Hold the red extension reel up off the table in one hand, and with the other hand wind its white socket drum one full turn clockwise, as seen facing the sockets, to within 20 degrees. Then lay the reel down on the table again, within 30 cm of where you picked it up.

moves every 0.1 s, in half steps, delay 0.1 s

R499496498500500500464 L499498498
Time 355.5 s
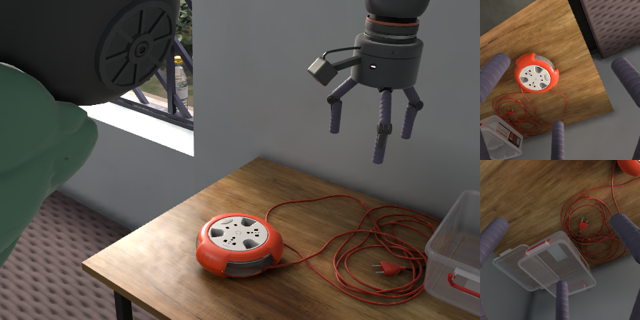C527 R543567406500600500420500560102e505476333 L444563450500600500420500559102e383463399

R493500504500492500500 L496502498501498495500
R482506513500478500500 L495510496501494486500
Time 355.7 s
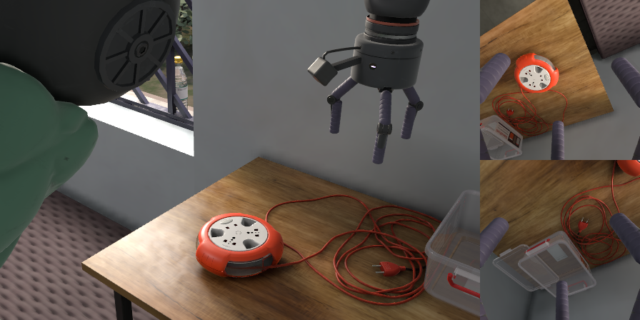C527 R543567406500600500419500559102e505476333 L444563450501600500420500559102e383463399

R464516530500454500500 L491524496500488468500
R445526549500428500500 L488540495498480450500
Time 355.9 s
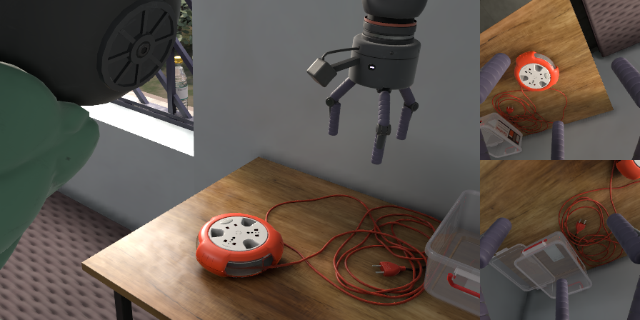C527 R541568408500600500414500552084e504476334 L444565450506600500418505558102e380462399

R432536561500410500500 L485548495499476438500
R427542566500402500500 L484548496497474437500
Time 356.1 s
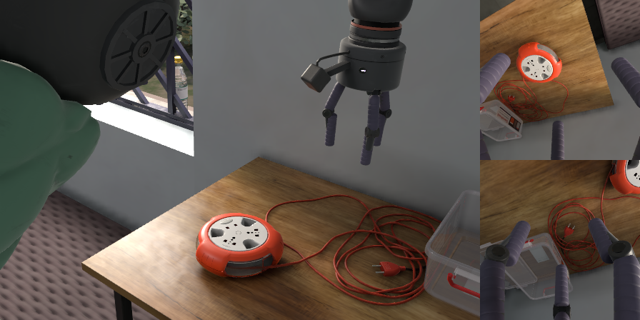C527 R537571412500600500405500531066e503478338 L443569449522598500417518553102e375462398

R426546564502402499500 L484544496497476439500
R433546560502408499500 L485540497495478445500
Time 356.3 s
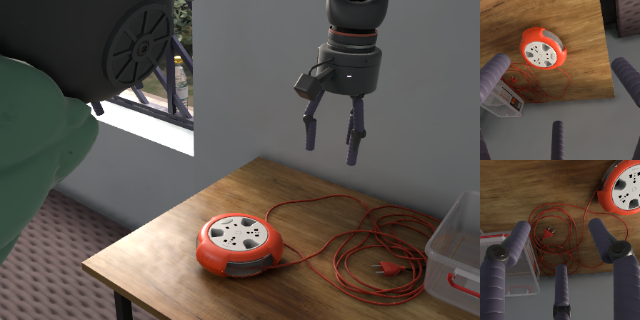C527 R531574418500600499400500505066e501480342 L442572449538592501418533547102e370462398

R439546554502412499500 L485538497496480449500
R443546552500414500500 L485538497494482450500e469540511
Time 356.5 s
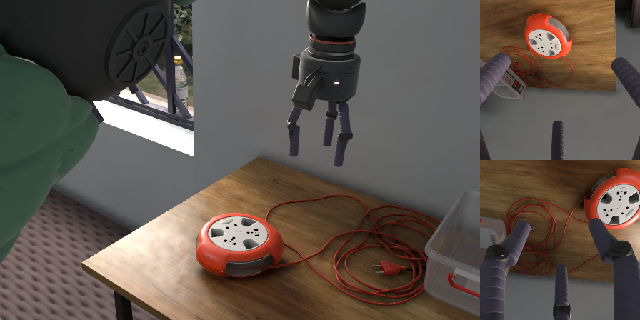C527 R526578423500600500402500481066e500482346 L441576448551586502421545542102e367464398

R441552553501410502500 L485538497492482447500e471556510
R436560556501402502500 L484542496489482442500
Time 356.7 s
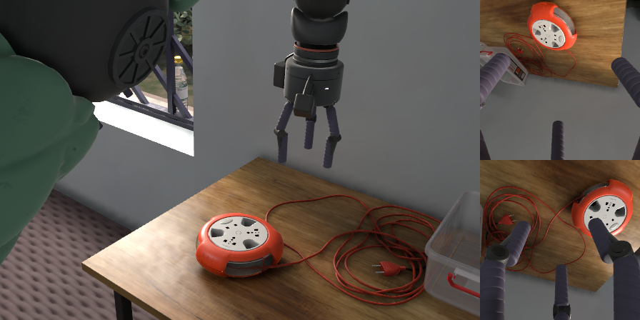C527 R522582427500600500409500458066e498485350 L439579448561579502426556537102e365467399

R432572561501392502500 L484544496488482435500
R430582562502382499500 L485548497485480430500
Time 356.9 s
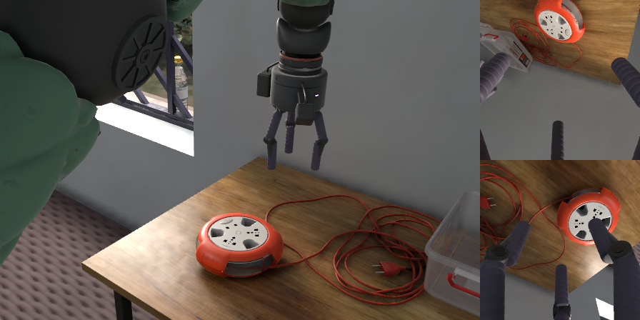C527 R516587432500600500424500435066e496488355 L438583448573568502435569531102e363473401

R431594564502378499500 L481548499482482427500
R433600560502374499500 L481550499481482425500
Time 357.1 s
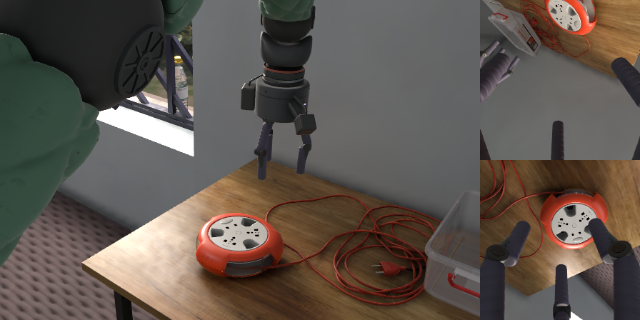C527 R511595437500600500449500414066e494493360 L437587448585553503448582524102e360481405

R437606555500374500500 L477550497480486423500
R443610552501372502500 L476550495479488424500
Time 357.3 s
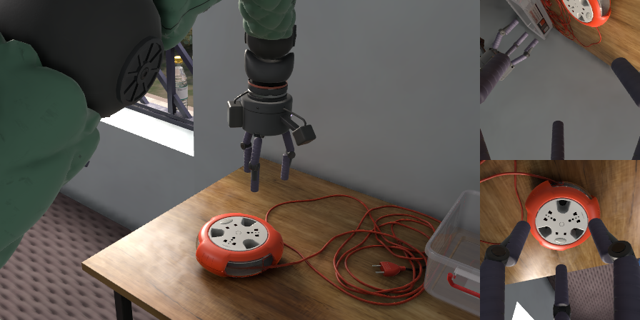C527 R506603442500600499481500402066e492500366 L435591448594535504465592518102e358491412

R449606544501380502500 L475548494478492427500
R459596536503394501500 L477546493478496432500
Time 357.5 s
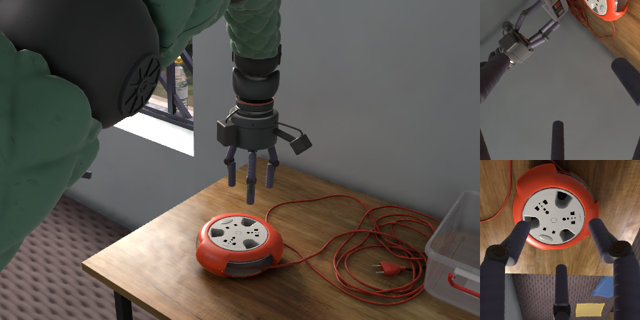C527 R501612446500600499515499401066e490507371 L433596448599516505484598511102e356504418

R470578524503416501500 L482538492482498441500
R480556517502438499500 L486528492485500455500
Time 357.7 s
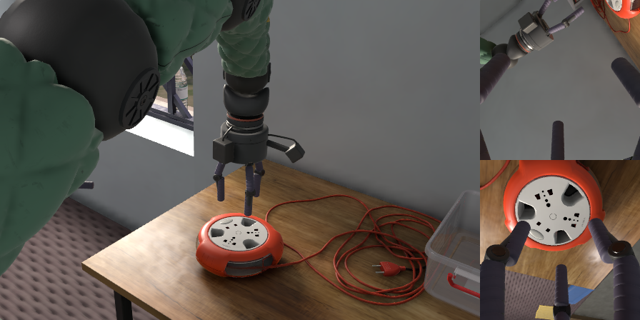C527 R499619448500600500539500408066e488513374 L431599447600499505501600506102e354516422

R488534507502460499500 L491516493490500471500
R495516503
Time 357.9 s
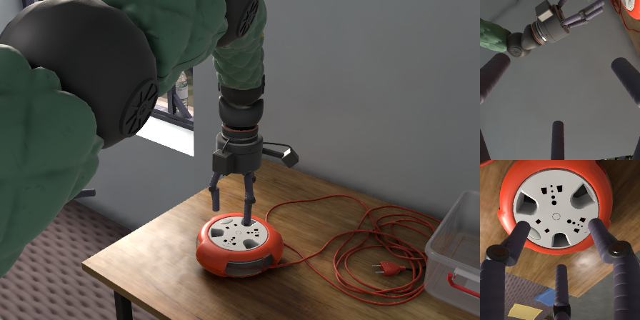C527 R497623450500600499552500414066e487516375 L431601447599489506511599502102e354524424

hold
hold
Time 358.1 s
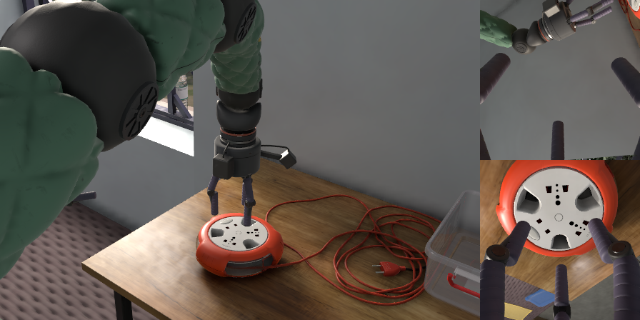C527 R497624450500600500555500416066e487516375 L430602447599486506514599501102e354526425

hold
hold
hold
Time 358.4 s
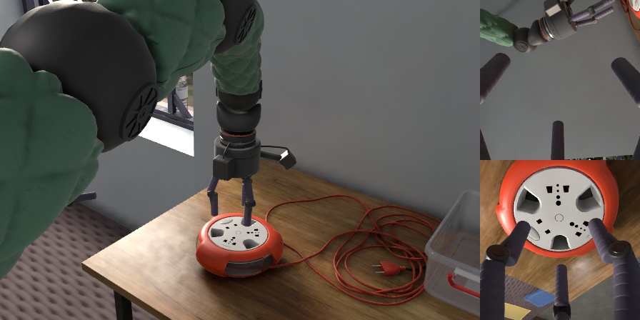C527 R497624450500600500555500416066e487517375 L430602447599486506514599501102e354526425

hold
R500494496 L501494495
hold
R501494495
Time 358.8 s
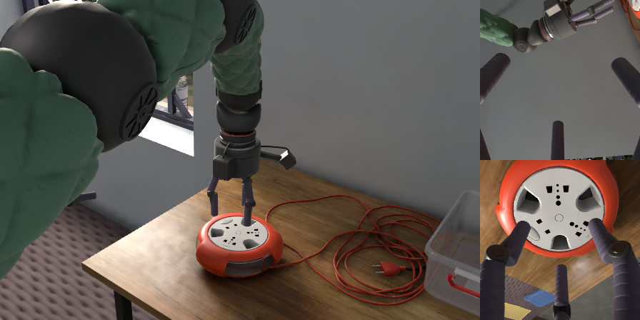C527 R497624450500600500555500416066e487516375 L430602447599486506513599501102e354525425

L500494496
R500496496
hold
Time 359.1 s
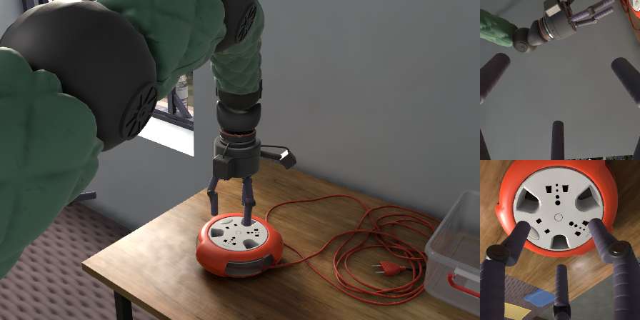C527 R497624450500600500555500416066e487516375 L430601447599486506513599501102e354525425

hold
R502506496
R505520497
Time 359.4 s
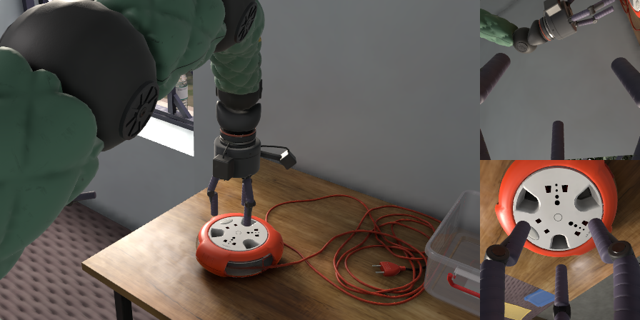C527 R497624449500600500555500416066e487516375 L430601447599486506513599501102e354525425

R506540499
R506552499
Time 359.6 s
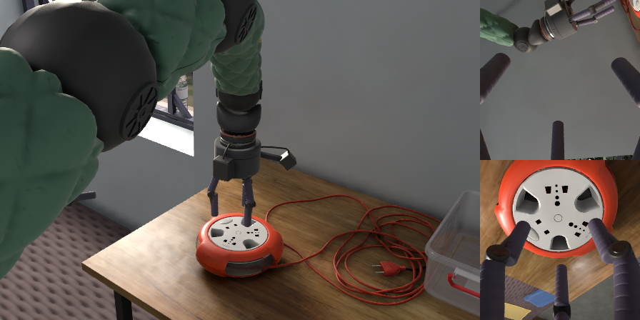C527 R497625449500600500555500416066e487518376 L430601447599486506513599501102e354525424

R504554500
R502548499
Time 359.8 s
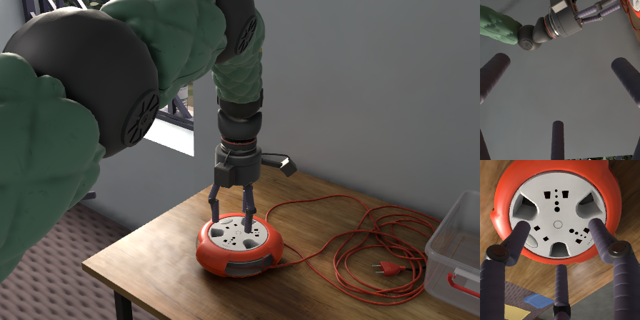C527 R498630450500600500555500416066e487522376 L430601447599487506513599501102e354525425

R501542497
R498536497
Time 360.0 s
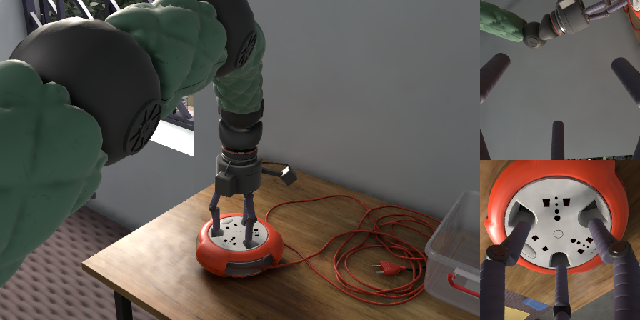C527 R498634450500600500555500416066e487525377 L430601447599487506513599501102e354525424

R500528496
R501520497500500500464
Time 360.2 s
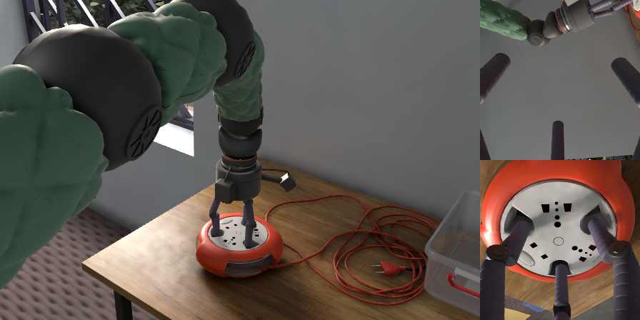C527 R498637450500600500555500416066e487527377 L430601447599487506513599501102e354525424

R501512497
R501508497
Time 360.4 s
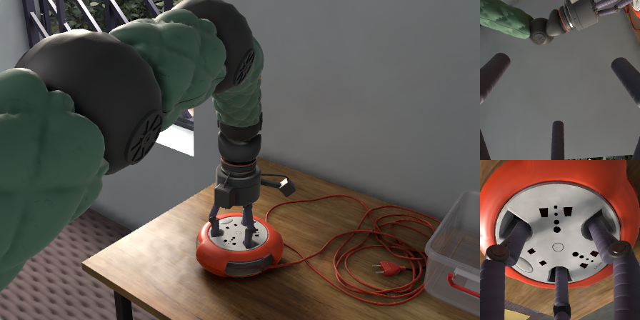C527 R498639450500600500555500416066e487529378 L430601447599486506513599501102e354525424

hold
hold
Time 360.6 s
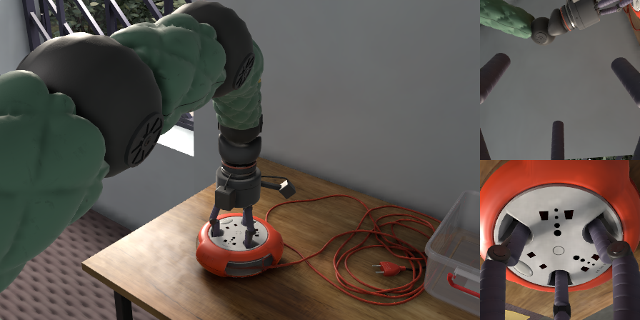C527 R498639450500600500555500416059e487529378 L430601447599486506513599501102e354525424

hold
hold
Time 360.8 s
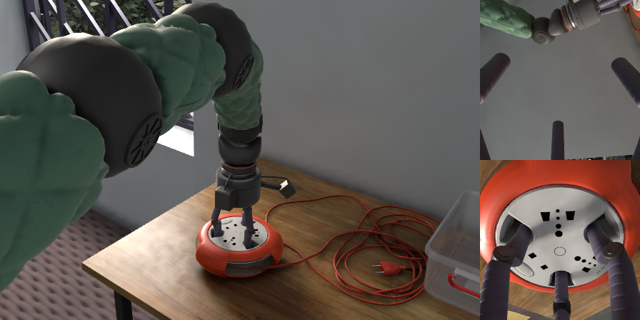C527 R498639450500600500555500416059e487529378 L430601447599486506513599501102e354525425

hold
R500490496 L505500497
R497476495 L510506497
R492450495 L517512497
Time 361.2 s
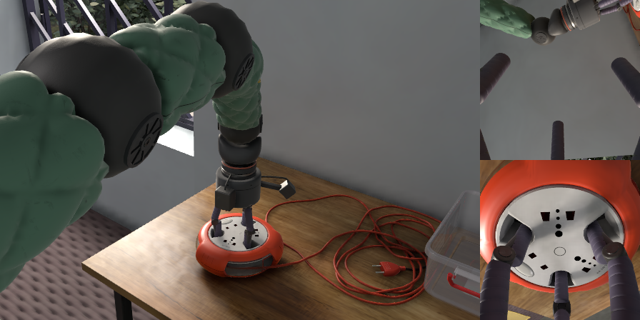C527 R498639450500600500555500416058e487528378 L431601447599486506513599501102e354526425

R489424497 L523518496
R477406497 L526520496501500497500
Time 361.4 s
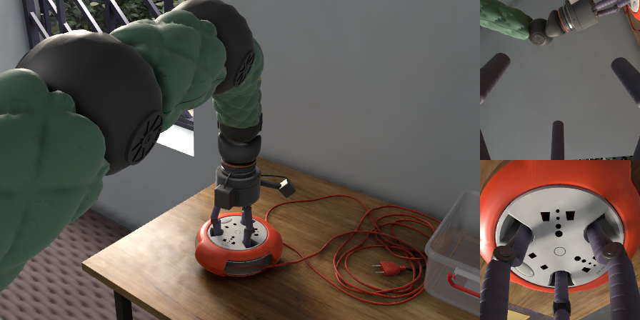C527 R498636450500600500555500416058e487524377 L432603447599486506513599501102e355527425

R465400495 L529522494
R450402494 L530522496
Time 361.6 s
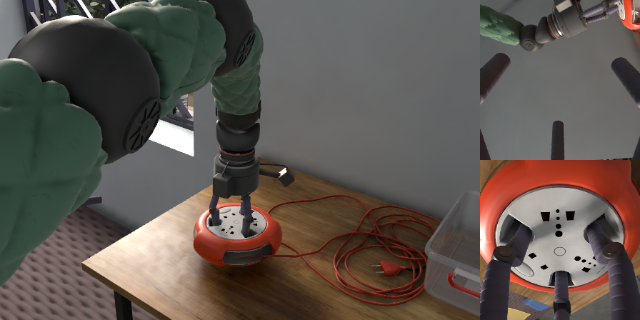C527 R496629450500600500555500416058e486518376 L434605446599486506514599501102e357530426

R438406493 L530522496
R426418492 L532520495
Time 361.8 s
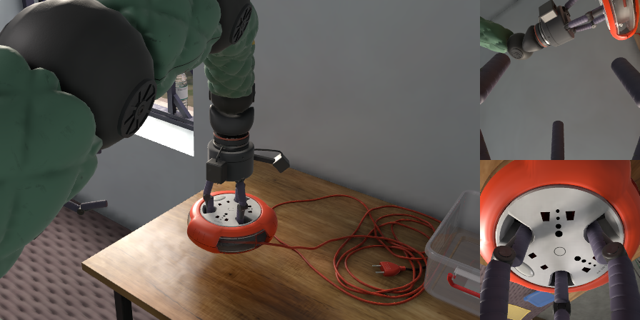C527 R492622449500600500555500416058e484512375 L436607446599485506515599502102e358532426

R418428490 L533520497
R421444491 L531516498499500498500
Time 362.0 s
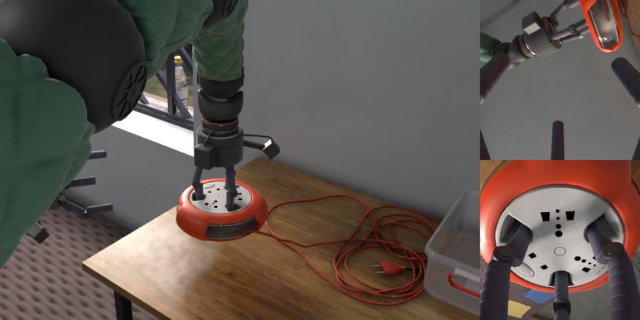C527 R486616449500600500555500416058e481507374 L439609446599485505515599501102e360534427

R428456491 L530514499
R443468494 L524510497
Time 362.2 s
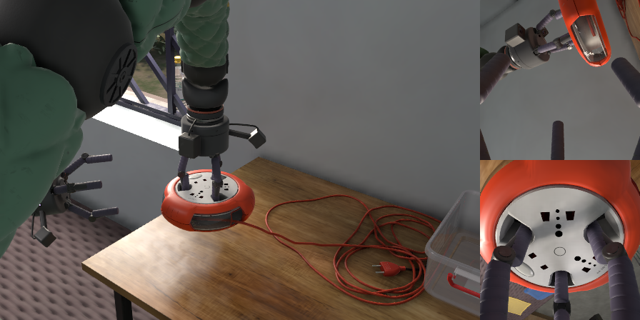C527 R480612449500600500555500416058e478503374 L441610446599485506515599501102e362536427

R459478494 L520506498
R476486495
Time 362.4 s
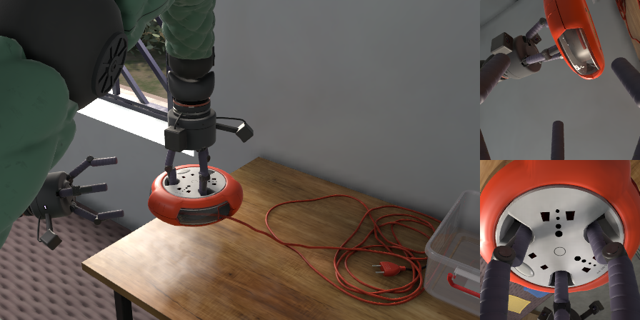C527 R475609448500600500555500416058e476501373 L443611446599484505516599501102e363537428

hold
hold
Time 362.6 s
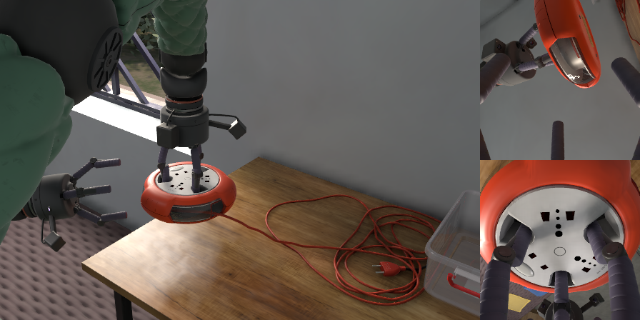C527 R473609448500600500555500416058e475501373 L444612446599484506516599501102e364537428

hold
hold
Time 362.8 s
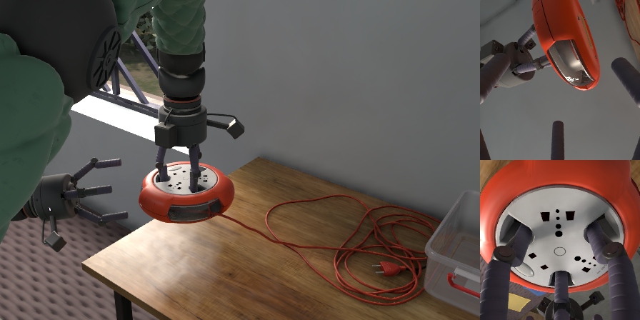C527 R473609448500600500555500416058e475501373 L444612446599484506516599501102e364537428

L515494498
L531492498
L550490498
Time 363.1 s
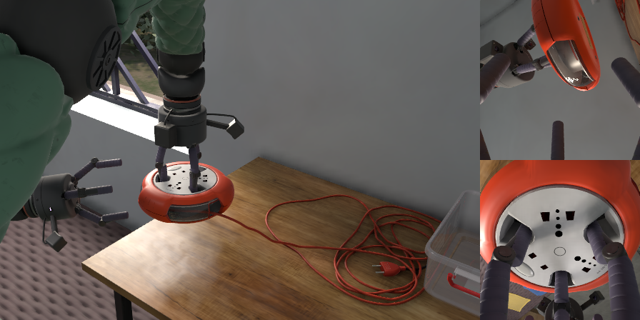C527 R473609448500600500555500416058e475501373 L446611447599484506516599501102e365537428

L563490497
L564490499
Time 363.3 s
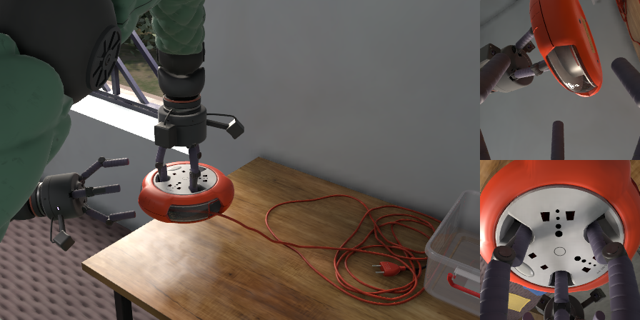C527 R473609448500600500555500416058e475501373 L450611447599484505516599501102e368537428

L560490500500498500460
L544492500500498500460
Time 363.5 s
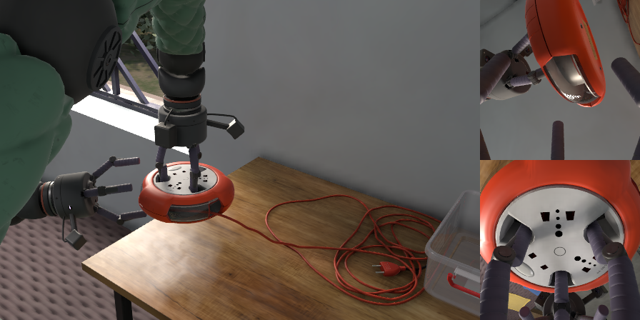C527 R473609448500600500555500416058e475501373 L454611447599484505516599501102e370537428

L527494498500500500460
L512496497
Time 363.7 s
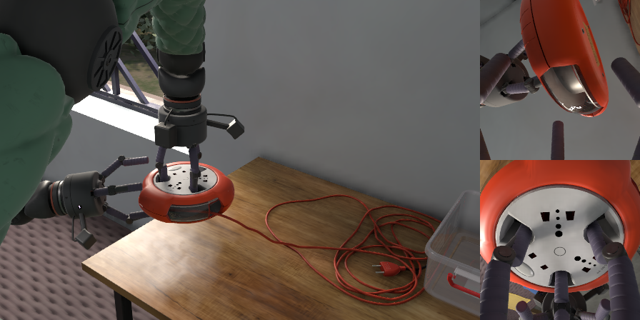C527 R473609448500600500555500416058e475501373 L458610447599484506516599501094e374537429

L505496497501500502460
L502496496501500502460
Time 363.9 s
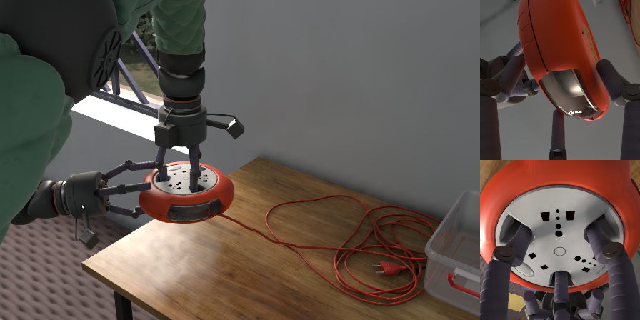C527 R473608448500600500555500416058e475501373 L458610447599485506515599501073e374537429

L502496496502500499490
L503496498502500499490
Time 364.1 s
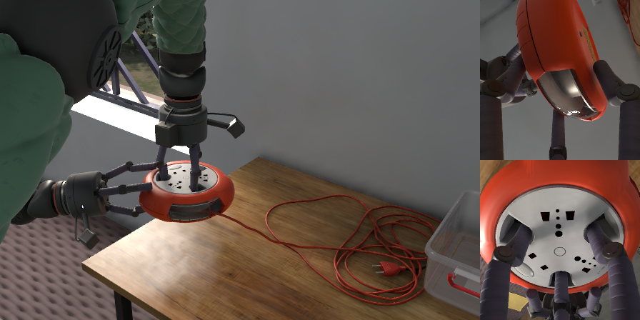C527 R473608448500600500555500416058e475501373 L459610447599485506515599501072e374536429

L503496498502500499490
hold
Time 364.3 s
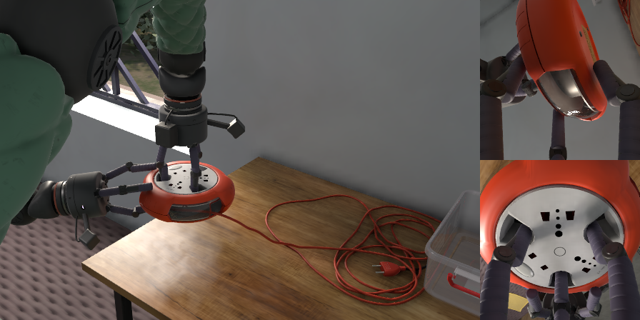C527 R474608448500600500555500416058e475501373 L459610447599484506515599501072e374537429

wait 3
R497500495498518501510
R498502497499540503508 L501494497500500500500
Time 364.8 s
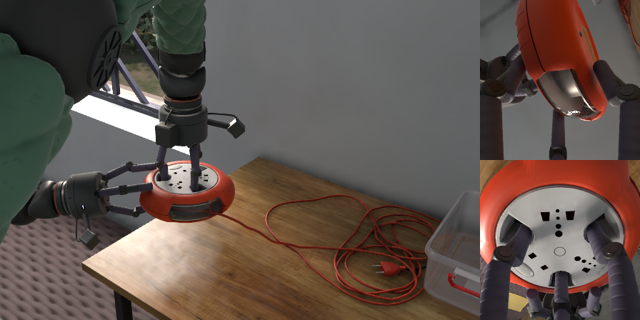C527 R474608448500600500554500416058e475501373 L459610447599485506515599501072e374537429

R498502497499576503500
R498504497499606503500 L502494496
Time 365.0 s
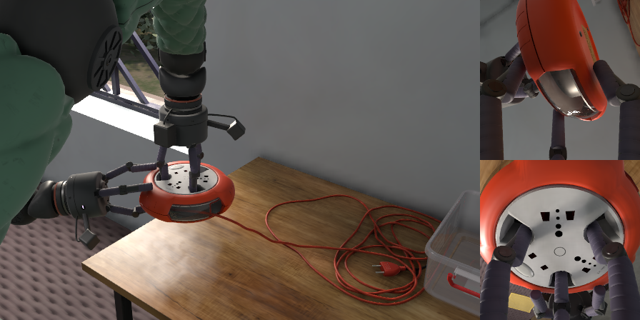C527 R473609448499600500540500408063e476501373 L459610447599485506515599501072e374536429

R500502496498626501500
R500500496498634501500
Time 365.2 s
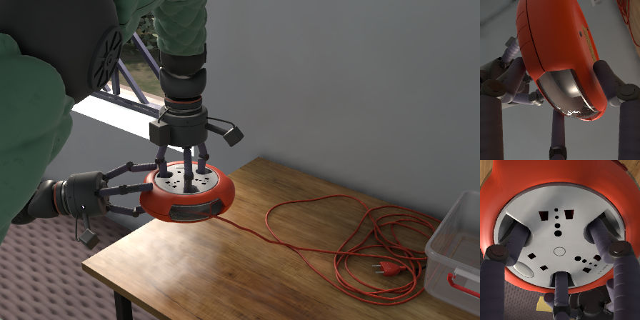C527 R473609448499600500509500400066e476501373 L459610447599485506515599501072e374536429

R500498496500638500500
R500496496500640500500
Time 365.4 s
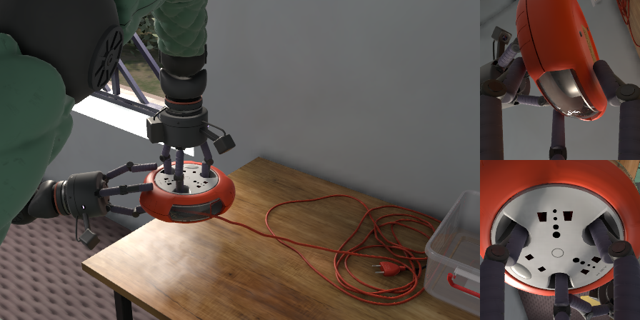C527 R473609448499600500473500404066e476502373 L459610447599485506515599501072e374536428

R500498496500640500500
R500498496498640501500
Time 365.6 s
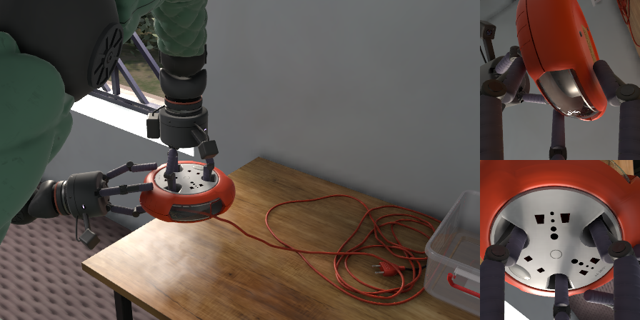C527 R473609448499600500439500421066e476501373 L459610447599485506515599501072e374536429

R501498497498640501500
R501496497498640501500e503502505
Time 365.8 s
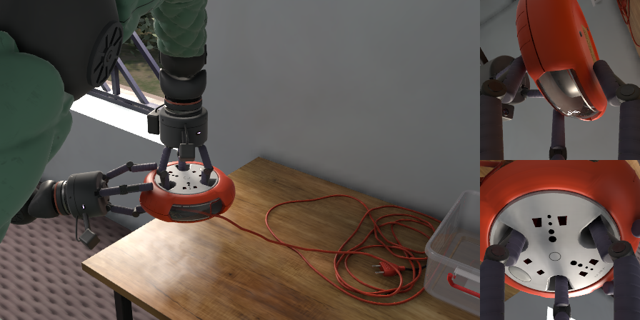C527 R473610448499600500414499449066e476502373 L459610447599485506515599501072e374536429

R501496497497638499500
R500496496497638499500
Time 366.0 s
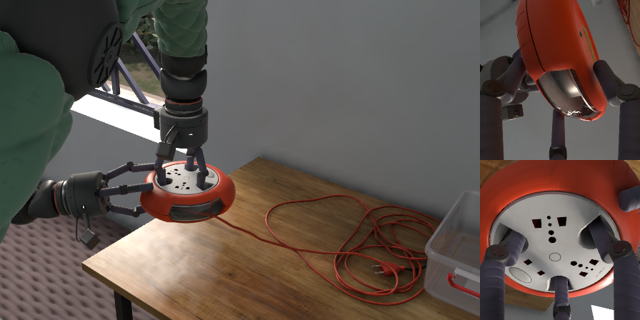C527 R473609448499600500401499484066e476501373 L459610447599485506515599501072e374536429

R500496496499638498500
R500496496500640500500
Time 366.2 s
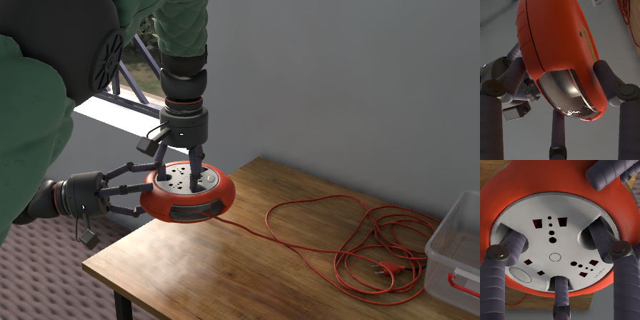C527 R473609448499600500402499520066e476502374 L459610447599485505515599501072e374536429

R500496496500640500500
R500498496500640500500
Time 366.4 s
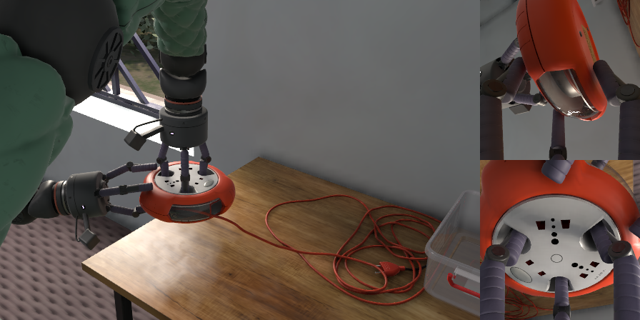C527 R473609448499600500416499555066e476501373 L459610447599485506515599501072e374536429

R501496497500640500500
R501496497500640500500
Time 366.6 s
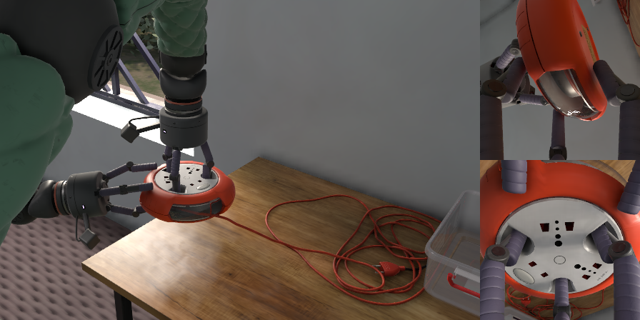C527 R473609448499600500442499582066e476502373 L459610447599485506515599501072e374536428

R499496498498640501500
R499498498498636501500
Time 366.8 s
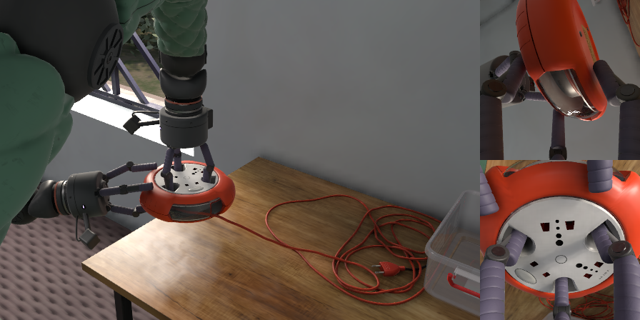C527 R473609448499600500476500597066e476502373 L459610447599485506515599501072e374536429

R501496497498614501500
R501494497500584500500 L501496497
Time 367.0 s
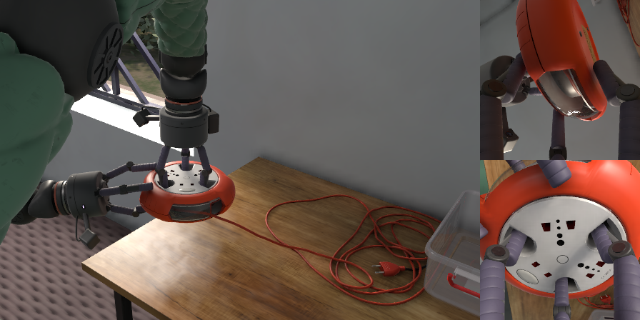C527 R473610448499600500503500600066e476502373 L459610447599485506515599501072e374536428

R500484496500544500500
R500470496500512500500
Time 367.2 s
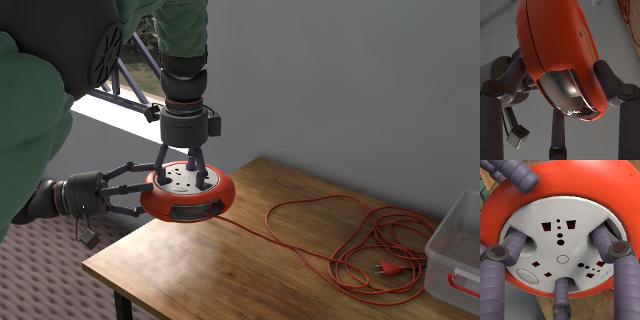C527 R473609448499600500528500596066e476502373 L459610447599485506515599501072e374536429

R501454497500494500500
R501446497502486499500
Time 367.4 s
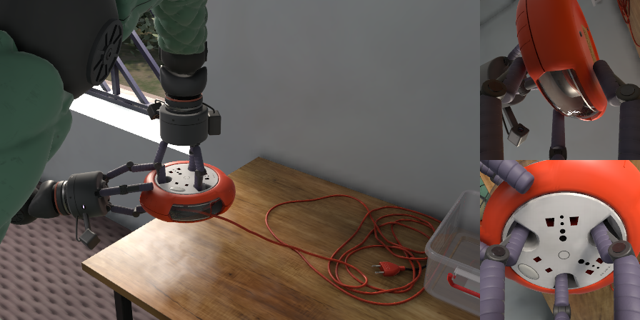C527 R473606448499600500528500596066e475500372 L459610447599485506515599501072e374536429

R501454497502470499500
R500468496500452500500
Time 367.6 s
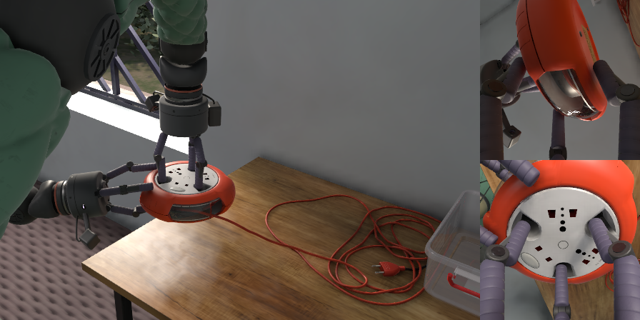C527 R473603448499600500525500597066e475499372 L459610447599485506515599501072e374536428

R501482497500424500500
R501492497500400500500
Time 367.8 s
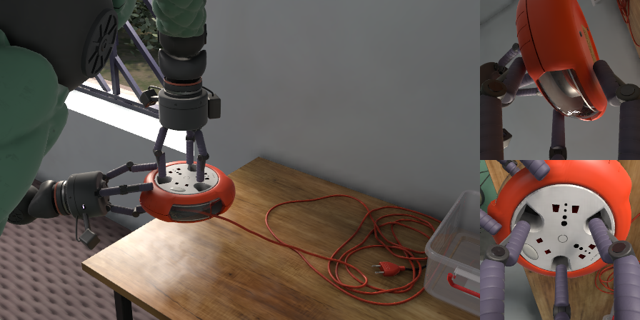C527 R473601448499600500506500600066e475497371 L459610447599485506515599501072e374536428

R501496497502382499500
R501496497502374499500
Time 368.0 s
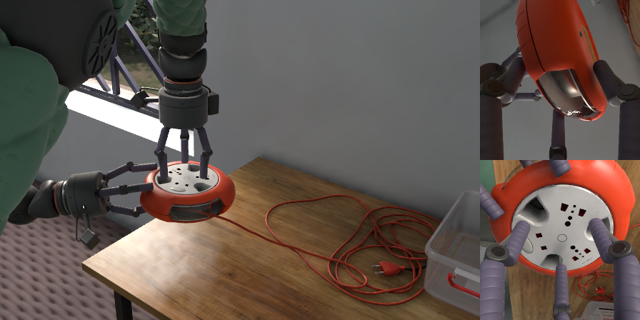C527 R473601448499600500476500597066e475497371 L459610447599485506515599501072e374536429

R501496497503370501500
R501496497501370502500
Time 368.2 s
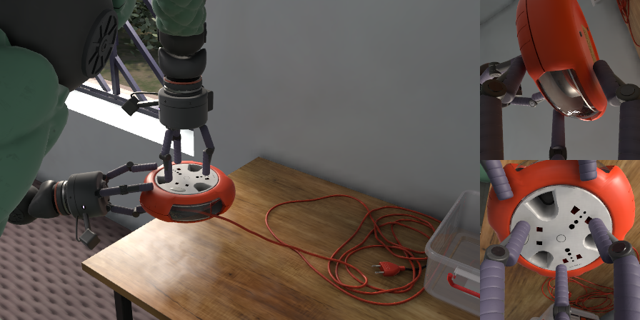C527 R473601448499600500445499583066e475497371 L459610447599485506515599501072e374536429

R500498496500370500500
R500498496502370499500
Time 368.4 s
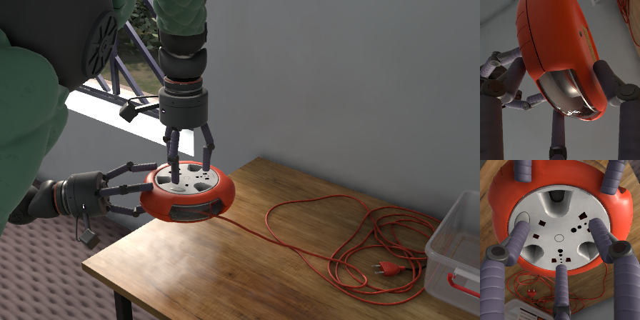C527 R473601448499600500420499559066e475497371 L459610447599485506515599501072e374536428

R500496496502370499500
R501496497503374501500
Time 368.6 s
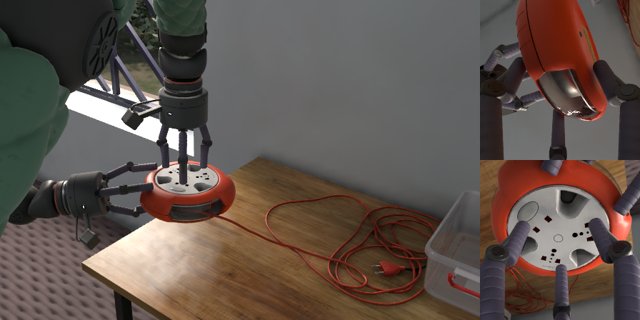C527 R473601448499600500404499528066e475497371 L459610447599485506515599501072e374536429

R501496497500390500500
R501496497500414500500
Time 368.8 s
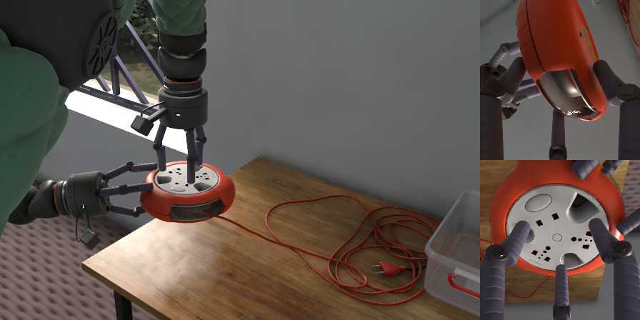C527 R473601448499600500400499496066e475497371 L459610447599485506515599501072e374536428

R501496497500446500500
hold
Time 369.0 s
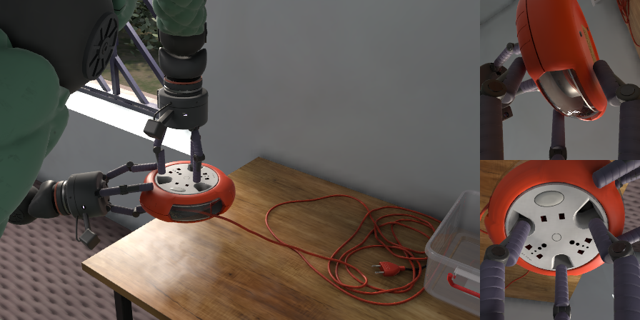C527 R473601448499600500403499477066e475497371 L459610447599485506515599501072e374536429

hold
hold
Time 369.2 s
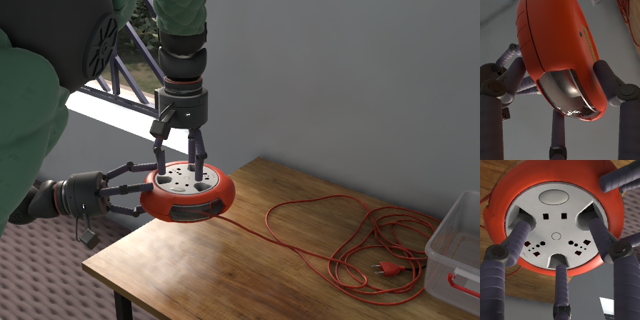C527 R473601448499600500404499473066e475497371 L459610447599485506515599501072e374536429

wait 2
R503500498
R506504499503502501500
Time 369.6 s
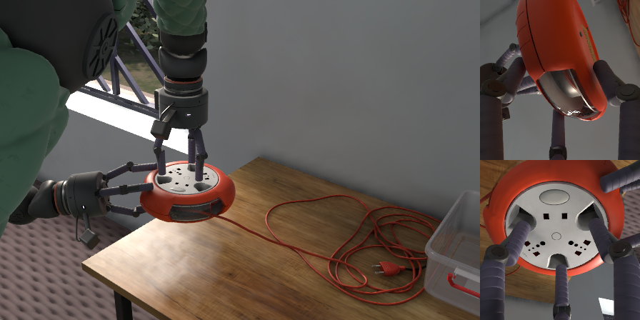C527 R473601448499600500404499473066e475497371 L459610447599485506515599501072e374536429

R506514499
R505522497
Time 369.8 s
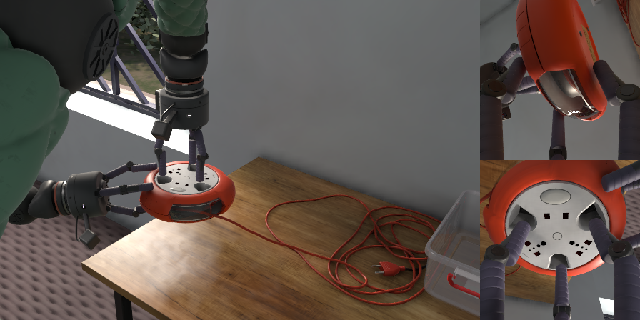C527 R474602448499600500404499473066e476497371 L459610447599485506515599501072e374536429

R501532497500502500500
R500536496500504500500
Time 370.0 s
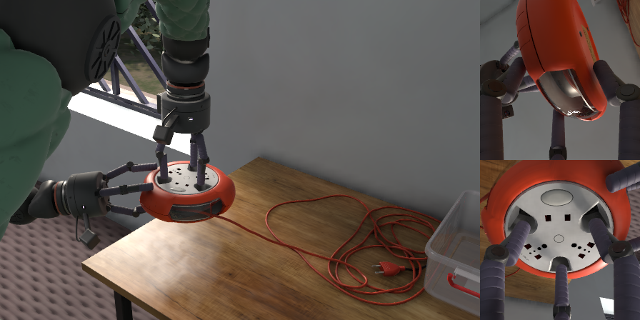C527 R474604448499600501404499474066e476499372 L459610447599485506515599501072e374536429

R498532497500518500500
R500524496500538500500
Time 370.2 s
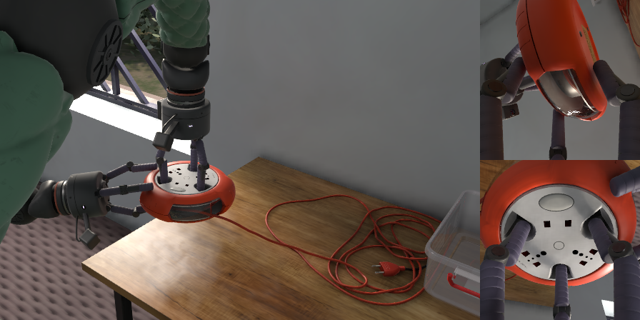C527 R474607448499600500403499476066e476500373 L459610447599485506515599501072e374536428

R501512497500570500500
R501506497498598501500
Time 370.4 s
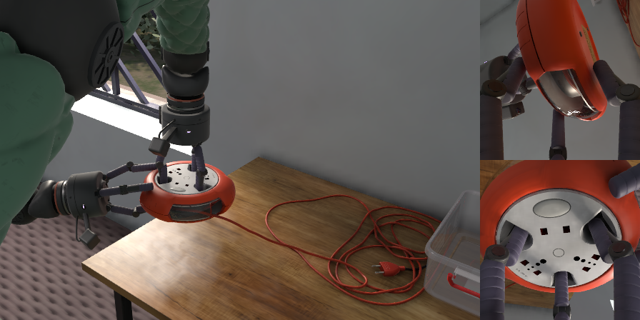C527 R474609448499600500401499490066e476501373 L459611447599485506515599501072e374536429

R501500497498620501500
R501498497498628501500
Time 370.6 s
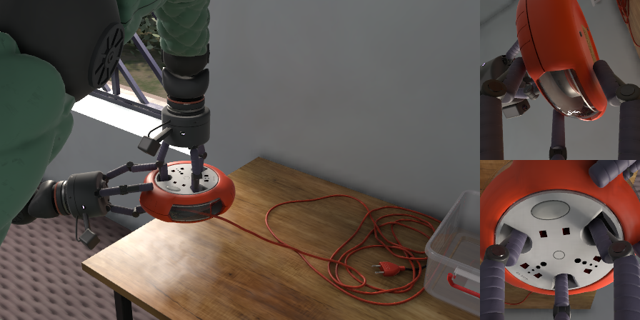C527 R474609448498600500402498520066e476502373 L459610447599485506515599501072e374536429

R501496497498632501500
R500496496498632501500
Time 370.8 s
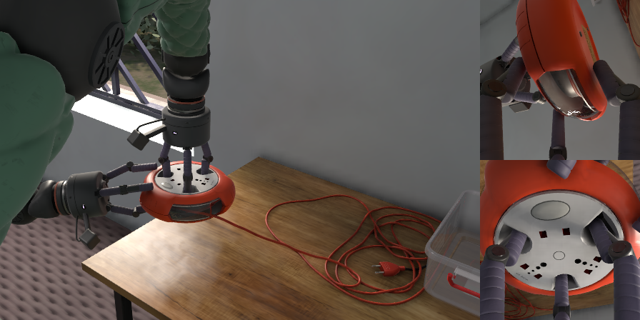C527 R474609448498600500415499552066e476502373 L459610447599485506515599501072e374536429

R500496496500634500500
R501496497499634498500
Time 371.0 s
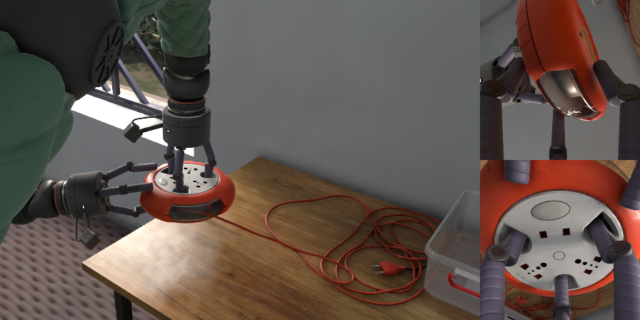C527 R474609448498600500439499579066e476502373 L459610447599485506515599501072e374536429

R499498498497634499500e501502509
R499498498498630501464
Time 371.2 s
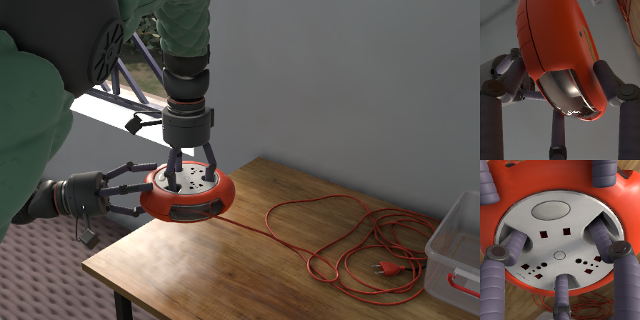C527 R474609448499600500470499596066e476502373 L459610447599485506515599501072e374536429

R499498498498608501500
R500496496500582500500
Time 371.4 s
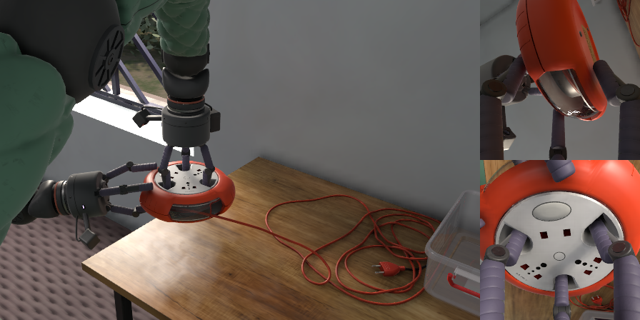C527 R474609449498600500503500600064e476502373 L459610447599485506515599501072e374536429

R500496496500550500500
hold
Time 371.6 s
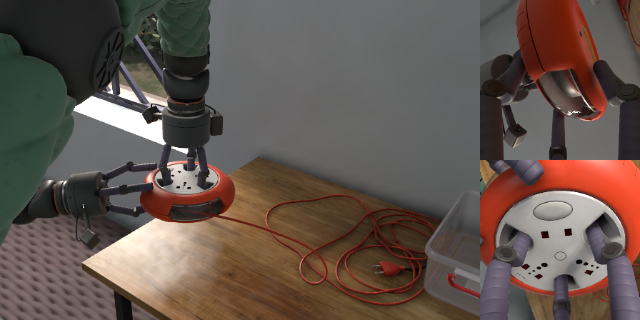C527 R474609448499600500521500598057e476502373 L459610447599485506515599501072e374536429

hold
hold
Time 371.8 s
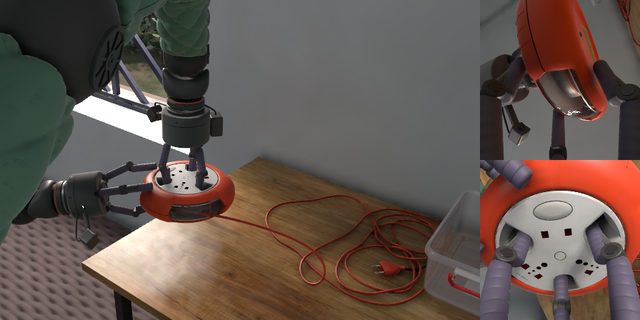C527 R474609448499600500525500597056e476502373 L459610447599485506515599501072e374536429

R501496497
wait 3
L501494497500500500530
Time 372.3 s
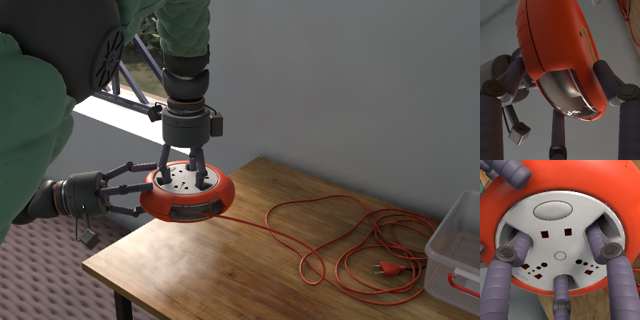C527 R474609448499600500525500597056e476502373 L459610447599485506515599501072e374536429

hold
hold
L501496497
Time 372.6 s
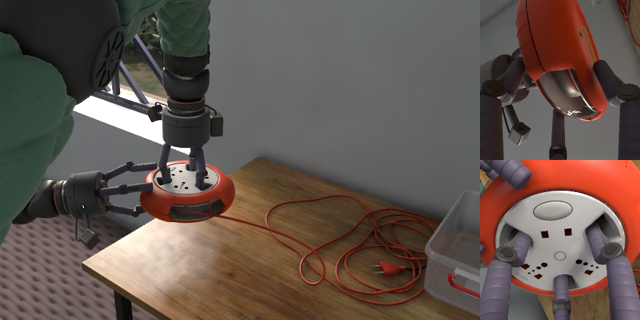C527 R474609448498600500525500597056e476502373 L459610447599485506515599501073e374536428

hold
hold
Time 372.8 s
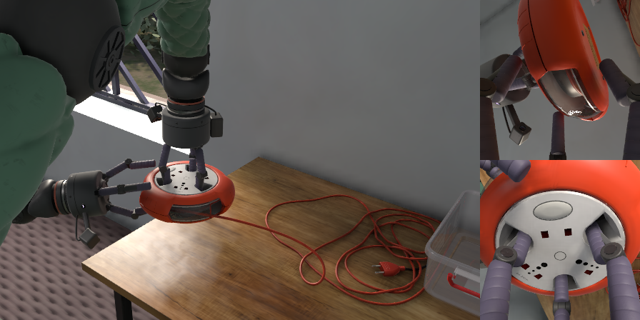C527 R474610448499600500525500597056e476502373 L459610447599485506515599501100e374536428

hold
hold
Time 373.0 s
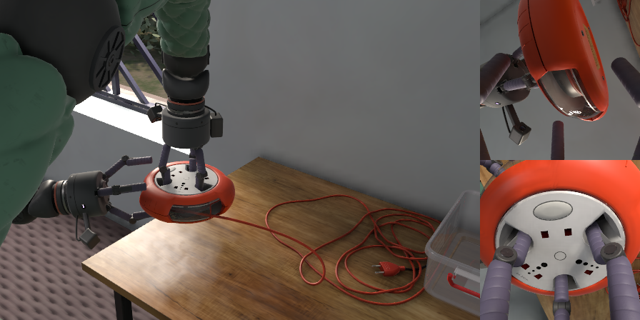C527 R474610448499600500525500597056e476502373 L459610447599485506515599501102e374536428

L491498496
L472500496
L445502493
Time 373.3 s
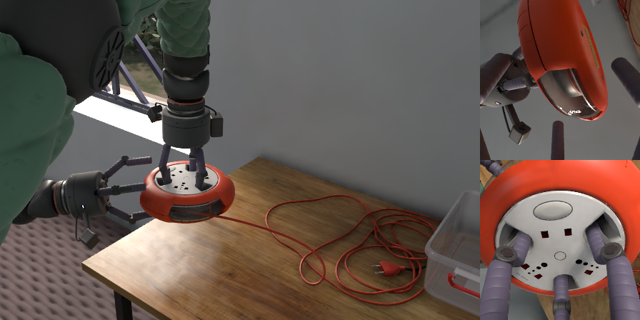C527 R474610448499600500525500597056e476502373 L458610447599485506515599501102e374536428

L417502493
R498504497 L397492491
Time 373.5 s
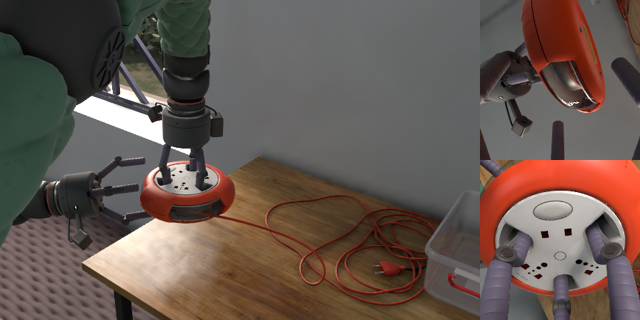C527 R474610448499600500525500597056e476502373 L452611447599485506515599501102e370536428

R495520496 L386476491
R492550495 L387460490
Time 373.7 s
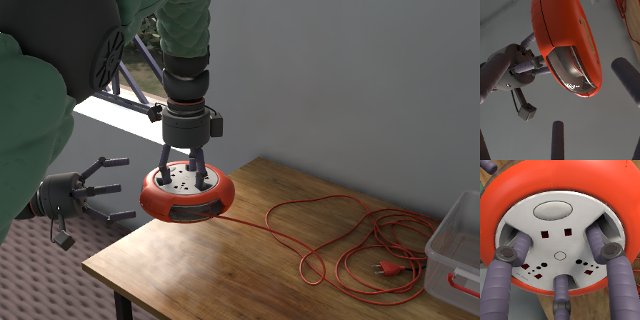C527 R474611448499600500525500597056e476502374 L443610446599485506515599501102e363535427

R490582494501500497500 L399450490
R490606494 L419450492
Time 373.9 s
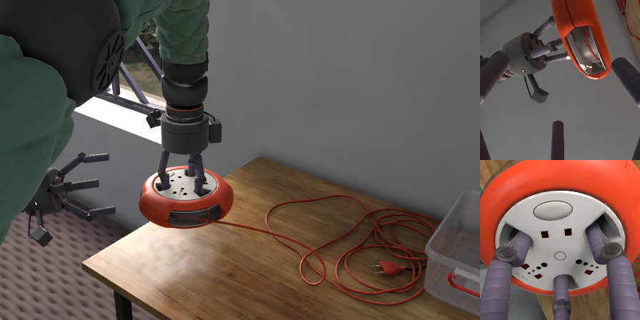C527 R473616448499600500525500597056e476506375 L435607446599485507515599501102e357531426

R489612493 L440458493
R492598495 L463470496
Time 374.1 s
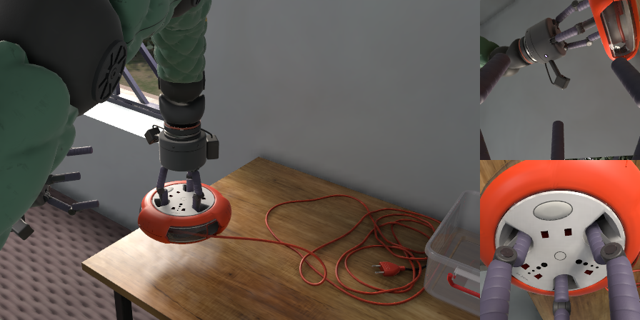C527 R472625448500600500525500597056e475512377 L429603445599485507515599501102e353528424

R492572495 L481480495
R495550496
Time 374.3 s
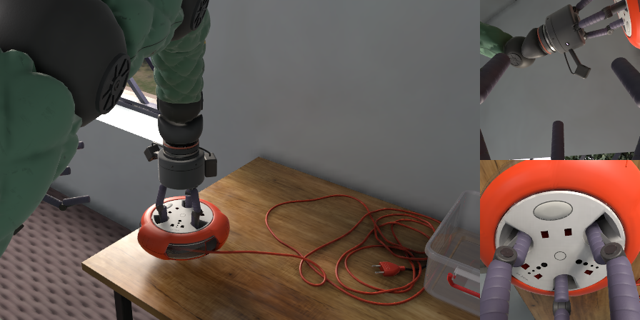C527 R472633448500600500525500597056e475517379 L427602445599485506515599501102e352526424

R498536497
R500528496
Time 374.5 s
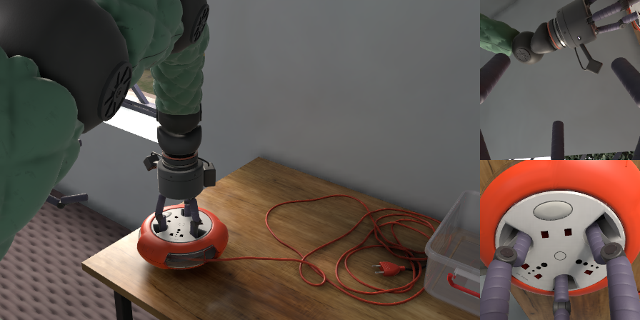C527 R471636448500600500525500597056e475519379 L427601445599485506515599501102e351526424

R501522497
R500516496
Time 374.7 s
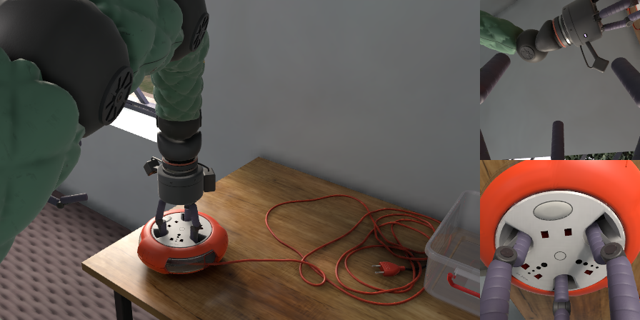C527 R471639448500600500525500597056e475521380 L427601445599485506515599501102e351526424

hold
hold
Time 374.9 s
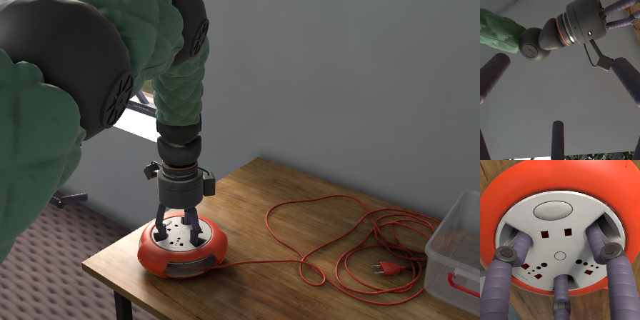C527 R471640448500600500525500597056e475522380 L427601445599485506515599501102e351526424

hold
hold
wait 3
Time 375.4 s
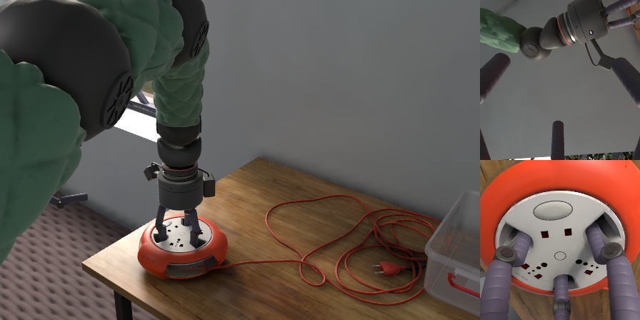C527 R471640448500600501525500597056e475522380 L427601445599485506515599501102e351526424

R499492498
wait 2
R501494497500500500510
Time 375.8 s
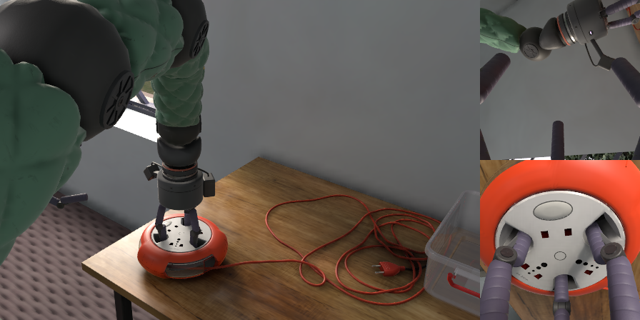C527 R471640448500600501525500597056e475522380 L427601445599485506515599501102e351526424

hold
hold
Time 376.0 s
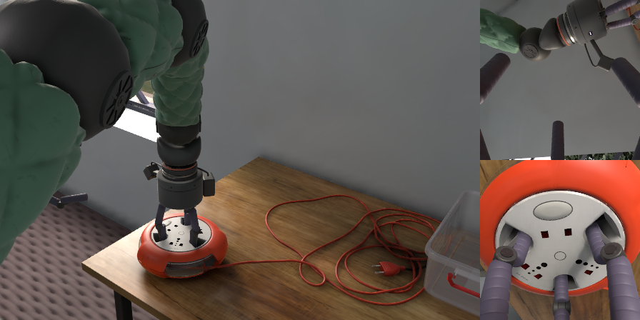C527 R471640448500600500525500597056e475522380 L427601445599485506515599501102e351526424

hold
hold
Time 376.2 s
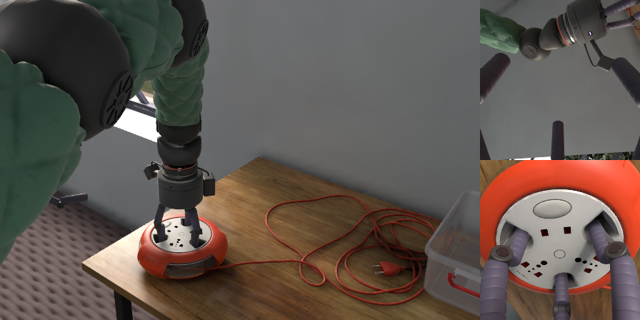C527 R471639448500600501525500597067e475522380 L427601445599485506515599501102e351526424

hold
R501492497
R501480497
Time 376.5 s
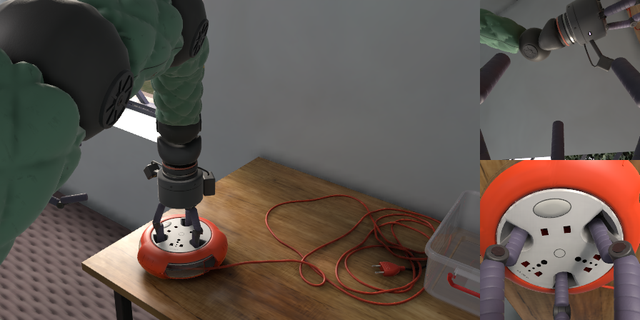C527 R471639448500600500525500597067e475522380 L427601445599485506515599501102e351526424

R501460497
R501438497
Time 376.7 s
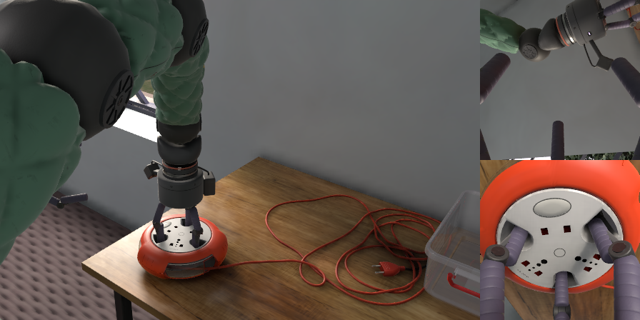C527 R471638448500600500525500597067e475520380 L427601445599485506515599501102e351526424

R501418497500500500536
R500402496
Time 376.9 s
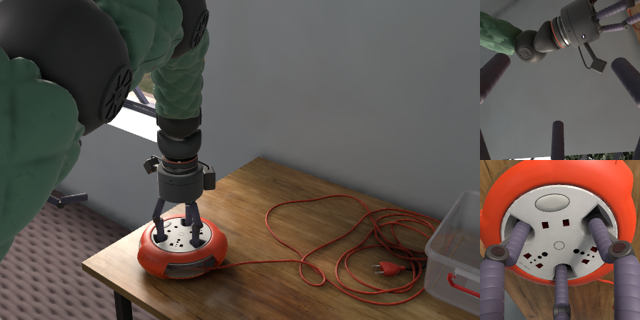C527 R471634448500600501525499597067e475516379 L427601445599485506515599501102e351526424

R499396498
R499400498
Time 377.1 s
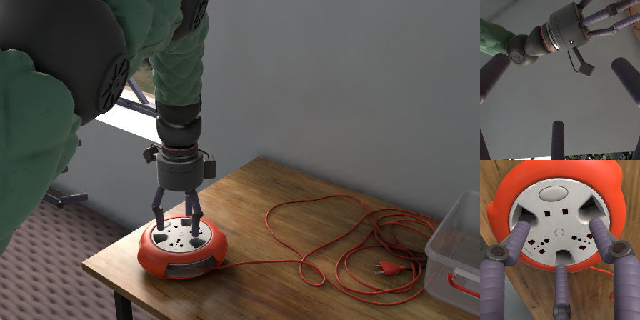C527 R472626448500600501525499597067e475510377 L427601445599485506515599501102e351526424

R501416497
R500436496
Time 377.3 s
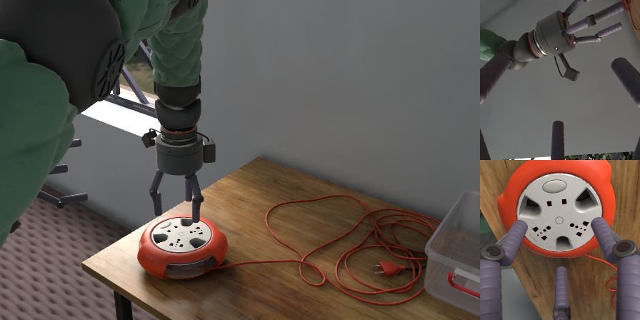C527 R471619448500600501525499597086e475506375 L427601445599485506515599501102e351526424

R500456496
hold
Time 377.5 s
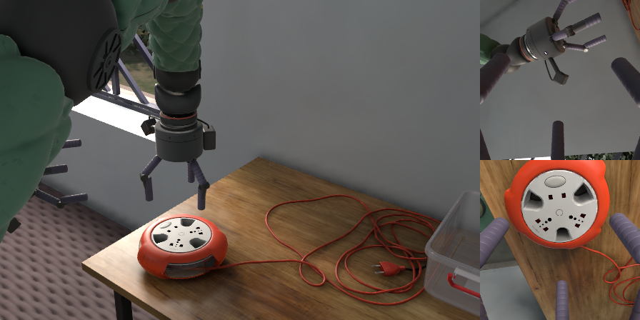C527 R471614448500600501525499597102e475503374 L427601445599485506515599501102e351526424

hold
hold
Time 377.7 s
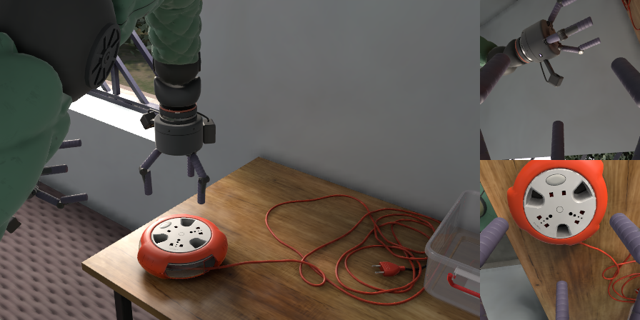C527 R471612448500600501525500597102e475503374 L427601445599485506515599501102e351526424

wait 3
R501498497
hold
R501500497
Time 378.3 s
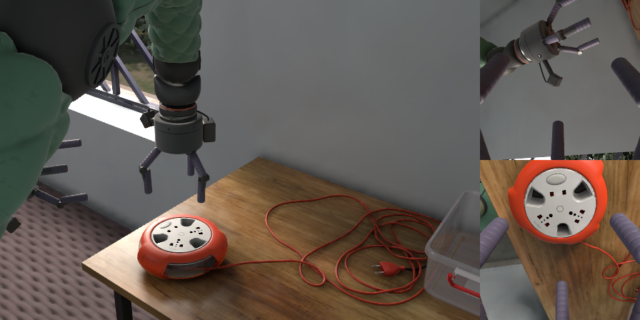C527 R471612448500600500525500597102e475503374 L427601445599485506515599501102e351526424

R501498497
hold
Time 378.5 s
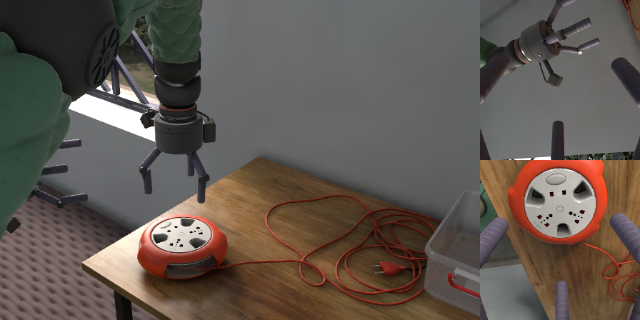C527 R471612448500600500525500597102e475503374 L427601445599485506515599501102e351526424

hold
hold
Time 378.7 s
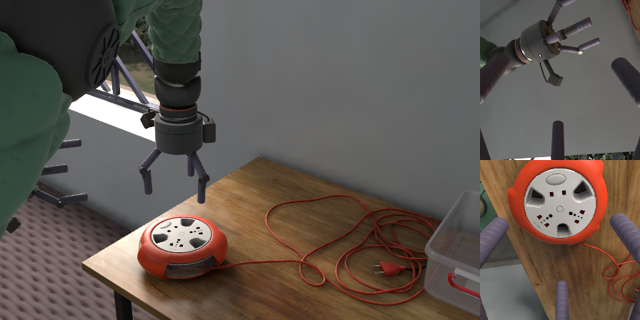C527 R471612448500600500525500597102e475503374 L427601445599485506515599501102e351526424

hold
hold
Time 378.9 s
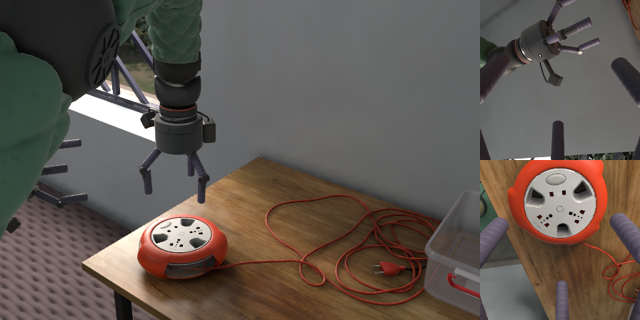C527 R471612448500600500525500597102e475503374 L427601445599485506515599501102e351526424

hold
hold
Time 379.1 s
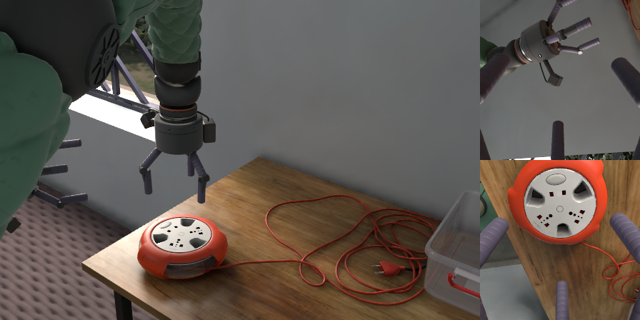C527 R471612448500600500525500597102e475503374 L427601445599485506515599501102e351526424

hold
hold
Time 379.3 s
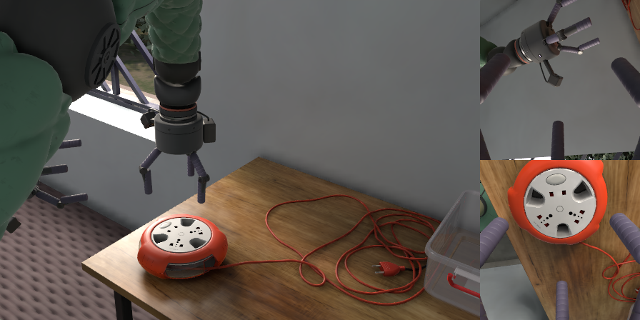C527 R471612448500600500525500597102e475503374 L427601445599485506515599501102e351526424

done
